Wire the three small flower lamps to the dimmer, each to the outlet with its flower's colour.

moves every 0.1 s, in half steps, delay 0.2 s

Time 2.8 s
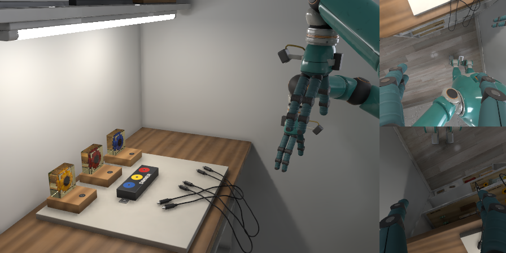C520 R586616509501600500436501423126t500425646i512574647m488574647e648569548 L566552422500600500564500577126t500575645i512426647m488426647e589531362

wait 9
Rt500501500i500499500m500499500
R500496500t500509500i500491500m500491500
R500492500t500512500i500488500m500488500
Rt500511500i500489500m500489500
Rt500508499i500490499m500490499
Rt500506500i500489500m500489500
Rt500506500i500489500m500489500
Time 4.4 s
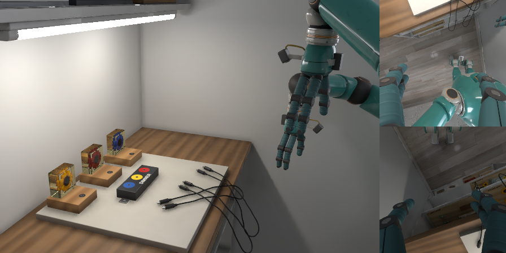C520 R586615509501600500436501423106t500438646i512561647m488561647e648568548 L566552422500600500564500577126t500575645i512426647m488426647e589531362

R500498500t500506500i500488500m500488500 L500498500
R500488500t500507500i500489496m500489496e496508500 L502490499e508488499
R502472499501500502500t500508500i500489491m500489491e493508499 L503474497501500502500e511472495
R502456499t500509500i500487485m500487485e496494495 L505456496e510458493
R502444499501500502500t500509497i500489488m500489488e497480488 L505446496503500501500e509450496
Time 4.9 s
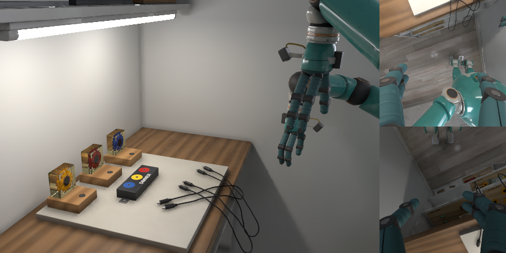C520 R586613508501600500436501423078t500447646i512543645m488543645e648569548 L566550421500600500564500577126t500575645i512426647m488426647e589530363

R500440500503500501500t500509493i500489493m500489493e498472486 L503442497e513446499
R500448500t500509489i500490497m500490497e502470484 L504450498501500502500e514446498
R502454499t500512487i500490499m500490499e506468484 L504456498e516446497
R502456499t500510490i500488499m500488499e508466483 L502458499e516446497
R499460498t500508495i500495500m500495500e511466480 L500460500e517446499
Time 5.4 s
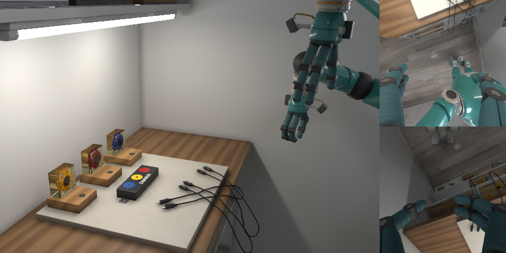C520 R587598508499600502436501423045t500463637i512525631m488525631e647563545 L567536420498600501564500577126t500575645i512426647m488426647e593517362

R499464498t500506498i500495500m500495500e511470475 L498462501e513450499
R498472501t500505500e512476473 L495468502e507454501
R497488503499500498500t500508500e513486470 L492484506499500498500e502460504
R497508503497500497500t500507500e505508481 L489502509498500496500e493482510
R497512503t500506500e499516494 L491508508498500496500
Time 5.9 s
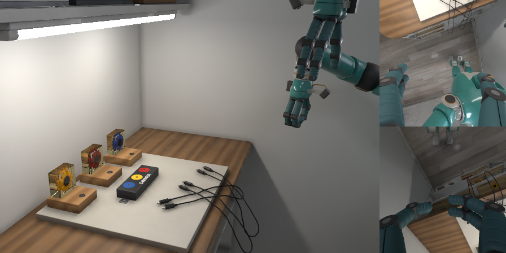C520 R587588508500600502436501423024t500475630i512516631m488516631e650555539 L567525420498600501564500577126t500575645i512426647m488426647e597503361

Rt500505500
Rt500501499i500498499m500498499
Rt500503498i500496499m500496499
Rt500501500i500499500m500499500
Rt500502501i500501501m500501501 B501502500
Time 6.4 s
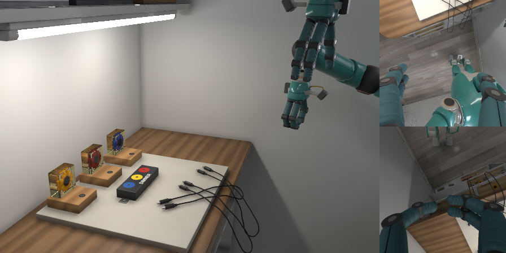C520 R586590509501600500436501423015t500482629i512515630m488515630e650556537 L566527422500600500564500577126t500575645i512426647m488426647e596501363

B502505500
B504509500
Ri500501500m500501500 B505513500
B507517500
B508521500
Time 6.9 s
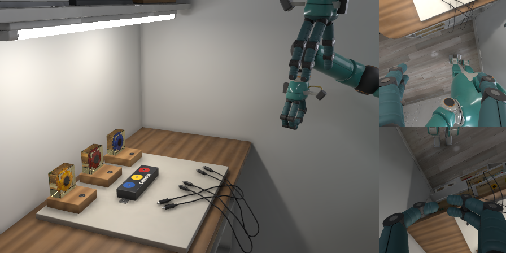C520 R584589508501600500436501423013t500484630i512515631m488515631e648556536 L564526421500600500564500577126t500575645i512426647m488426647e594501362

B510524500
B511527500
B512530501
B513532501
B514534500
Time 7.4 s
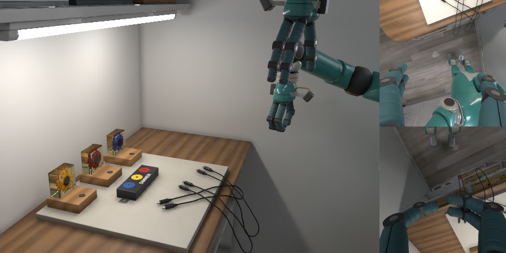C520 R572589501501600500436501423014t500484630i512515631m488515631e637556530 L552526414500600500564500577126t500575645i512426647m488426647e583501356

B514536500
B514537500
B515538500
B516539500
B516539501
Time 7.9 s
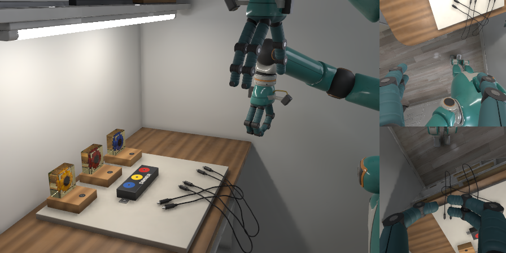C520 R554589491501600500436501423014t500484630i512515631m488515631e620556520 L534526404500600500564500577126t500575645i512426647m488426647e566501346

B515538501
B515538500
B515536500
B514535500
B513533501
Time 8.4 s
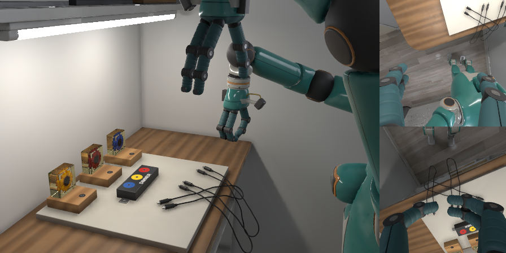C520 R534589480501600500436501423014t500484630i512515631m488515631e600556509 L514526393500600500564500577126t500575645i512426647m488426647e546501335

B512531500
B511528500
B510525500
B509522500
B508518500
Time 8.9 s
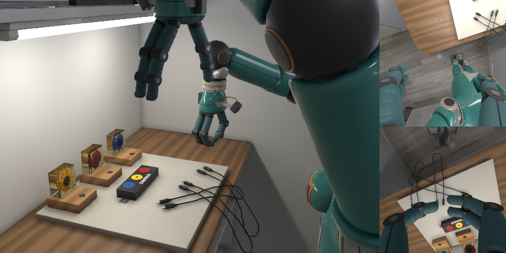C520 R518589471501600500436501423014t500484630i512515631m488515631e583556500 L498526384500600500564500577126t500575645i512426647m488426647e530501326

B506514500
B504511501
B503507500
hold
hold
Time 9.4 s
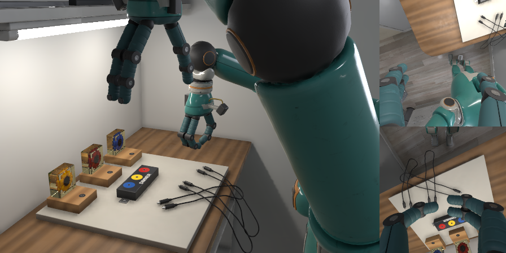C520 R510589467501600500437501423014t500484630i512515631m488515631e575556495 L490526380500600500564500577126t500575645i512426647m488426647e521501321

hold
hold
R499500498
hold
hold
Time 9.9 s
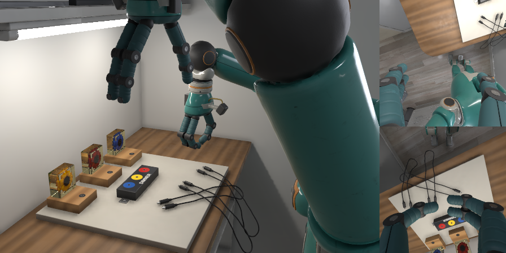C520 R510589467501600500436501423014t500484630i512515631m488515631e574556495 L490526380500600500564500577126t500575645i512426647m488426647e520501321

hold
hold
hold
E493500
E471502
E443503
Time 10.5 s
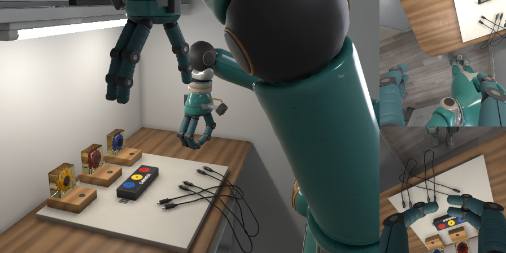C520 R510589467501600500436501423014t500484630i512515631m488515631e574556495 L490526380500600500564500577126t500575645i512426647m488426647e520501321

E423505
E424504
E446503
hold
hold
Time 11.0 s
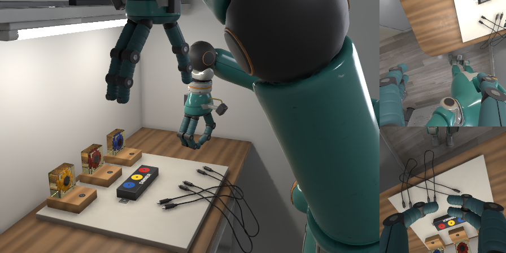C520 R510589467501600500436501423014t500484630i512515631m488515631e574556495 L490526380500600500564500577126t500575645i512426647m488426647e520501321

hold
hold
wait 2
R499516510501502501500e508498508
R499534521501504501500e518494516
R497554537503506503500e524494521
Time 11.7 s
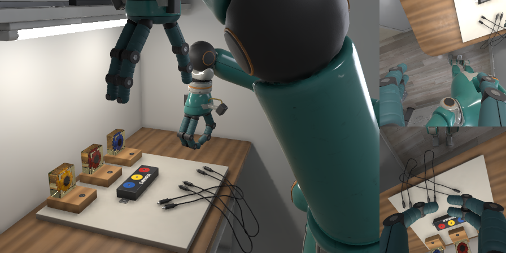C520 R510589467501600500436501423014t500484630i512515631m488515631e574556495 L490526380500600500564500577126t500575645i512426647m488426647e520501321

R494566548504508501500e524508521
R490578558504510501500
R484580564506512503500
R479570561508514503500
R479558550511512503500
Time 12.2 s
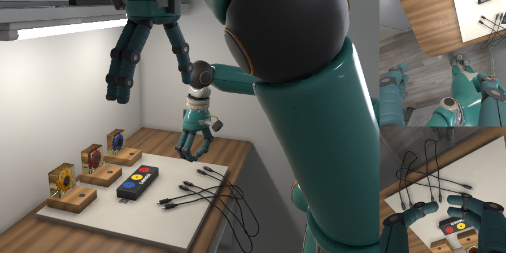C520 R509604477499600503432502427014t500484630i512515631m488515631e579558500 L490526380500600500564500577126t500575645i512426647m488426647e520501321

R483546531508508503500
R490536516507506501500
R494520506
hold
R500500500501500501500
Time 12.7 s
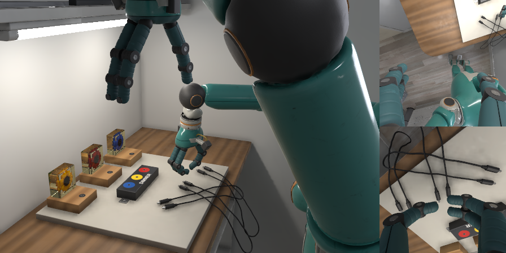C520 R504619489498599511425506434014t500484630i512515631m488515631e578565500 L490526380500600500564500577126t500575645i512426647m488426647e520501321

hold
hold
R497516494500496494500
R494532489501492490500
R494542486501490487500
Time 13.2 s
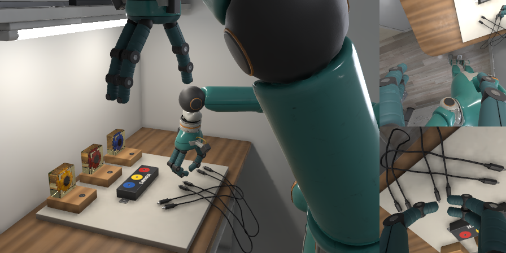C520 R504620489498599512425506434014t500484630i512515631m488515631e578566499 L490526380500600500564500577126t500575645i512426647m488426647e520501321

R496540487503492489500
R497534492501496493500
R499528499
R500522503
R499516499
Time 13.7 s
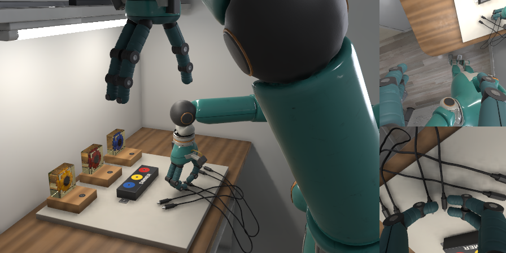C520 R503629486506599513430514430014t500484630i512515631m488515631e573570494 L490526380500600500564500577126t500575645i512426647m488426647e520501321

R492508492493498507500
R486502486486498514500
R484500484483498517500e518504516
R484500484483498517500t500497500i500502500m500502500
R493504493490500510500
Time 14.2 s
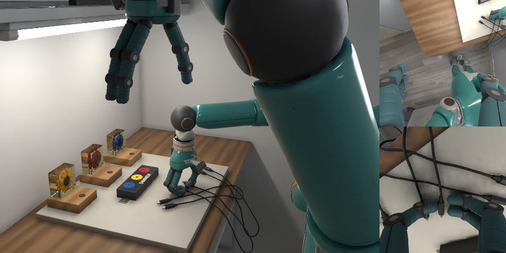C520 R501633484501600509430507429014t500484630i512515631m488515631e574573495 L490526380500600500564500577126t500575645i512426647m488426647e520501321

R501506501
R503506506499500501500t500498500
R501506504t500498500
hold
hold
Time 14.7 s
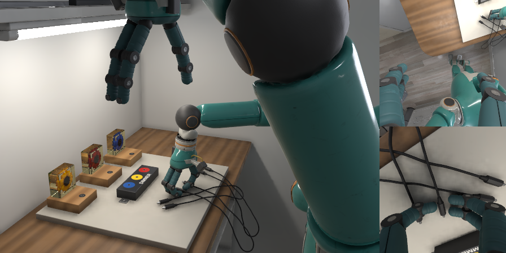C520 R500633482493600501430496428018t500482629i512517631m488517631e577574498 L490526380500600500564500577126t500575645i512426647m488426647e520501321

Rt500504501i500496500m500496500
Rt500505501i500495500m500495500
Ri500495500m500495500
Rt500504500i500495500m500495500
Rt500499500i500495500m500499500
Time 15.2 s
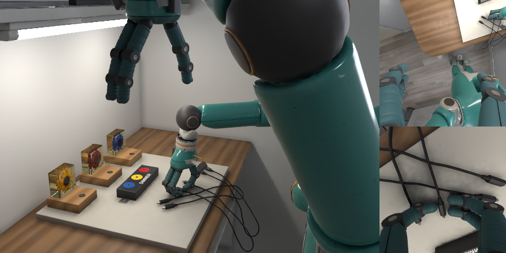C520 R500634483493600501430496428013t500484630i512514631m488514631e577574498 L490526380500600500564500577126t500575645i512426647m488426647e520501321

Ri500495500
Ri500495499
Rt500504498i500498498m500496498
Rt500512494i500493495m500490495
Rt500517490i500489493m500486492
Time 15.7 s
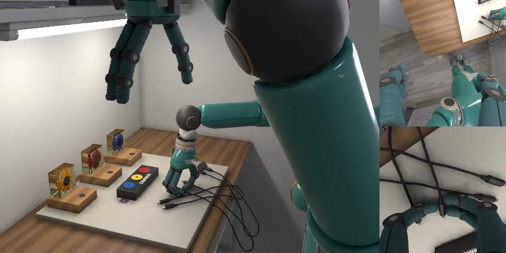C520 R500634482493600500431496428009t500484630i512508631m488512631e577574498 L490526380500600500564500577126t500575645i512426647m488426647e520501321

R500498500t500512493i500491495m500490495
R500492500t500512493i500490494m500489494
R500484500i500489494
R500476500m500488494
R500474500t500513492
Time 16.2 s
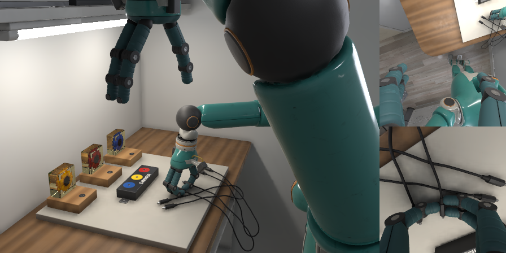C520 R500633483493600500431496428004t500488628i512508630m488510630e577574498 L490526380500600500564500577126t500575645i512426647m488426647e520501321

R500482500i500488493m500487493
Rt500514491i500488493m500487493
Rt500515490
R500500500i500487493
Rt500516489i500487492m500486492
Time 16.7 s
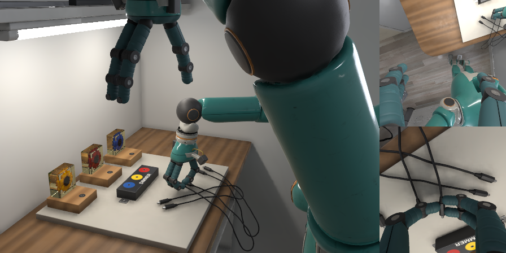C520 R500629483493600500430496428003t500487629i512507630m488509630e577572498 L490526380500600500564500577126t500575645i512426647m488426647e520501321

hold
Rt500517488i500486491m500485491
hold
R499498501497502503500
R497488503492510511500t500518488
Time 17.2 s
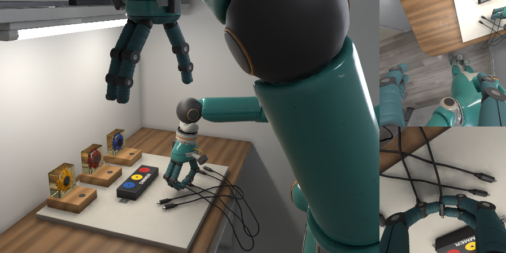C520 R500629483493600500431496428003t500488629i512507631m488509631e577571498 L490526380500600500564500577126t500575645i512426647m488426647e520501321

R492480506483518520500i500485491m500484491
R484476510475526528500t500518487i500485490
R477476511467532533500t500519487
R470474516463536537500
R463474517458540537500
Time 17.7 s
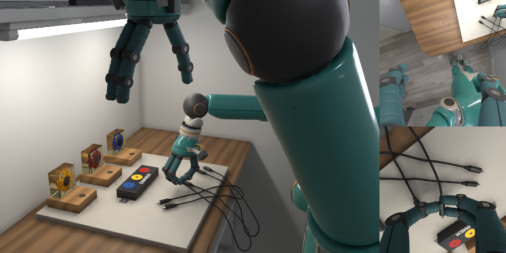C520 R497625483479597491424478439003t500488630i512507631m488509631e583574503 L490526380500600500564500577126t500575645i512426647m488426647e520501321

R462478518453540535500
R459480518453540533500e534542508
R456480518451540530500
R451480518451540527500
R449486517449540523500
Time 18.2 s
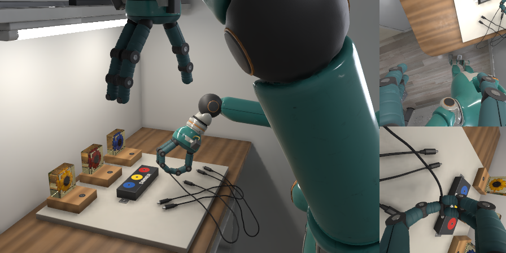C520 R487618487443577470423438485003t500488630i512507631m488509631e594584508 L490526380500600500564500577126t500575645i512426647m488426647e520501321

R446486520446540520500
R445486518443538517500
R443488520443538517500
R442490518443538514500
R439494518442536513500
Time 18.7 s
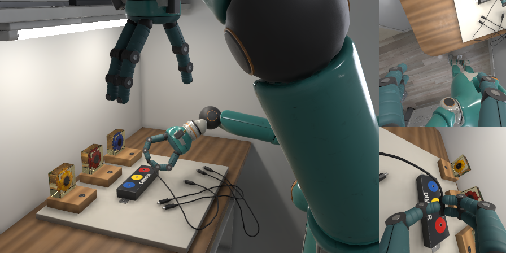C520 R472613492418547466442432544003t500488630i512507631m488509631e593596503 L490526380500600500564500577126t500575645i512426647m488426647e520501321

R439496518442534513500
R439502518442534513500
R439506516442534516500
R442512513446532517500
R451518510456526513500
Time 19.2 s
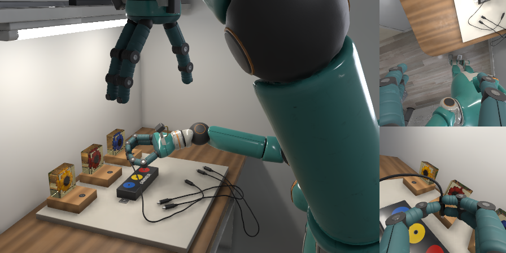C520 R456611497405520478471464589003t500488630i512507631m488509631e584603492 L490526380500600500564500577126t500575645i512426647m488426647e520501321

R462520507467520510500
R476518504479512507500
R486514500489506503500
R494506500496504501500
hold
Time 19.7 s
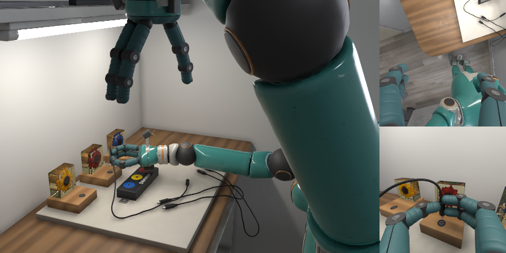C520 R444615500400504494494498600003t500488630i512507631m488509631e572605477 L490526380500600500564500577126t500575645i512426647m488426647e520501321

hold
hold
R500500500
hold
hold
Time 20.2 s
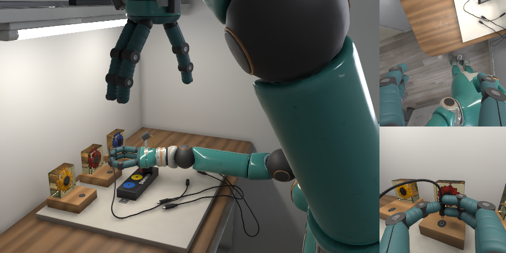C520 R443615500400503495495500600003t500488630i512507631m488509631e571605475 L490526380500600500564500577126t500575645i512426647m488426647e520501321

hold
hold
R497512497500500497500
R496522496499500496500
R496520496
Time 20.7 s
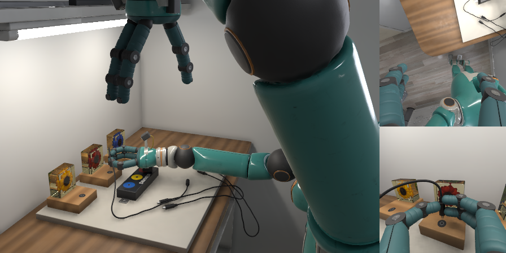C520 R443616500400504496496499600003t500488630i512507631m488509631e571605475 L490526380500600500564500577126t500575645i512426647m488426647e520501321

R499514499
R499512499
R500514500
R500516500
R500520500
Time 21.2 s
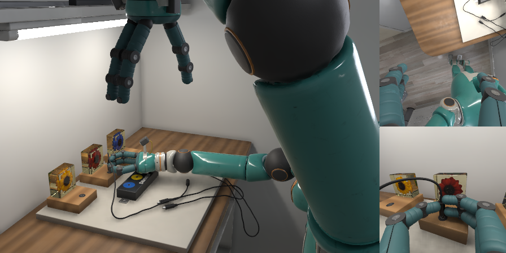C520 R442620499400505495495500600003t500488630i512507631m488509631e569604473 L490526380500600500564500577126t500575645i512426647m488426647e520501321

R500524500
R500528500
R500530500
R501534499
R501534499
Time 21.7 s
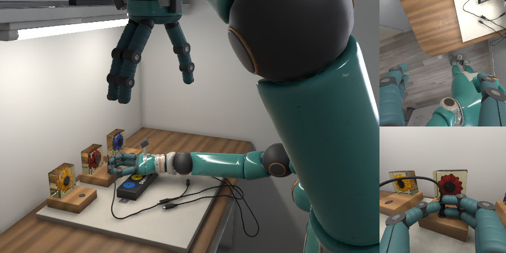C520 R442622500400505495495500600003t500488630i512507631m488509631e566600472 L491526380500600500564500577126t500575645i512426647m488426647e520501321

R503532500
R503524503
R503512500
R503506500
R501500499
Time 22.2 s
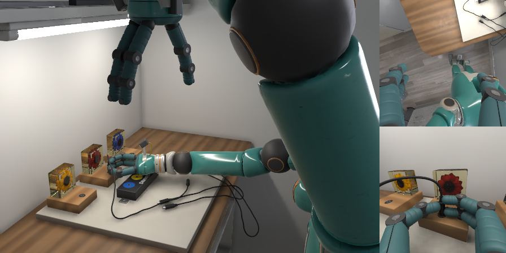C520 R442622500400506495495500600003t500488630i512507631m488509631e564597472 L491527380500600500564500577126t500575645i512426647m488426647e520501321

R501498499
hold
hold
hold
Ri500484490
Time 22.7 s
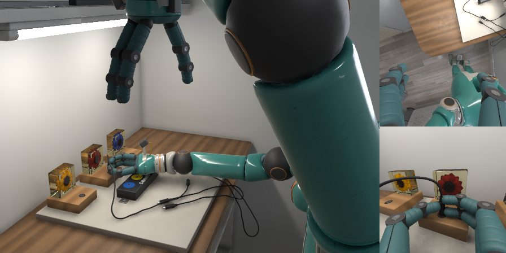C520 R442622500400506495495500600003t500488630i512507631m488509631e567603473 L490526380500600500564500577126t500575645i512426647m488426647e520501321

Rt500514490i500489493m500488493
Rt500504496i500500497m500498497
R501500499t500497499i500507499m500505499
Rt500496500i500508500m500506500
Rt500496501i500508501m500506501
Ri500504501m500503501
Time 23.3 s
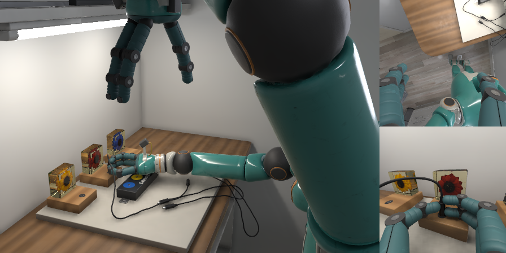C520 R442622499400506495495500600005t500487629i512509630m488510630e568603473 L490526380500600500564500577126t500575645i512426647m488426647e520501321

Rt500499500i500501500m500501500
hold
hold
R503502500
R504502501
R507502501
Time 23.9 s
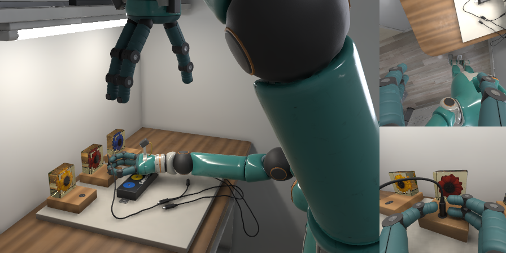C520 R442621499400505495495500600015t500484629i512516631m488515630e568603473 L490526380500600500564500577126t500575645i512426647m488426647e520501321

R511500503
R520498503
R531494503
R538490501500498500500e557536542
R534484500506492494500
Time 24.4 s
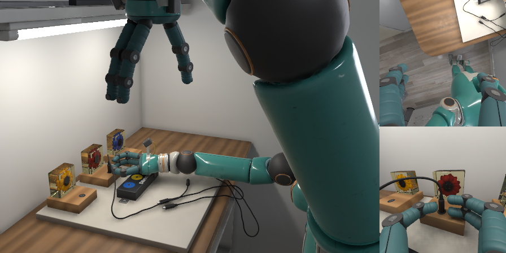C520 R446621500400506496496500600015t500483629i512516631m488515630e572608475 L490526380500600500564500577126t500575645i512426647m488426647e520501321

R528482500511484486500
R534474500521472476500
R544476501530464467500
R552478504537460466500
R557478503540460466500t500498500i500501500m500502500
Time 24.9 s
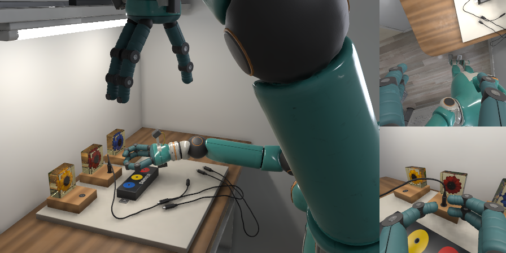C520 R455617500404520483480490598015t500483629i512516631m488515630e583607489 L490526380500600500564500577126t500575645i512426647m488426647e520501321

R559480500541460467500
R562482497545462469500
R566488496547462470500i500501500
R566490496547464470500e513436527
R565492494548464469500
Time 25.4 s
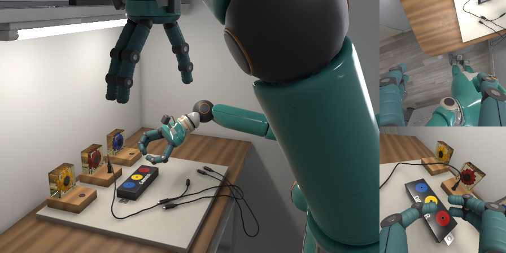C520 R472613500425557467442467575018t500482629i512516631m488517631e588590502 L490526380500600500564500577126t500575645i512426647m488426647e520501321

R565494491547466467500
R565502489547468465500
R562504489547468462500
R558510487545470458500
R554516486542474458500
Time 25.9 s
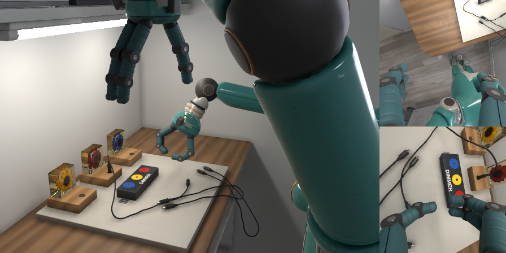C520 R491612498456588480413465535018t500482629i512517631m488517631e590575507 L490526380500600500564500577126t500575645i512426647m488426647e520501321

R542524486537478460500
R533530487533484465500
R518532490524488473500
R508532494514492483500
R503520497508496492500
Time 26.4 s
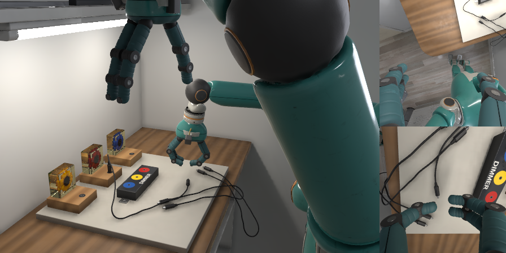C520 R504618496491599508401490507018t500482629i512517631m488517631e583566504 L490526380500600500564500577126t500575645i512426647m488426647e520501321

R501508499503500497500
hold
hold
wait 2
R500516497500498500500e501500501
R501532496
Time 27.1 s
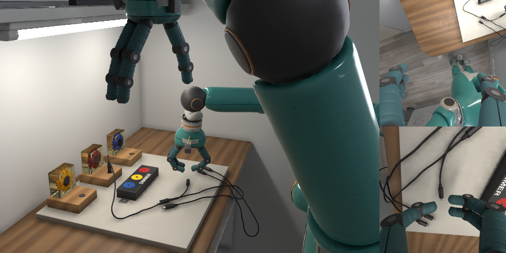C520 R504622495496599513400496505018t500482629i512517631m488517631e580567501 L490526380500600500564500577126t500575645i512426647m488426647e520501321

R503538494500498500500
R503538494500496500500
R501534496
R500530497
R500522500
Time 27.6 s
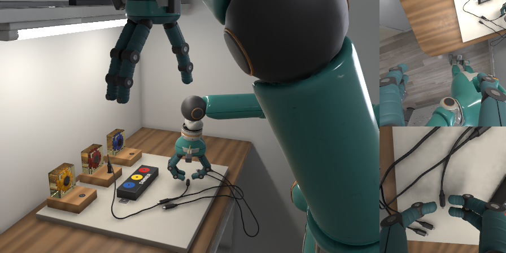C520 R505629494496599513400496503018t500482629i512517631m488517631e580570501 L490526380500600500564500577126t500575645i512426647m488426647e520501321

R499514501
R499508501
R500504500
hold
Rt500504500i500496500m500496500
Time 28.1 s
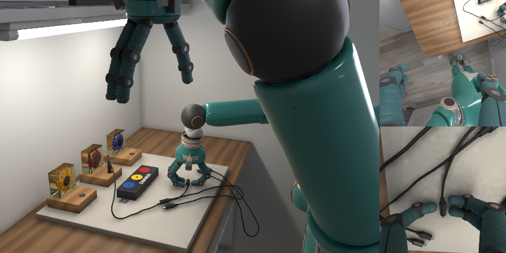C520 R505634494496599513400496502018t500482629i512517630m488517631e580573501 L490526380500600500564500577126t500575645i512426647m488426647e520501321

Rt500505500m500495500
Rm500495500
Rt500504501i500496501m500495500
Ri500496501m500495500
Rt500503500i500496500m500498500
Rt500498500i500495500m500501500
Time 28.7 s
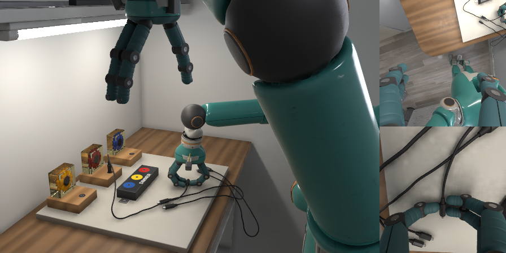C520 R505634494496599512400496502009t500486629i512514630m488512631e580573501 L490526380500600500564500577126t500575645i512426647m488426647e520501321

Rt500502498i500498499m500497498
Rt500509494i500493496m500490495
Rt500516489i500489493m500486492
Rt500517488i500486492m500485491
R503494500
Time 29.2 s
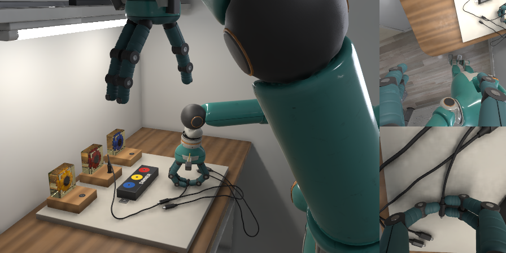C520 R504634494496599512400496502005t500487629i512511630m488510630e580573501 L490526380500600500564500577126t500575645i512426647m488426647e520501321

R501486501t500517489
R499476501m500485491
R499472499t500517488
hold
R500494500
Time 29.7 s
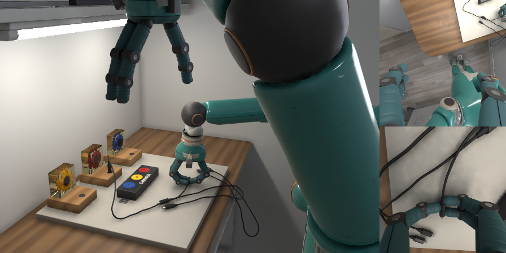C520 R505631494496599512400496502003t500489629i512509629m488509630e581572501 L490526380500600500564500577126t500575645i512426647m488426647e520501321

hold
hold
R499490501489502506500
R497482503476504513500
R492476506463506520500
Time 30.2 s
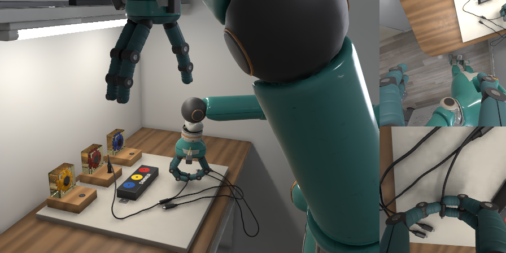C520 R505629494496599512400496502003t500489629i512509629m488510630e581570501 L490526380500600500564500577126t500575645i512426647m488426647e520501321

R484470507455510525500
R477464511448514530500
R472464511445516533500
R465464513445522533500e525530508
R458466514446526531500e518532504
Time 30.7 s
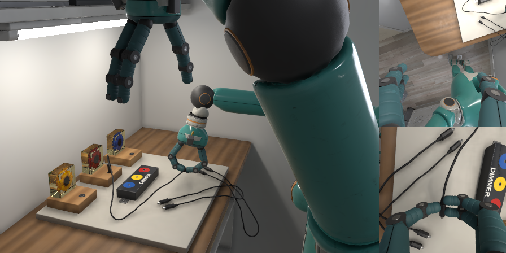C520 R501622495477595479403480514003t500489629i512509629m488510630e589574507 L490526380500600500564500577126t500575645i512426647m488426647e520501321

R453468516448528533500e513540499
R452478517448530533500
R446480520451532533500
R446492520451534530500
R443500520449534528500
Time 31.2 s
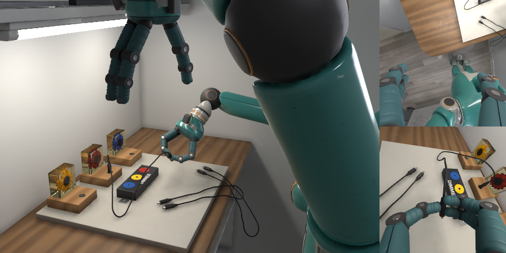C520 R489612498443564448419468550003t500489629i512509629m488510630e593584507 L490526380500600500564500577126t500575645i512426647m488426647e520501321

R445506521449534528500
R451516518455528525500
R458522514462522518500
R467524507472516511500
R477524500480512508500
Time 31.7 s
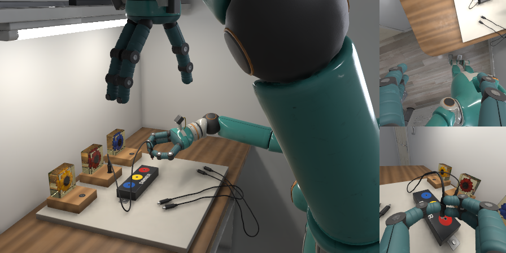C520 R474612503416521450446482582003t500489629i512509629m488510630e589600499 L490526380500600500564500577126t500575645i512426647m488426647e520501321

R489516497490506504500
hold
R500498500
hold
R500502500
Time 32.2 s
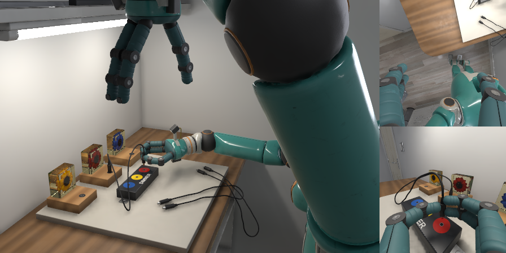C520 R468616504411508455455492589003t500489629i512509629m488510630e584604493 L490526380500600500564500577126t500575645i512426647m488426647e520501321

R500512500
R503522500
R503520500
R501514501
R500512500
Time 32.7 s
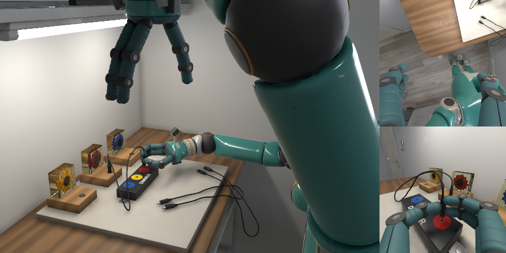C520 R469619504411508455454492589003t500489629i512509629m488510630e584604492 L490526380500600500564500577126t500575645i512426647m488426647e520501321

R499512499
R500516500
R500522500
R500524500
R501528501
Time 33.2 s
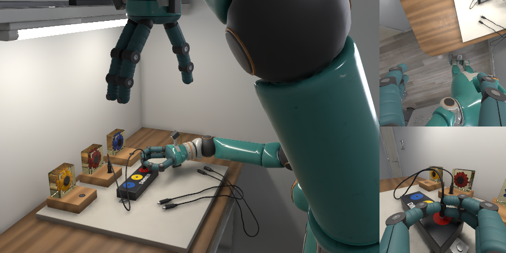C520 R468621504411508455454492589003t500489629i512509629m488510630e583604491 L490526380500600500564500577126t500575645i512426647m488426647e520501321

R501532501
R500530503
R501530501
hold
R501520501
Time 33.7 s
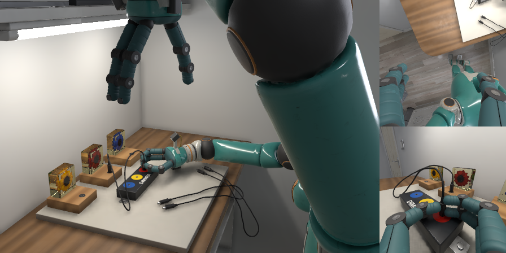C520 R468622504411507455454491589003t500489629i512509629m488509630e580603489 L490526380500600500564500577126t500575645i512426647m488426647e520501321

R503510503
R501502501
R501496501
hold
hold
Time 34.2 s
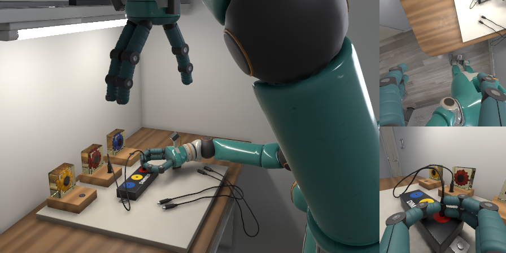C520 R468622504411509455454492589003t500489629i512509629m488510630e582604490 L490527380500600500564500577126t500575645i512426647m488426647e520501321

hold
R501498501499500501500
hold
hold
Ri500487493m500484491
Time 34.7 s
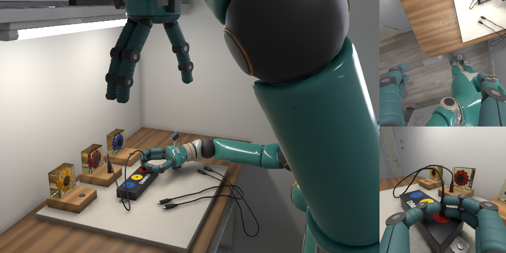C520 R468622504411508455454492589003t500489629i512509629m488509630e583604491 L490526380500600500564500577126t500575645i512426647m488426647e520501321

Rt500512491i500491495m500489493
Rt500503497i500499499m500498498
Rt500496500i500505501m500505500
Rt500495500i500506501m500506500
Rt500496501i500506501m500506501
Ri500503501m500503501
Ri500501500m500501500
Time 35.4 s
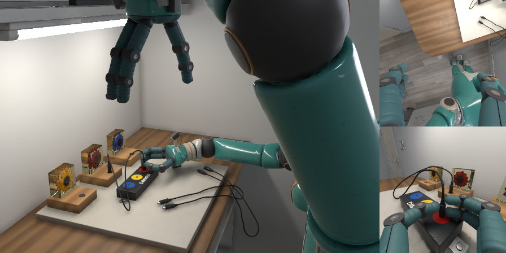C520 R468621504411507455455492589010t500485629i512512630m488513630e583604491 L490526380500600500564500577126t500575645i512426647m488426647e520501321

hold
Rt500501500
hold
R504500501
R506500503
R510500507
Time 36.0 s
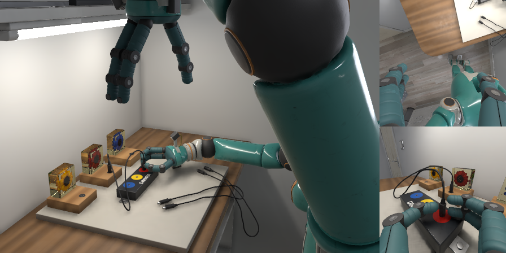C520 R469621504411508455454492589014t500484630i512515631m488515630e583604491 L490526380500600500564500577126t500575645i512426647m488426647e520501321

R517498508
R527494513
R534490514503498500500e541510524
R534484514514492500500
R533478510528484500500
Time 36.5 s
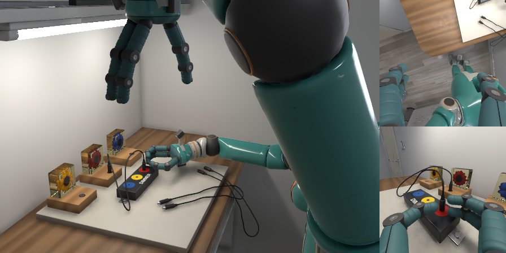C520 R473620506411508455454492589014t500484630i512515631m488515630e587607493 L490526380500600500564500577126t500575645i512426647m488426647e520501321

R534474500542474500500
R537476494554466500500
R535480490557462503500
R533482487555460504500
R530486482554460508500
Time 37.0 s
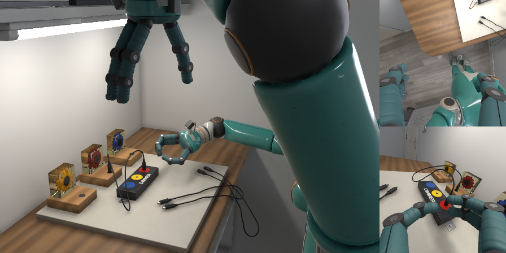C520 R483615507422526443437463569014t500484630i512515631m488515630e592600500 L490526380500600500564500577126t500575645i512426647m488426647e520501321

R527488479554458511500
R523492475551456511500
R518492473550456513500
R517492472547456516500
R514494469545454517500e493472504
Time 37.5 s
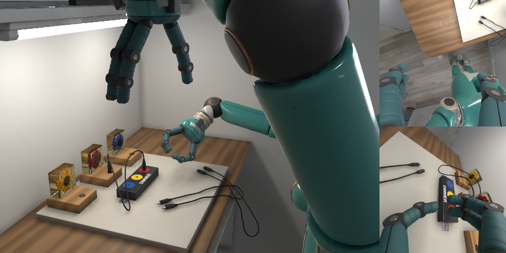C520 R491612501443550435426435516014t500484630i512515631m488515630e590590504 L490526380500600500564500577126t500575645i512426647m488426647e520501321

R511496466545454517500
R508498466544452518500
R506500463542450517500
R503500460541450516500
R499502459540448514500
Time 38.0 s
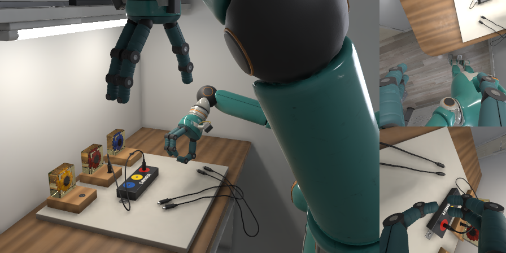C520 R495612493460569439444430457014t500484630i512515631m488515630e588584504 L490526380500600500564500577126t500575645i512426647m488426647e520501321

R496502459538448516500
R494504458537446514500
R493508456537446511500
R489508455535444510500
R484510453535444510500
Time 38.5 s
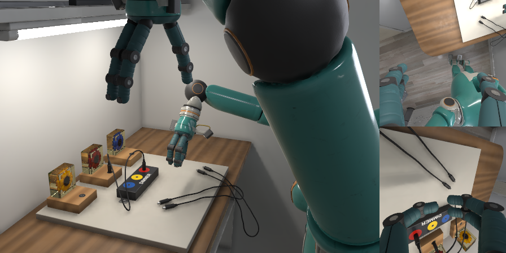C520 R495613482477585452485448416014t500484630i512515631m488515630e581579501 L490526380500600500564500577126t500575645i512426647m488426647e520501321

R482512453535444507500
R480516455533446504500
R483518460530450501500
R484518467524458501500e467480462
R489518480517468500500e476484470
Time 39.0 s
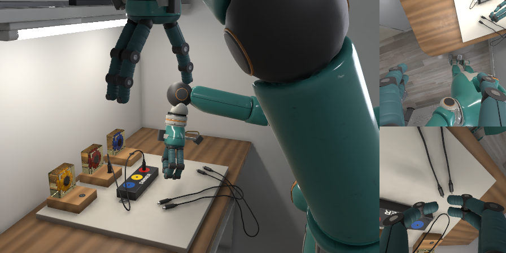C520 R490617471491596472535477409014t500484630i512515631m488515630e570574491 L490526380500600500564500577126t500575645i512426647m488426647e520501321

R492514489513478499500e483492477
R497512494507490499500
R499502499
R501498501500500500500
R500500500
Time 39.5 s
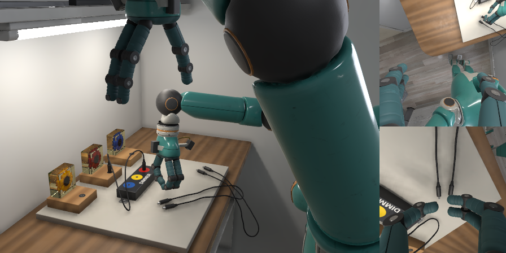C520 R488620467497599483554488417014t500484630i512515631m488515630e564571484 L490526380500600500564500577126t500575645i512426647m488426647e520501321

hold
hold
R503516503
R506532506
R506540508
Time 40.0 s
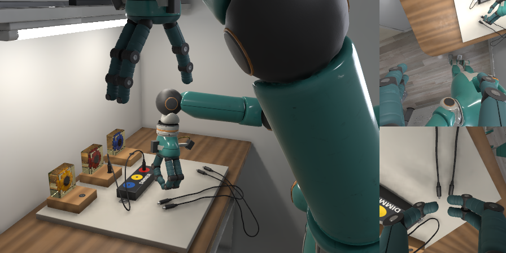C520 R488621467497599483554488417014t500484630i512515631m488515630e564571484 L490526380500600500564500577126t500575645i512426647m488426647e520501321

R506536508
R504532504
R501528501
R500522500
R499516501
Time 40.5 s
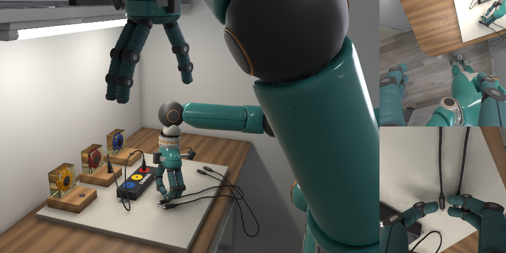C520 R490630469497599483554488417014t500484630i512515631m488515630e566576486 L490526380500600500564500577126t500575645i512426647m488426647e520501321

R494510506504502501500
R492504511507502504500
R490500516508502506500
R493502516508502506500t500498500i500502500m500502500
R497504506
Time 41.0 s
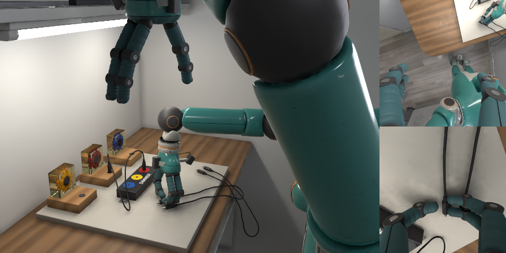C520 R488633470495599486554492416014t500484630i512515631m488516630e566578485 L490526380500600500564500577126t500575645i512426647m488426647e520501321

R501504499
R503506497501500501500
R501506499
hold
Rm500501501
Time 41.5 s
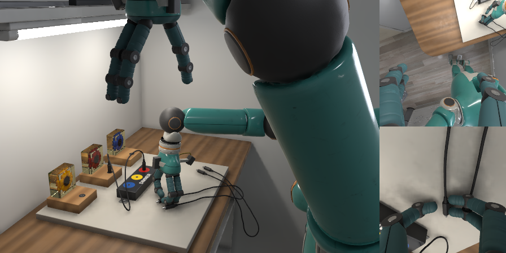C520 R488634471492599490554496416017t500482630i512517631m488517630e567578486 L490526380500600500564500577126t500575645i512426647m488426647e520501321

hold
Rt500506500i500495500
Rt500505500
Rt500505500i500495500
Rt500503500i500495500
Rt500503500i500495500
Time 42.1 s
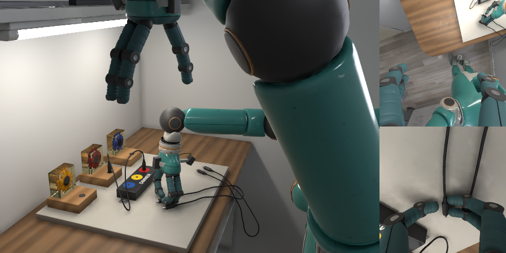C520 R488634471492599489553495416012t500486630i512514631m488517630e567578486 L490526380500600500564500577126t500575645i512426647m488426647e520501321

Rt500503500i500501500
Rt500501498i500498499m500498500
Rt500508494i500492496m500493497
Rt500513489i500486492m500488494
Rt500515489i500485491m500488494
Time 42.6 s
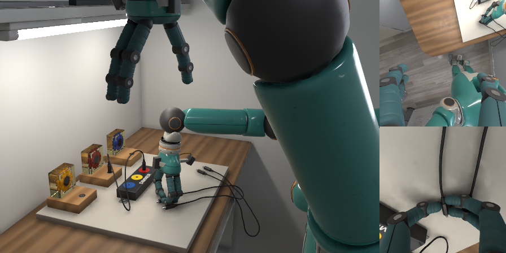C520 R488634471492599490553495416007t500489630i512512631m488517630e567578486 L490526380500600500564500577126t500575645i512426647m488426647e520501321

R501500499t500516489i500485491m500487494
R501492499
R499484499t500516488
R499474499i500485492m500486493
R500476500
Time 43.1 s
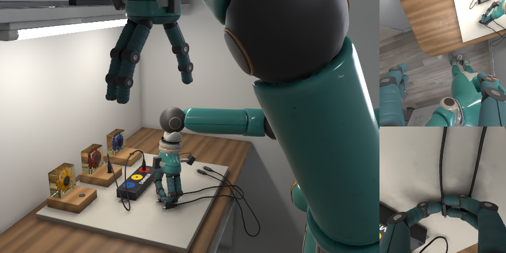C520 R488633471492599490554495416004t500490629i512509630m488514629e567578486 L490526380500600500564500577126t500575645i512426647m488426647e520501321

hold
hold
R500500500
Rt500517487i500485491
R499494499503496503500
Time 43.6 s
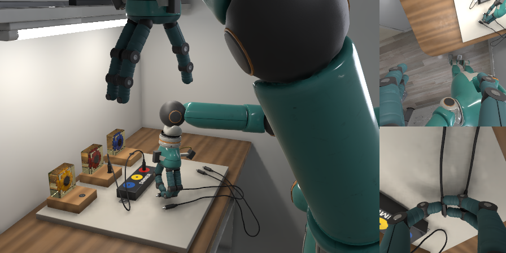C520 R488629471492599490554496416004t500490629i512509630m488514630e567576487 L490526380500600500564500577126t500575645i512426647m488426647e520501321

R496484496507490510500
R487474493513480518500
R477466486518472527500
R467462484527466533500
R460464480533460535500e507480510
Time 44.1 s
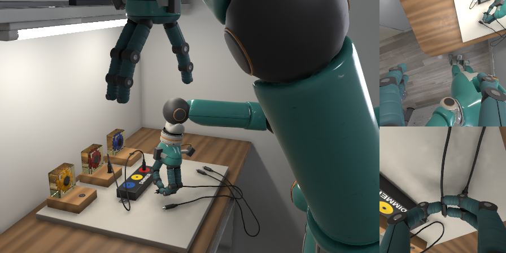C520 R486625470483598496562507422004t500490629i512509630m488514630e568575489 L490526380500600500564500577126t500575645i512426647m488426647e520501321

R456466479535458535500
R453466482538460533500
R452470483540460528500
R450472482544460527500
R450474484545460525500
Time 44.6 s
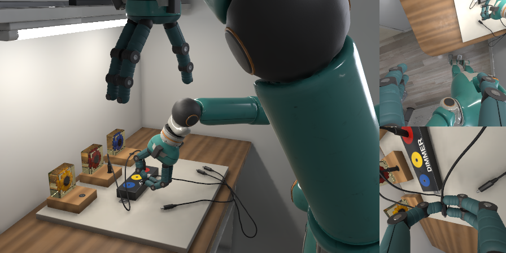C520 R474615466452587513576549458004t500490629i512509630m488514630e569570490 L490526380500600500564500577126t500575645i512426647m488426647e520501321

R450478487547462521500
R449480489550464518500
R449482489551464517500
R448484490554464517500
R448486493554466514500
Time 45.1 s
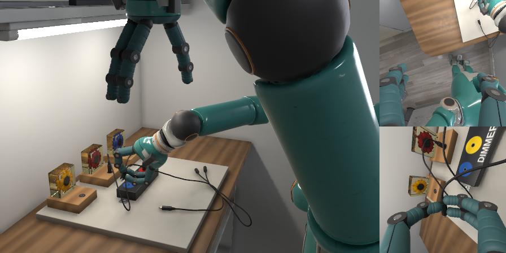C520 R460608462429566525570570512004t500490629i512509630m488514630e566567486 L490526380500600500564500577126t500575645i512426647m488426647e520501321

R449492494557470511500
R451494499557472511500
R452500500558472510500
R452504503559474511500
R455514503559478511500
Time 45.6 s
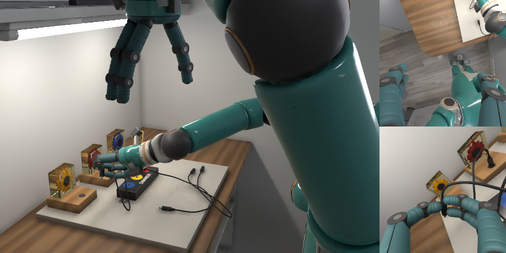C520 R445605461414542530551557565004t500490629i512509630m488514630e561565479 L490526380500600500564500577126t500575645i512426647m488426647e520501321

R459524507557480511500
R463530508551484511500
R470536510544488510500
R480536506533490507500
R490532504520494506500
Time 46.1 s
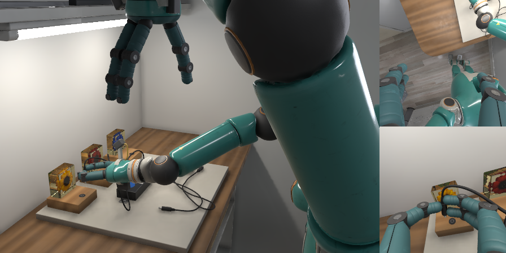C520 R434610462406518528531519593004t500490629i512509630m488514630e556572469 L490526380500600500564500577126t500575645i512426647m488426647e520501321

R496524501510498504500
R499512501
hold
R501500501500500500500
R500500500
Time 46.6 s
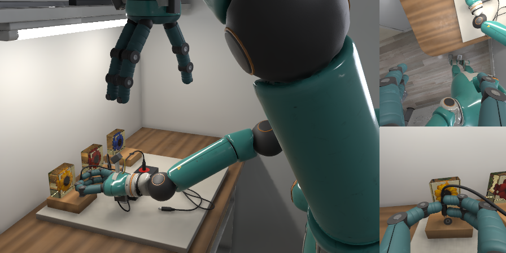C520 R431616463404511526527507596004t500490629i512509630m488514630e555580463 L490526380500600500564500577126t500575645i512426647m488426647e520501321

R497506503
R496518507
R497524508
R499518504
R499512501
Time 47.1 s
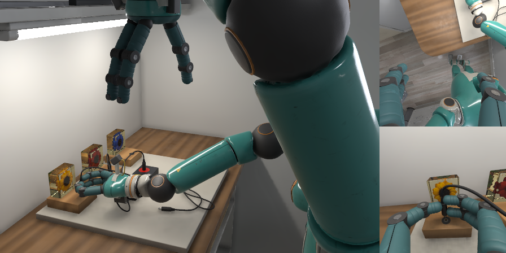C520 R431618464404511526527507596004t500490629i512509630m488514630e555582462 L490526380500600500564500577126t500575645i512426647m488426647e520501321

R500512497
R501516499
R501522499
R500524500
R500526500
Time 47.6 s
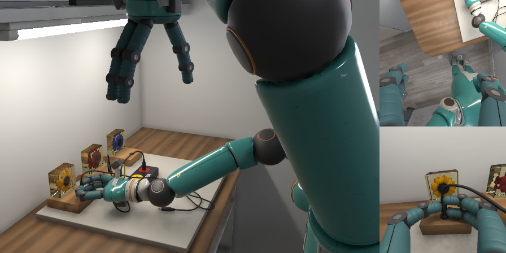C520 R431621464404510526527506596003t500490629i512509630m488513630e555585459 L490526380500600500564500577126t500575645i512426647m488426647e520501321

R500526500
R500530500
R500534500
hold
R500528500
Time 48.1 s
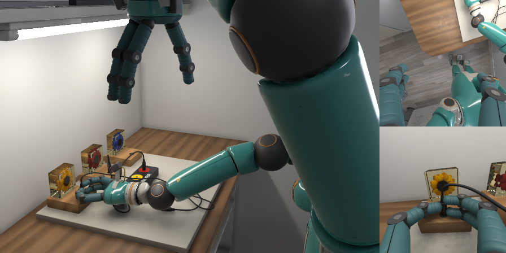C520 R431622464404509527528505596003t500490629i512509630m488513629e555587456 L491526380500600500564500577126t500575645i512426647m488426647e520501321

R500516500
R500508500
R500502500
R500498500
hold
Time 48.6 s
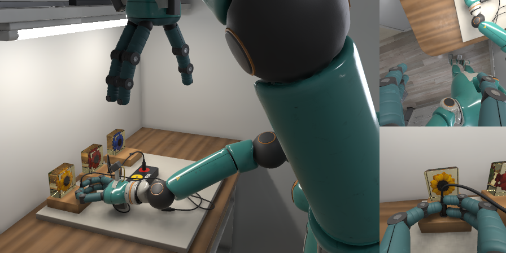C520 R431622464404511527527506596003t500490629i512509630m488513630e555586458 L490527380500600500564500577126t500575645i512426647m488426647e520501321

hold
hold
hold
Rt500516489i500486492m500488494
Rt500507494i500494496m500493497
Rt500497499i500503499m500499500
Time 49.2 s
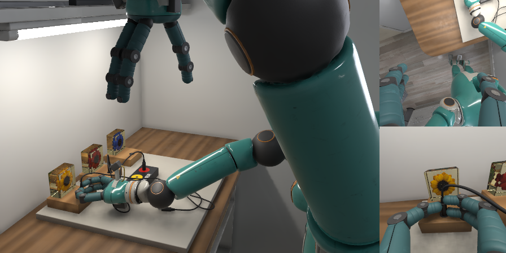C520 R431622464404511526527506596003t500490629i512509630m488513630e555586459 L490526380500600500564500577126t500575645i512426647m488426647e520501321

Rt500494500i500506500m500502501
Rt500494501i500506500
Rt500495501i500505501m500502501
R501506499t500498500i500502500
hold
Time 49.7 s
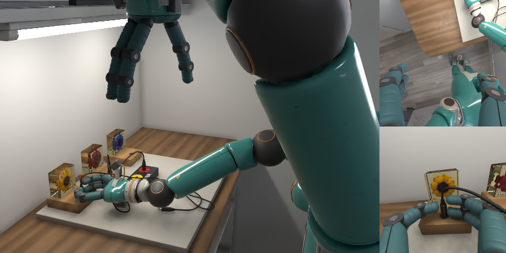C520 R431621464404511526527506596012t500485629i512514630m488515631e555585459 L490526380500600500564500577126t500575645i512426647m488426647e520501321

hold
hold
R503502500
R506502500
R507500499
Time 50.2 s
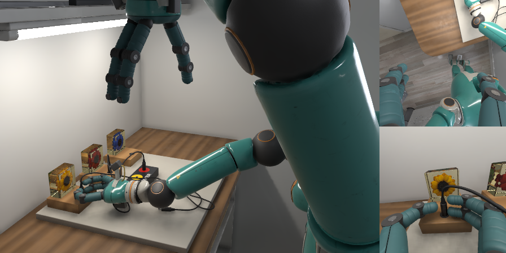C520 R431621464404511526527507596014t500483629i512515630m488515631e555586459 L490526380500600500564500577126t500575645i512426647m488426647e520501321

R513498496
R523496492
R533492490
R535486490494502497500
R528480492483508494500
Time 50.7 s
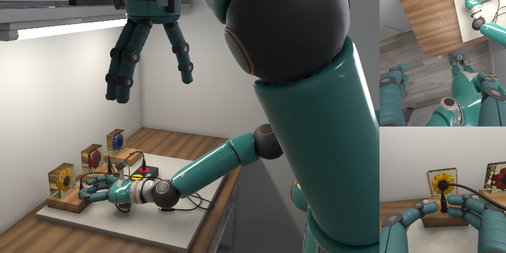C520 R435621463404511526527507596014t500483629i512515630m488515631e556583465 L490526380500600500564500577126t500575645i512426647m488426647e520501321

R524476490470516490500
R525472486459522487500
R528468483452528486500
R530470484449532486500
R528472486448534487500t500499501i500502501m500502500
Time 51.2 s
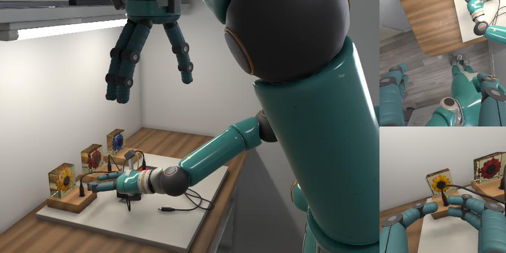C520 R443615460410526534541527587014t500483629i512515630m488515631e558575473 L490526380500600500564500577126t500575645i512426647m488426647e520501321

R528474486446536492500
R528476486446540492500t500499500
R530480487448542493500i500501500
R531480489448544496500
R533484490449546497500
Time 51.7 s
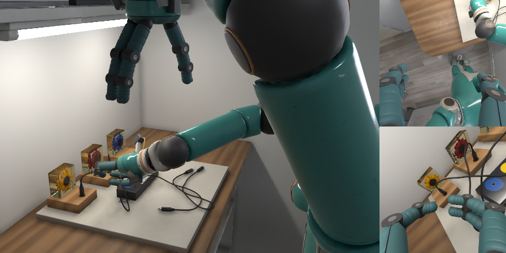C520 R451608457427553543568556547017t500482630i512517631m488517631e557568472 L490526380500600500564500577126t500575645i512426647m488426647e520501321

R534486492451546499500
R534488494453548499500
R535492496455548500500
R535496496458550500500
R537500497458550500500
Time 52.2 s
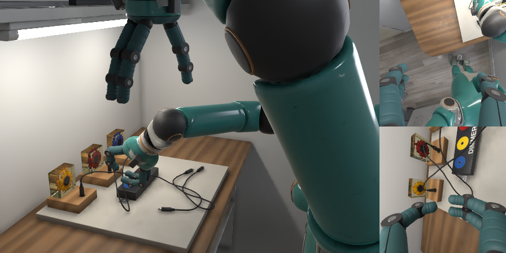C520 R461604454447574541576563486018t500482629i512517631m488517631e556567470 L490526380500600500564500577126t500575645i512426647m488426647e520501321

R538502499458550500500
R540506503459552499500
R541510504460552497500
R542516506462550496500
R544522510460552494500
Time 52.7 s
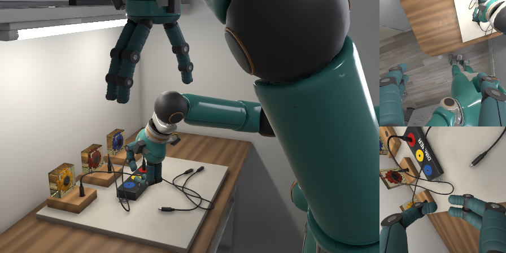C520 R472605454464588530556546431018t500482629i512517631m488517631e557570471 L490526380500600500564500577126t500575645i512426647m488426647e520501321

R544528513460552492500
R544536516462552490500
R542542517466548489500
R537544514469540489500e524528530
R527540513476530490500e520514528
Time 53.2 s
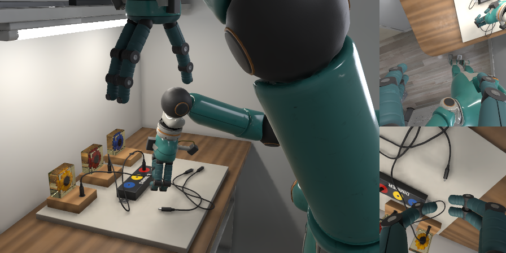C520 R484613456480597510516513402018t500482629i512517631m488517631e561579476 L490526380500600500564500577126t500575645i512426647m488426647e520501321

R516534510483522492500
R508526506489514494500
hold
R500502500
hold
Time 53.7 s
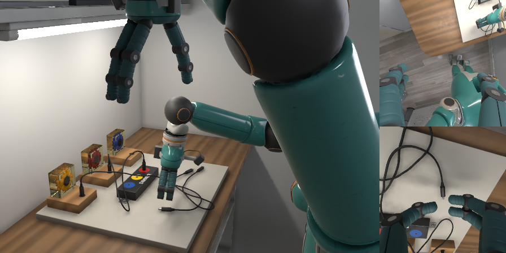C520 R490622458488599496494495400018t500482629i512517631m488517631e565585481 L490526380500600500564500577126t500575645i512426647m488426647e520501321

hold
R504516499
R508532497500498500500
R508540497
R507536499500498500500
R506534497
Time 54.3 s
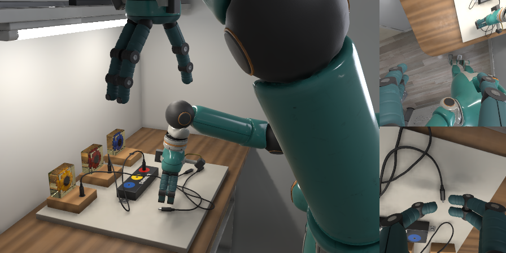C520 R491625458488599496495496400018t500482629i512517631m488517631e566588482 L490526380500600500564500577126t500575645i512426647m488426647e520501321

R503528500
R500522500
R500516500
hold
R500504500
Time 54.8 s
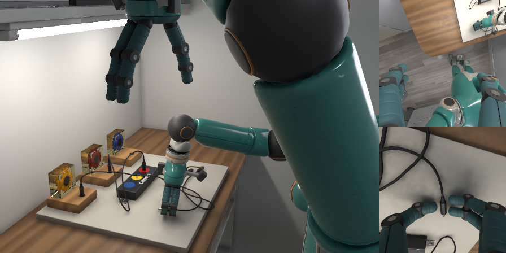C520 R492633458488599496496496400018t500482629i512517631m488517631e568592482 L490526380500600500564500577126t500575645i512426647m488426647e520501321

Rt500504501i500496501m500495500
Rt500505501
Rm500495500
Rt500504500i500495500m500495500
Rt500499500i500495500m500495500
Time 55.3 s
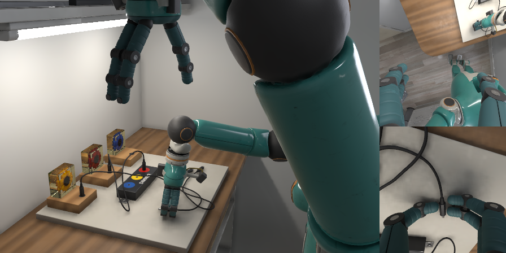C520 R492634457488599496496495400011t500486630i512515630m488513631e568593482 L490526380500600500564500577126t500575645i512426647m488426647e520501321

Ri500495500m500500499
Ri500495500
hold
Rt500499500i500495501
Rt500503499i500499500m500498499
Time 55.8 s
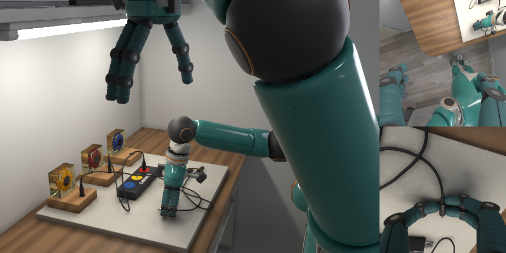C520 R492634457488599496496496400008t500486629i512510630m488512631e568593482 L490526380500600500564500577126t500575645i512426647m488426647e520501321

Rt500510494i500494496m500492496
Rt500516490i500489493m500487493
Rt500517489i500486492m500485492
R500494503
R500486503t500516489
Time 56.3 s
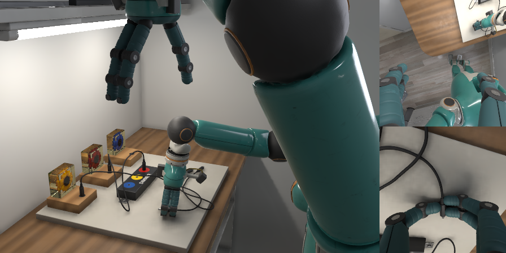C520 R492634457488599496496496400004t500489628i512509629m488511630e568593482 L490526380500600500564500577126t500575645i512426647m488426647e520501321

R500476500t500515490i500487493
R500474500t500512492i500490495m500489494
R500482500
hold
hold
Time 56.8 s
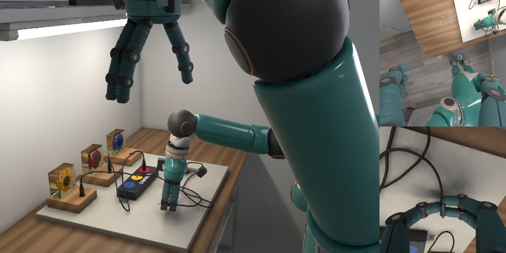C520 R492629458488599496496496400003t500489629i512508630m488510630e568591482 L490526380500600500564500577126t500575645i512426647m488426647e520501321

hold
hold
R500494500510494499500
R500488503523486497500
R499482504535478496500
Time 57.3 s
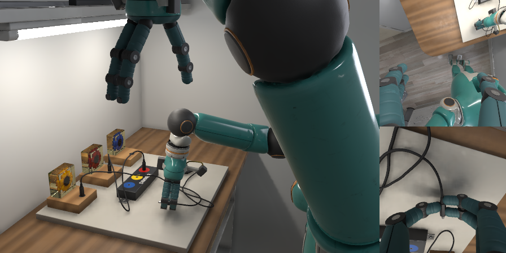C520 R492629458488599497496496400003t500489629i512508630m488510630e568590482 L490526380500600500564500577126t500575645i512426647m488426647e520501321

R499482510544472493500
R497482514551466491500e479450487
R497482520552462490500e482442490
R494482525552458490500e484452490
R493484527551458489500e489464492
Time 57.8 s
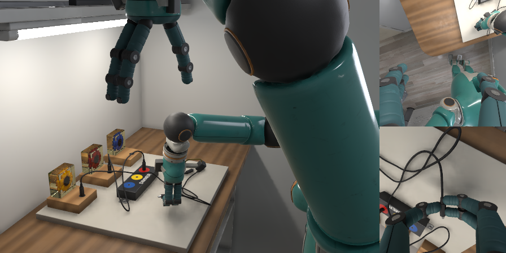C520 R491624461490594531522533408003t500489629i512508630m488510630e563581479 L490526380500600500564500577126t500575645i512426647m488426647e520501321

R492486525548456486500
R489484528548456486500
R487482530547454487500
R486486531545454486500
R484484533544454484500
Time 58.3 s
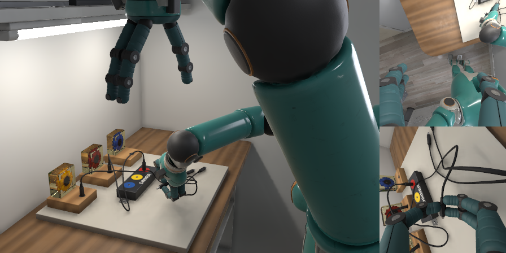C520 R489619470479573565558563448003t500489629i512508630m488510630e560571477 L490526380500600500564500577126t500575645i512426647m488426647e520501321

R482486533544454484500
R479486533547454484500
R477486534547454484500
R475486534547454484500
R470486535547456484500t500513492i500489494m500488494e514484520
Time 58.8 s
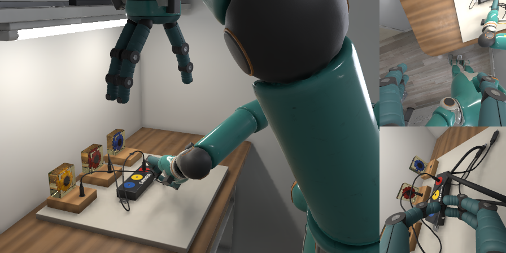C520 R483615479456547577578562506003t500489629i512508630m488510630e562564481 L490526380500600500564500577126t500575645i512426647m488426647e520501321

R467490535548458483500m500489494
R465492533549460484500t500514491i500488493m500487493
R462494533551462486500i500489494m500488494
R459500533551464486500t500515490i500487493m500487492
R462508527547470487500t500517488i500486491m500485491
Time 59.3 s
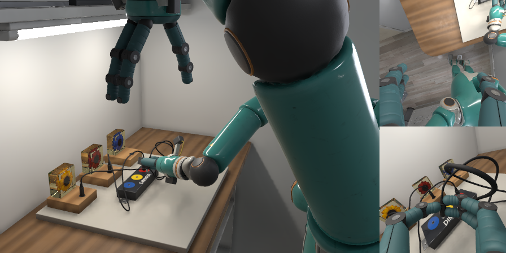C520 R474611488432521570572535560003t500489629i512508630m488510630e565559485 L490526380500600500564500577126t500575645i512426647m488426647e520501321

R467514521541476487500t500514491i500488493m500487493
R475522514530484490500t500513492i500489494m500488494
R484524510520490494500
R493518504510494496500
hold
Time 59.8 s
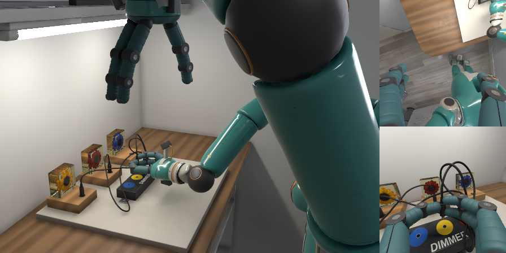C520 R465614493419506558558501582003t500489629i512508630m488510631e564560484 L490526380500600500564500577126t500575645i512426647m488426647e520501321

hold
R500500500499500501500
R500500500
hold
R500502500
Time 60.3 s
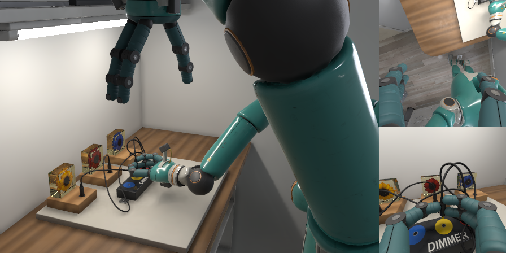C520 R464615494418505556556498583003t500488629i512508630m488510631e563562483 L490526380500600500564500577126t500575645i512426647m488426647e520501321

R503512500
R506522500
R504522499501500501500
R501514499
R500514500
R500514500
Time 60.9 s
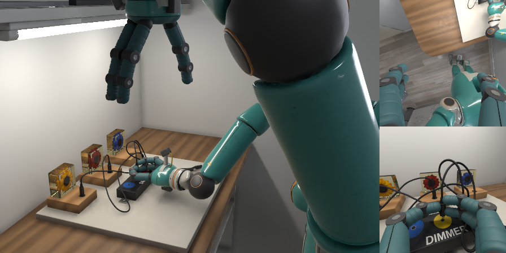C520 R465619494418505556556498583003t500488629i512508630m488510631e563565483 L490526380500600500564500577126t500575645i512426647m488426647e520501321

R500518500t500514491i500488493m500488493
R501520501t500516490i500487492m500486492
R501524501t500517488i500486491m500485491
R500528500t500518487i500485490m500484490
R501530501
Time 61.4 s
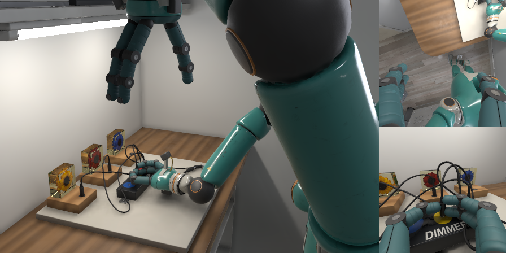C520 R465621493418504556556498583003t500489629i512508631m488510631e563567482 L490526380500600500564500577126t500575645i512426647m488426647e520501321

R501534501497500497500
R501534501
hold
R501522501
R501512501
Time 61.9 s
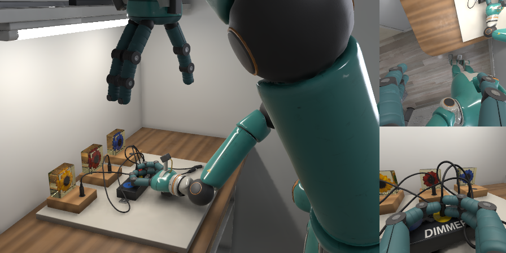C520 R465622493418503557557497582003t500489629i512508630m488510630e563568482 L490526379500600500564500577126t500575645i512426647m488426647e520501321

R501506501
R501500501
hold
R501500501
hold
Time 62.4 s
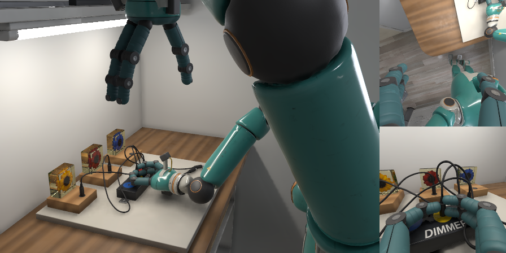C520 R465622494418505556556497583003t500489629i512508630m488510631e563567483 L490527380500600500564500577126t500575645i512426647m488426647e520501321

hold
Ri500485491m500485491
Rt500513491i500490494m500489493
Rt500503497i500500498m500498498
Rt500496500i500506500m500505500
Rt500495500i500507500m500506500
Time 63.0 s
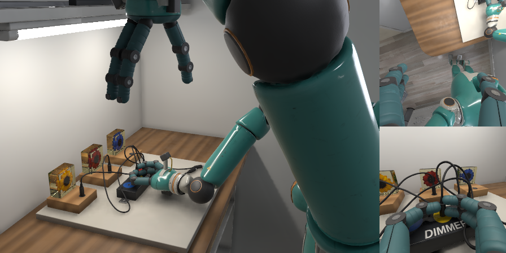C520 R465622494418505556556497583003t500488629i512508630m488510631e563567483 L490526380500600500564500577126t500575645i512426647m488426647e520501321

Ri500507500m500506500
Ri500503501
R500504500m500504500
Rm500503501
Rm500503501
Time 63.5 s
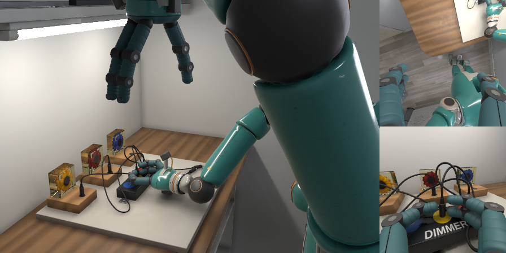C520 R465621494418505557557498582014t500484629i512515631m488515630e563567483 L490526380500600500564500577126t500575645i512426647m488426647e520501321

R501504499t500501500
R504504499m500502501
R506502497
R510502493
R517500489m500501501
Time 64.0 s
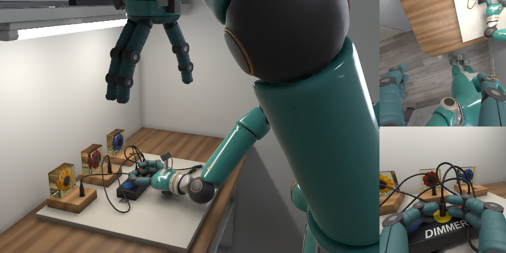C520 R465621493418505557557498582014t500484629i512515631m488516630e563567483 L490526380500600500564500577126t500575645i512426647m488426647e520501321

R527496482
R531490480501498499500
R528484483504490490500m500499500
R527480493506480480500
R531478500510468470500m500498499
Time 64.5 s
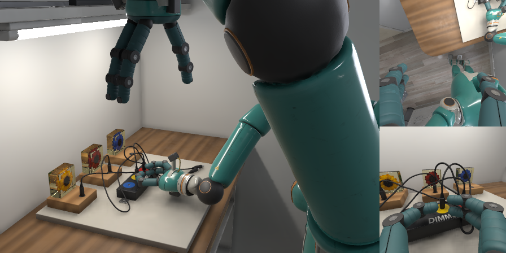C520 R471620490417506555555496583014t500484629i512515631m488517631e564564485 L490526380500600500564500577126t500575645i512426647m488426647e520501321

R535478507513460465500
R537480511514458463500
R535484516514458463500
R534486520516458465500
R533488521517458469500
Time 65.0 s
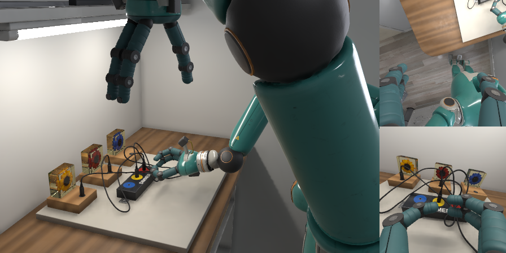C520 R480615490408527529522475594014t500484629i512515631m488515630e576543494 L490526380500600500564500577126t500575645i512426647m488426647e520501321

R534490523518460470500
R534492525518460470500
R533492527518462470500
R533494530518464470500
R535496533520464469500
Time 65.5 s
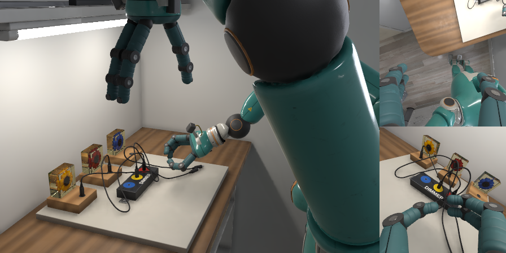C520 R489612496414551501477460589014t500484629i512515631m488515630e591530500 L490526380500600500564500577126t500575645i512426647m488426647e520501321

R535500535521466467500
R535502538521470465500e528518520
R534504540523476460500e514520514
R531508542523484455500e489506497
R527514538523492449500
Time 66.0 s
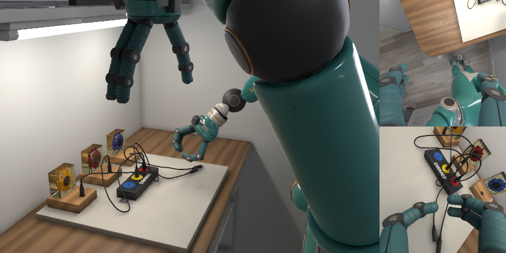C520 R499612505435575490440457568014t500484629i512515631m488515630e602531506 L490526380500600500564500577126t500575645i512426647m488426647e520501321

R521516533524502448500e436488465
R517520531525510446500e425498459
R513522524524516453500e422506456
R507520516521518462500
R503516508517516472500
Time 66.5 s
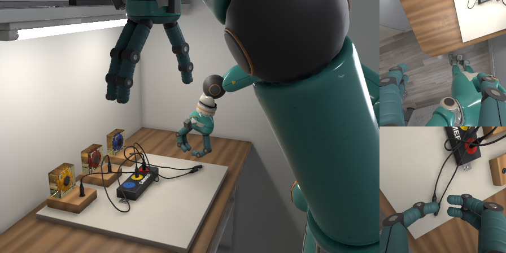C520 R506617515475597507424476560014t500484629i512515631m488515630e591532501 L490526380500600500564500577126t500575645i512426647m488426647e520501321

R501518504513512479500
R500512503
R500504500503502497500
hold
hold
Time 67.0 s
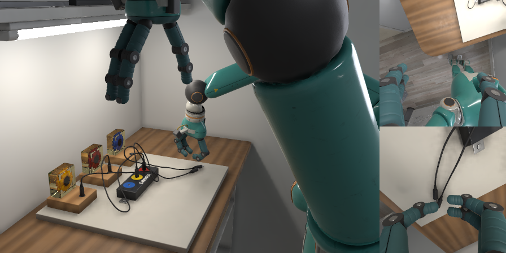C520 R507620517496598520427483566014t500484629i512515631m488515630e578535492 L490526380500600500564500577126t500575645i512426647m488426647e520501321

R501516496500504500500
R503532494500506500500
R506540492501508499500
R503536492501508499500
R501532493
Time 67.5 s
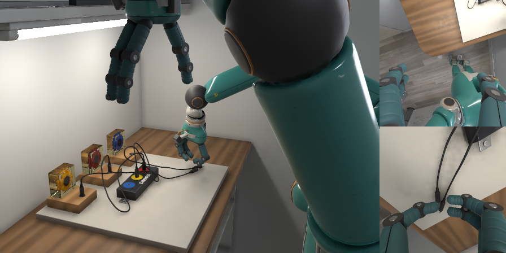C520 R508625517497598521429483568014t500484629i512515631m488515630e577536492 L490526380500600500564500577126t500575645i512426647m488426647e520501321

R501528499
R500522500
R501518499
R506510494496502496500
R511504492490502490500
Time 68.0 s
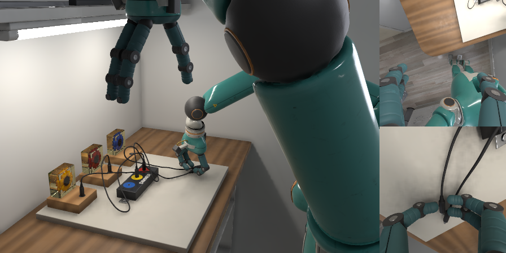C520 R508632516498598522430483570014t500484629i512515631m488515630e575540492 L490526380500600500564500577126t500575645i512426647m488426647e520501321

R513502490486502489500
R511502489487502490500t500498500i500502499m500502500
R506504494493500493500
R499506501i500502500
Rm500501500
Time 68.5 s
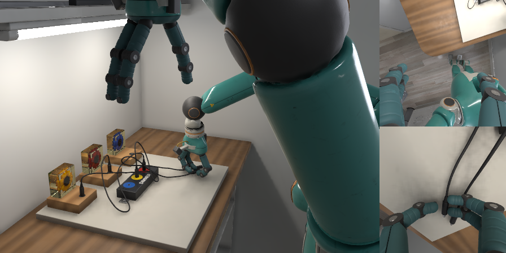C520 R511633513506599513431495572015t500483629i512516630m488516630e575543493 L490526380500600500564500577126t500575645i512426647m488426647e520501321

R500504503
R500504503m500501501
Rt500505501i500496501m500496501
hold
Ri500496500m500495500
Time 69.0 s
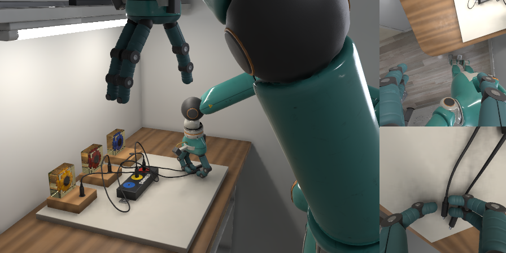C520 R511634513507599513430495572017t500482629i512517630m488517630e574545492 L490526380500600500564500577126t500575645i512426647m488426647e520501321

Rt500504500i500495500m500495500
Ri500498501m500495500
Rt500499499i500500501m500500499
Rt500506495i500494497m500494496
Rt500513491i500488494m500488493
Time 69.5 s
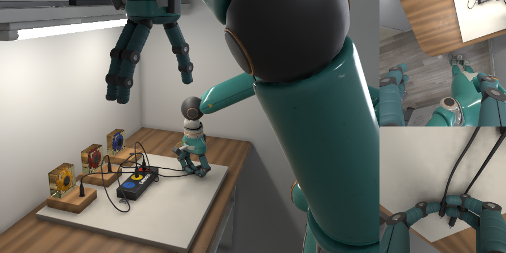C520 R511634513506599513431495572007t500488630i512513631m488511631e574545492 L490526380500600500564500577126t500575645i512426647m488426647e520501321

Rt500518488i500485492m500485491
Rt500516489
R501498499t500516489m500485492
R501490499i500487493
R500480500
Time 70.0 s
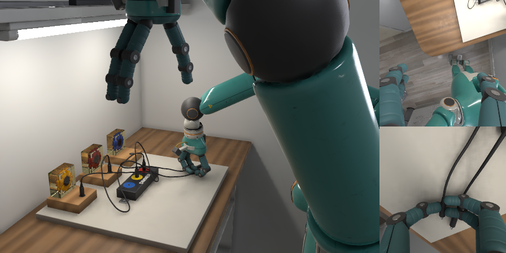C520 R511634514507599513431495572003t500489628i512510629m488510630e574545492 L490526380500600500564500577126t500575645i512426647m488426647e520501321

R499472501
R500476500
R500488500
hold
hold
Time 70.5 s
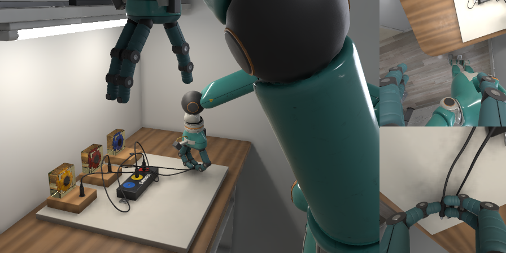C520 R511629513507599513431495572003t500489629i512510629m488510630e575542492 L490526380500600500564500577126t500575645i512426647m488426647e520501321

Rt500517488i500487493m500485491
hold
hold
hold
R497492503496502510500
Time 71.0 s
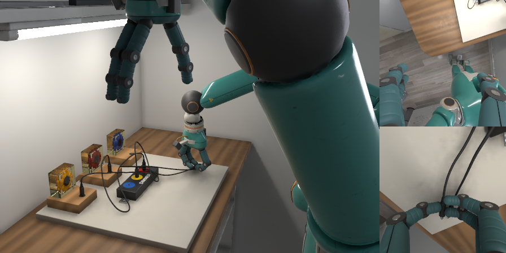C520 R511629514507599513431496572003t500489629i512510630m488510630e575542492 L490526380500600500564500577126t500575645i512426647m488426647e520501321

R493482507493506521500
R486472514490508535500
R479470518487510544500
R470468524484512550500
R462470527483514554500
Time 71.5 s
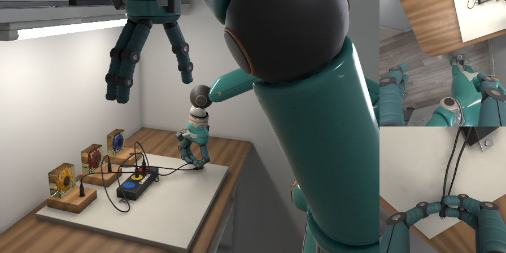C520 R508625515488599507436487575003t500489629i512510630m488510630e581539497 L490526380500600500564500577126t500575645i512426647m488426647e520501321

R456470530482516555500
R453472530483516554500
R448474530486518554500
R443476531486520554500
R439478530484522552500
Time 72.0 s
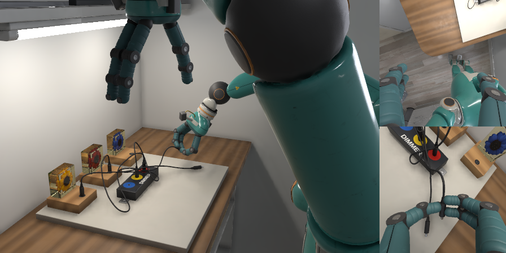C520 R496616522443582498457473586003t500489629i512510630m488510630e597541508 L490526380500600500564500577126t500575645i512426647m488426647e520501321

R436480533486524551500
R432484528487526550500
R429488525489528548500
R428494521489528548500
R426500520490530547500e452582477
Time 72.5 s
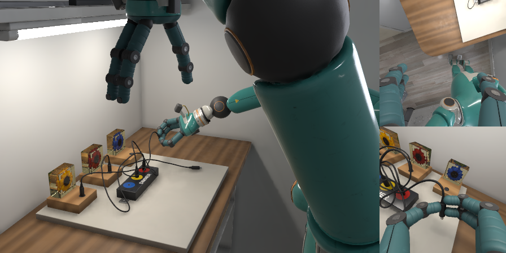C520 R478610530412548506491472596003t500489629i512510630m488510630e598555511 L490526380500600500564500577126t500575645i512426647m488426647e520501321

R426512517492532545500e441594463
R431520513494532542500e432602446
R445526507496526535500e438592438
R460526503497518525500e445570436
R476522501499512516500
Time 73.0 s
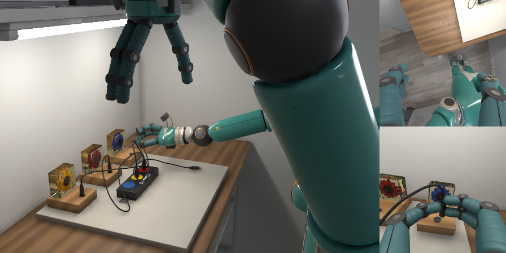C520 R459612536405511529527484595003t500489629i512510630m488510630e585577503 L490526380500600500564500577126t500575645i512426647m488426647e520501321

R486516500500506508500
R494508500
hold
hold
hold
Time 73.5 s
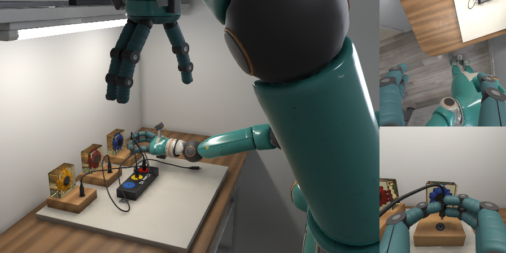C520 R454615536407502536535488593003t500489629i512510630m488510630e575588492 L490526380500600500564500577126t500575645i512426647m488426647e520501321

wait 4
R499514499499502499500
R500526497496502499500
R500524497
R500514500
R499512499
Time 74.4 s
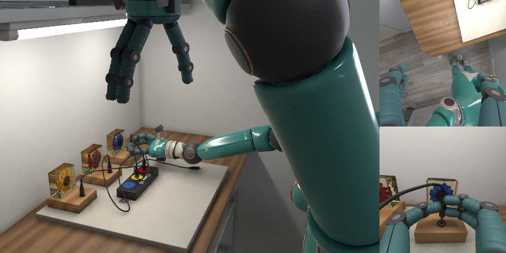C520 R454618535407503536536489593003t500489629i512510630m488510630e574590491 L490526380500600500564500577126t500575645i512426647m488426647e520501321

R500514500
R500518500
R500524500
R500528500
R500530500
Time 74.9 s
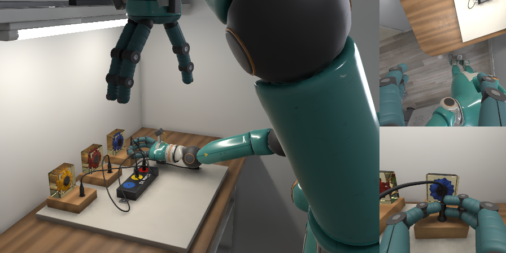C520 R454620536407502537536489593003t500489629i512510630m488510630e572591488 L490526380500600500564500577126t500575645i512426647m488426647e520501321

R500536500
R500532500
hold
hold
R501526501
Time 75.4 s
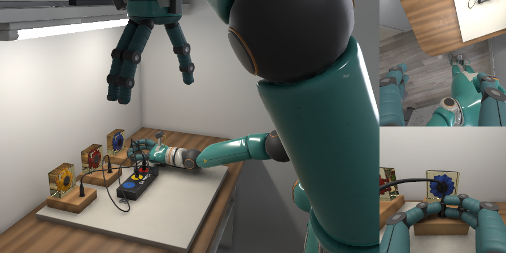C520 R454622535407501536536489593003t500489629i512510630m488510630e569593482 L491526379500600500564500577126t500575645i512426647m488426647e520501321

R500512500
R500504500
R500498500
R500498500
hold
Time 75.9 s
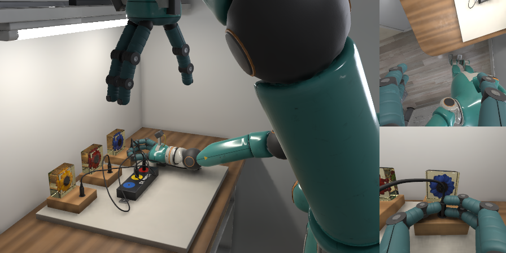C520 R454622536407503537536489593003t500489629i512510629m488510630e572592487 L490527380500600500564500577126t500575645i512426647m488426647e520501321

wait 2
Ri500487492
Rt500512492i500491495m500489494
Rt500503497i500499499m500498498
Rt500496500i500505501m500505500
Rt500495501i500505501m500505501
Rt500495501i500505501m500505501
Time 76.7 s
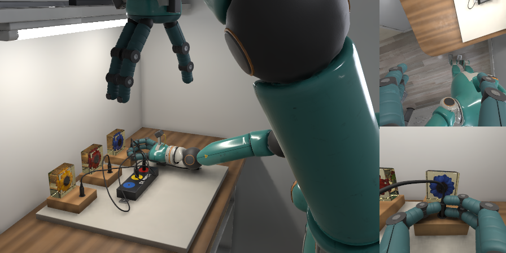C520 R454622536407503536536489593004t500489629i512510630m488510630e573592488 L490526380500600500564500577126t500575645i512426647m488426647e520501321

Ri500503500
Rt500499500i500501500m500501500
hold
hold
hold
R504502499
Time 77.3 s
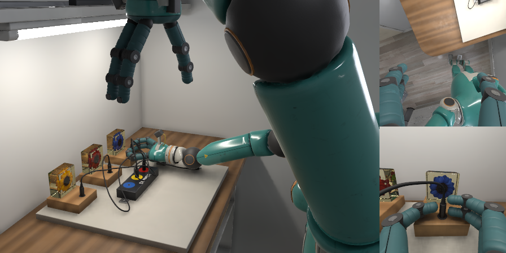C520 R454621536407503537536489593015t500483629i512516630m488516631e572592488 L490526380500600500564500577126t500575645i512426647m488426647e520501321

R506500497
R513500496
R518500493
R527498490e547506541
R535492487501496499500e555502547
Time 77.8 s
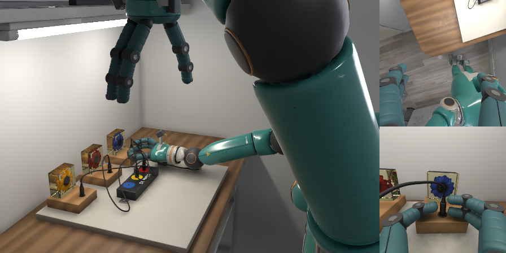C520 R456621535407503537536489593015t500484629i512516630m488516631e575592491 L490526380500600500564500577126t500575645i512426647m488426647e520501321

R544488493501488493500
R551484503503480483500
R569492510503472472500
R585492511504466467500
R591494511503466466500
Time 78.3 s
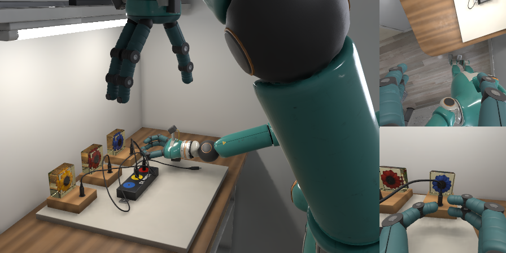C520 R467619533404511527526485596015t500484629i512515630m488516631e590588504 L490526380500600500564500577126t500575645i512426647m488426647e520501321

R589498510504468465500t500498500i500501500m500501500
R588498506506470460500
R588498500506470455500
R581496493503474449500i500501500m500501500
R572500484503480443500
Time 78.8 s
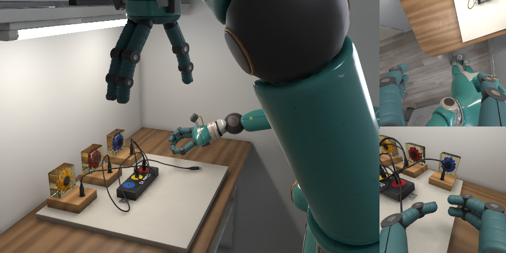C520 R491619535409542501491479597017t500482629i512516631m488516631e613578516 L490526380500600500564500577126t500575645i512426647m488426647e520501321

R557500480504486439500
R542500475504492436500
R528500472504500434500
R516500470504506434500
R506502469506512435500
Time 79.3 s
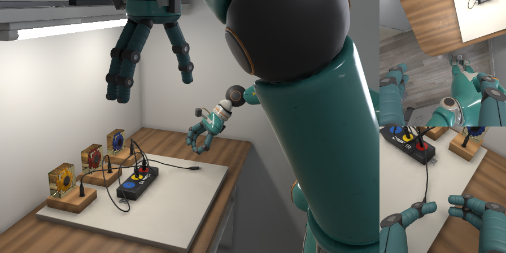C520 R508619530444582492468487594018t500482629i512517631m488517631e614559517 L490526380500600500564500577126t500575645i512426647m488426647e520501321

R500504466508516438500
R496504470513518445500
R493506476511516455500
R494508483507514467500
R496508490507510479500
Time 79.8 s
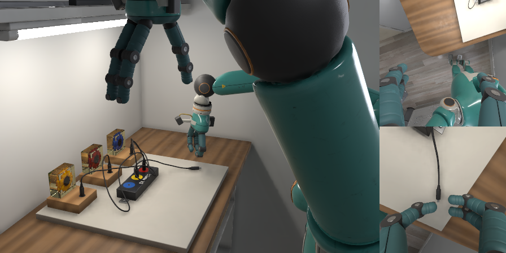C520 R511620523495600502476496597018t500482629i512517631m488517631e588551506 L490526380500600500564500577126t500575645i512426647m488426647e520501321

R499504496
hold
R500500500500500500500
hold
hold
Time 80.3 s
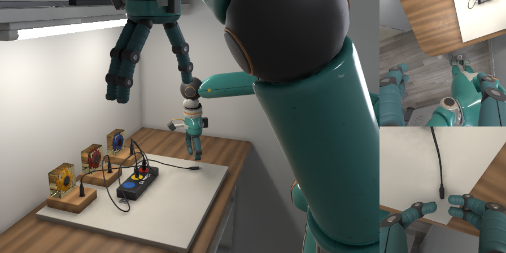C520 R510621521508599506481495598018t500482629i512517631m488517631e577553498 L490526380500600500564500577126t500575645i512426647m488426647e520501321

hold
hold
R499518501499502499500
R496534501500504497500
R493542499500504497500
R493536499501504499500
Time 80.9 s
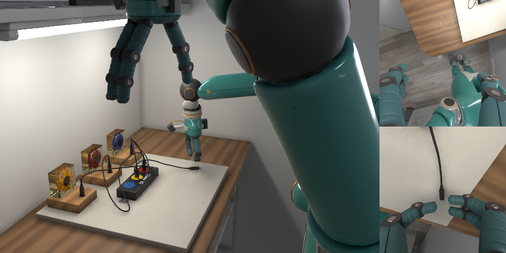C520 R510624521509599506482496598018t500482629i512517631m488517631e577554497 L490526380500600500564500577126t500575645i512426647m488426647e520501321

R497534500
R499528501
R500522500
R500516500
R500508500
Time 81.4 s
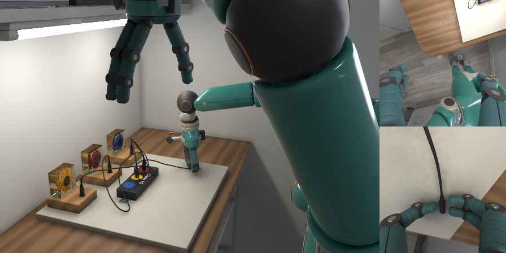C520 R509633521510599506484496599018t500482629i512517631m488517631e573560495 L490526380500600500564500577126t500575645i512426647m488426647e520501321

hold
hold
Rt500504501i500497501m500495500
R500504500t500505501i500496501
Rm500495500
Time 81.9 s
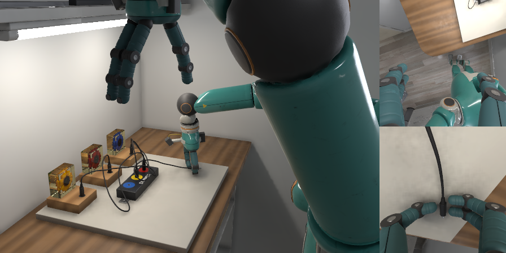C520 R509634521510599506484495599018t500482629i512517630m488517631e573561495 L490526380500600500564500577126t500575645i512426647m488426647e520501321

Rt500504500i500495500m500495499
Rt500503500i500495500m500495500
Rt500498500i500495500m500500499
Ri500498501m500501500
Rt500506497i500496498m500494497
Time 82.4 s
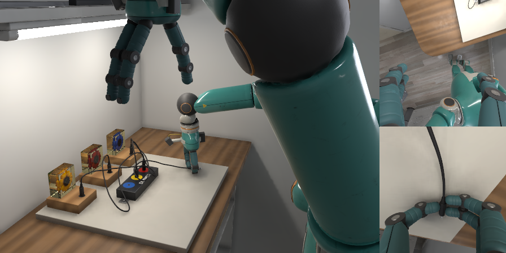C520 R509634521510599506484495599007t500487630i512512630m488511631e573561495 L490526380500600500564500577126t500575645i512426647m488426647e520501321

Rt500514492i500492495m500488494
Rt500518488i500488492m500485491
Rt500517489i500487493m500485491
R500494500i500487493
R500486500
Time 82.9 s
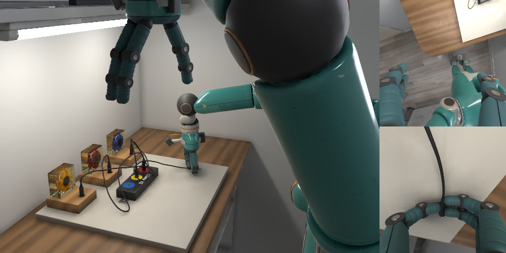C520 R509634521510599506484495599004t500489628i512510629m488510630e573561495 L490526380500600500564500577126t500575645i512426647m488426647e520501321

R500476500i500487493
R501472499
R501482499
R499494499
hold
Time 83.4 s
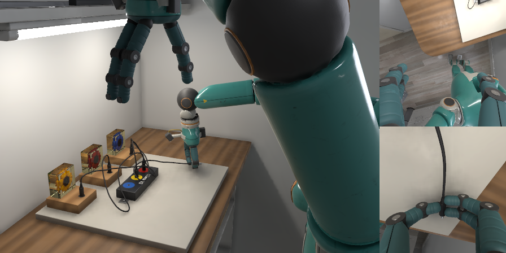C520 R509629521510599506484495599004t500489628i512510629m488510630e574559495 L490526380500600500564500577126t500575645i512426647m488426647e520501321

hold
R497492497504502504500
R497482492507506510500
R493472482511510517500
R486470469516512521500
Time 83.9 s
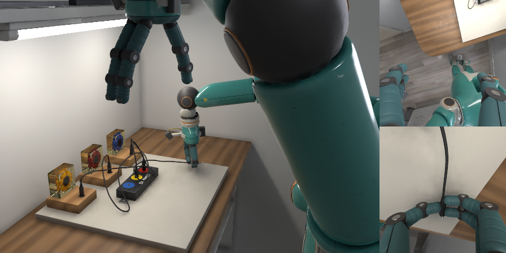C520 R509628520508599508486493599004t500489628i512510630m488510630e574557496 L490526380500600500564500577126t500575645i512426647m488426647e520501321

R480468458518514527500
R476468451518516530500
R472470449517516531500
R470476451517516531500e504458490
R469480452516518533500
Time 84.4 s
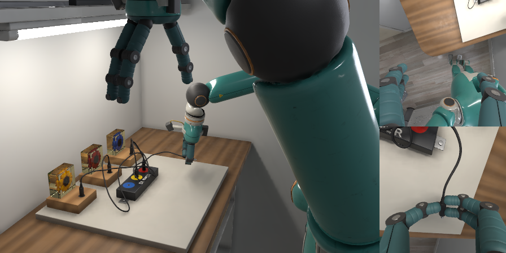C520 R503619511487596523501477597003t500489628i512510630m488510630e583545501 L490526380500600500564500577126t500575645i512426647m488426647e520501321

R466480452514516534500
R465482453514516534500
R463486455514516534500
R460488455514514537500
R458490458513514538500
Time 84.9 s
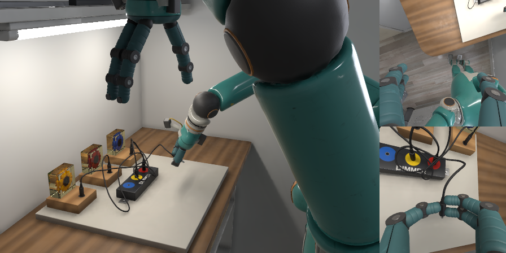C520 R494614498464584540524467591003t500489628i512510629m488510630e582537497 L490526380500600500564500577126t500575645i512426647m488426647e520501321

R455492458513514541500
R452496458513514544500
R448500459513512547500
R442504462513512549500
R439508467514510554500
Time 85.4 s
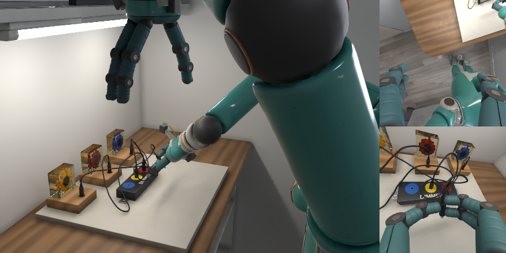C520 R481611487442560555547469583003t500489628i512510629m488510630e573539489 L490526380500600500564500577126t500575645i512426647m488426647e520501321

R439514473514506554500e450570448
R443518483514504548500e453558439
R453518493513502541500e459546436
R466524500510500530500e470542451
R476514507507500521500e483532469
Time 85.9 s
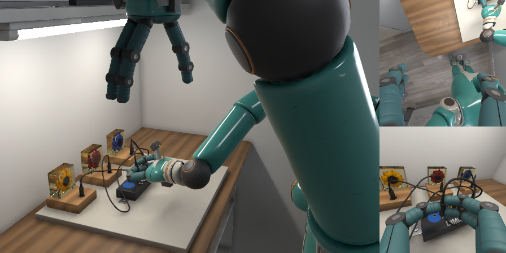C520 R465613480427522565563485576003t500489628i512510629m488510630e560554476 L490526380500600500564500577126t500575645i512426647m488426647e520501321

R489510506
R497504503
hold
hold
R499514501
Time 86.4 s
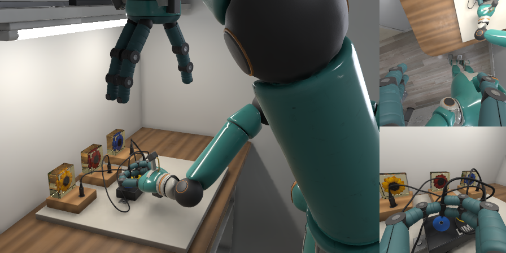C520 R461616481425510566565490575003t500489628i512510629m488510630e555561468 L490526380500600500564500577126t500575645i512426647m488426647e520501321

R496526501
R497524500
R500514500
R501510501
R500514500
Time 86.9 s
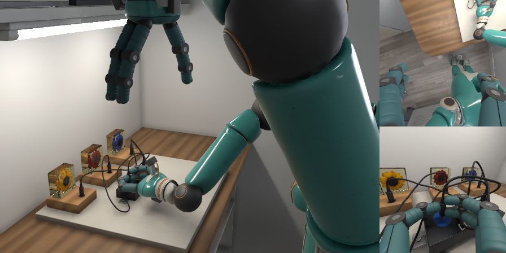C520 R460620481425511566565490576003t500489628i512510629m488510630e555564468 L490526380500600500564500577126t500575645i512426647m488426647e520501321

R500518500
R500522500e496508487
R500524500e494506483
R500526500e493508484
R501528499
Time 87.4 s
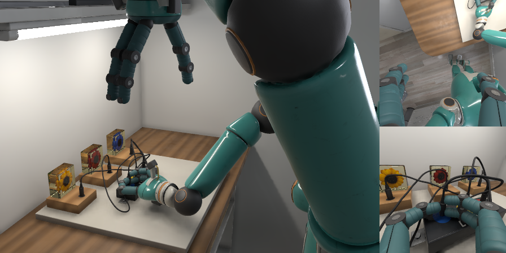C520 R460622481425510566565490575003t500489628i512510630m488510630e554566466 L490526380500600500564500577126t500575645i512426647m488426647e520501321

R501532499
R501534499
R503532500
R501522499
R501512499
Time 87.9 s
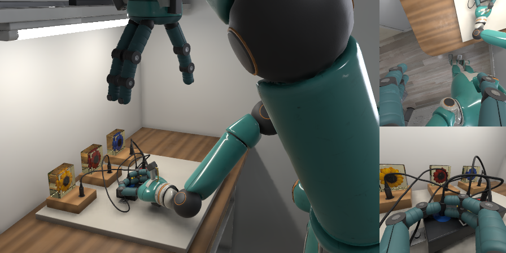C520 R460623481425509566565490575003t500489628i512510630m488509630e554566464 L490526380500600500564500577126t500575645i512426647m488426647e520501321

R501506499
R501500499
hold
R501500499
hold
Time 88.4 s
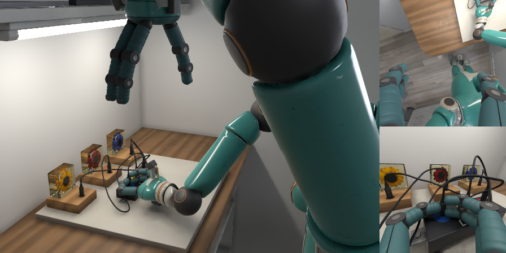C520 R460622481425511566565490576003t500489628i512510630m488510630e554565465 L490526380500600500564500577126t500575645i512426647m488426647e520501321

hold
Ri500486492m500484491
Rt500512492i500491495m500489494
Rt500503498i500499499m500498498
Rt500496500i500505500m500505500
Rt500495501i500505501m500506500
Rt500495501i500505501
Rt500497501i500502501
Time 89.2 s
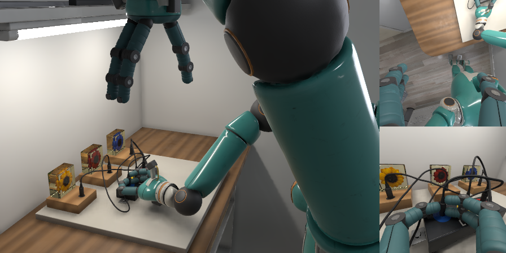C520 R460622481425510566565490576007t500487629i512512630m488511630e554565465 L490526380500600500564500577126t500575645i512426647m488426647e520501321

Rt500499500m500501500
Rt500501500
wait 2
R503502500
R506500497
R510498493
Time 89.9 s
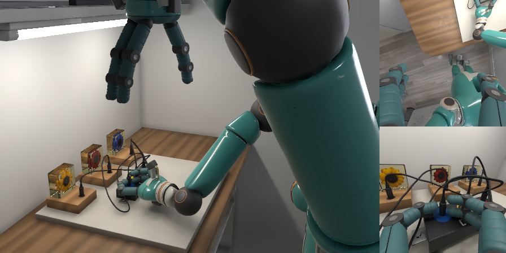C520 R460622481425510566565490576014t500484630i512515631m488515630e554564465 L490526380500600500564500577126t500575645i512426647m488426647e520501321

R514496486
R523494480
R528490475
R534482469
R540474466t500495500i500504500m500504501
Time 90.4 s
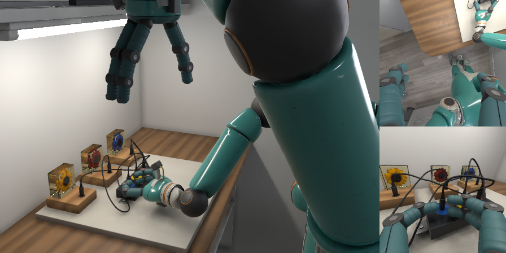C520 R465621477425511565565490576014t500484630i512515631m488515630e554562466 L490526380500600500564500577126t500575645i512426647m488426647e520501321

R544458467t500487500i500512500m500512501
R544444470m500512500
R542432472
R541430476
R533438482i500502499e516442499
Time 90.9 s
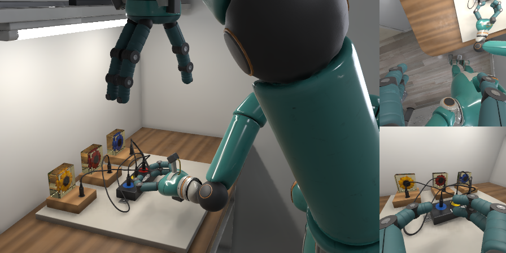C520 R476610469425511565565490576035t500473630i512525631m488526631e556551467 L490526380500600500564500577126t500575645i512426647m488426647e520501321

R521450487
R511464492i500501500
R507480496
hold
R500498500
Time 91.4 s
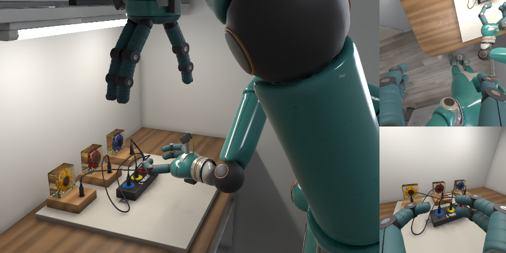C520 R482596465425511566565490575040t500471629i512528631m488528631e560537467 L490526380500600500564500577126t500575645i512426647m488426647e520501321

hold
hold
hold
hold
hold
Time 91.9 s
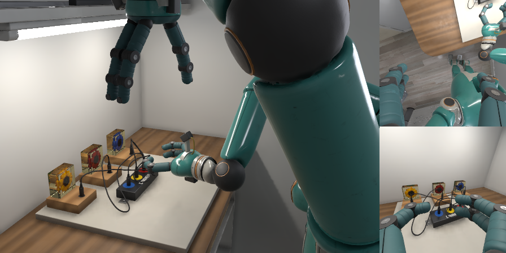C520 R482596465425511566565490575040t500471630i512528631m488528631e560536467 L490526380500600500564500577126t500575645i512426647m488426647e520501321

hold
hold
hold
hold
hold
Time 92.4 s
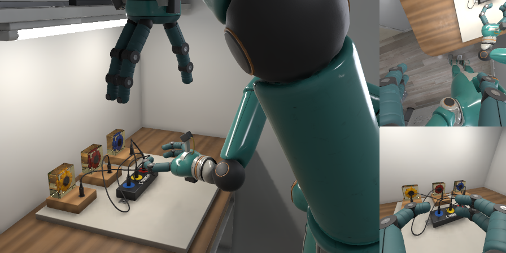C520 R482596465425511566565490575040t500471630i512528631m488528631e560536468 L490526380500600500564500577126t500575645i512426647m488426647e520501321

done
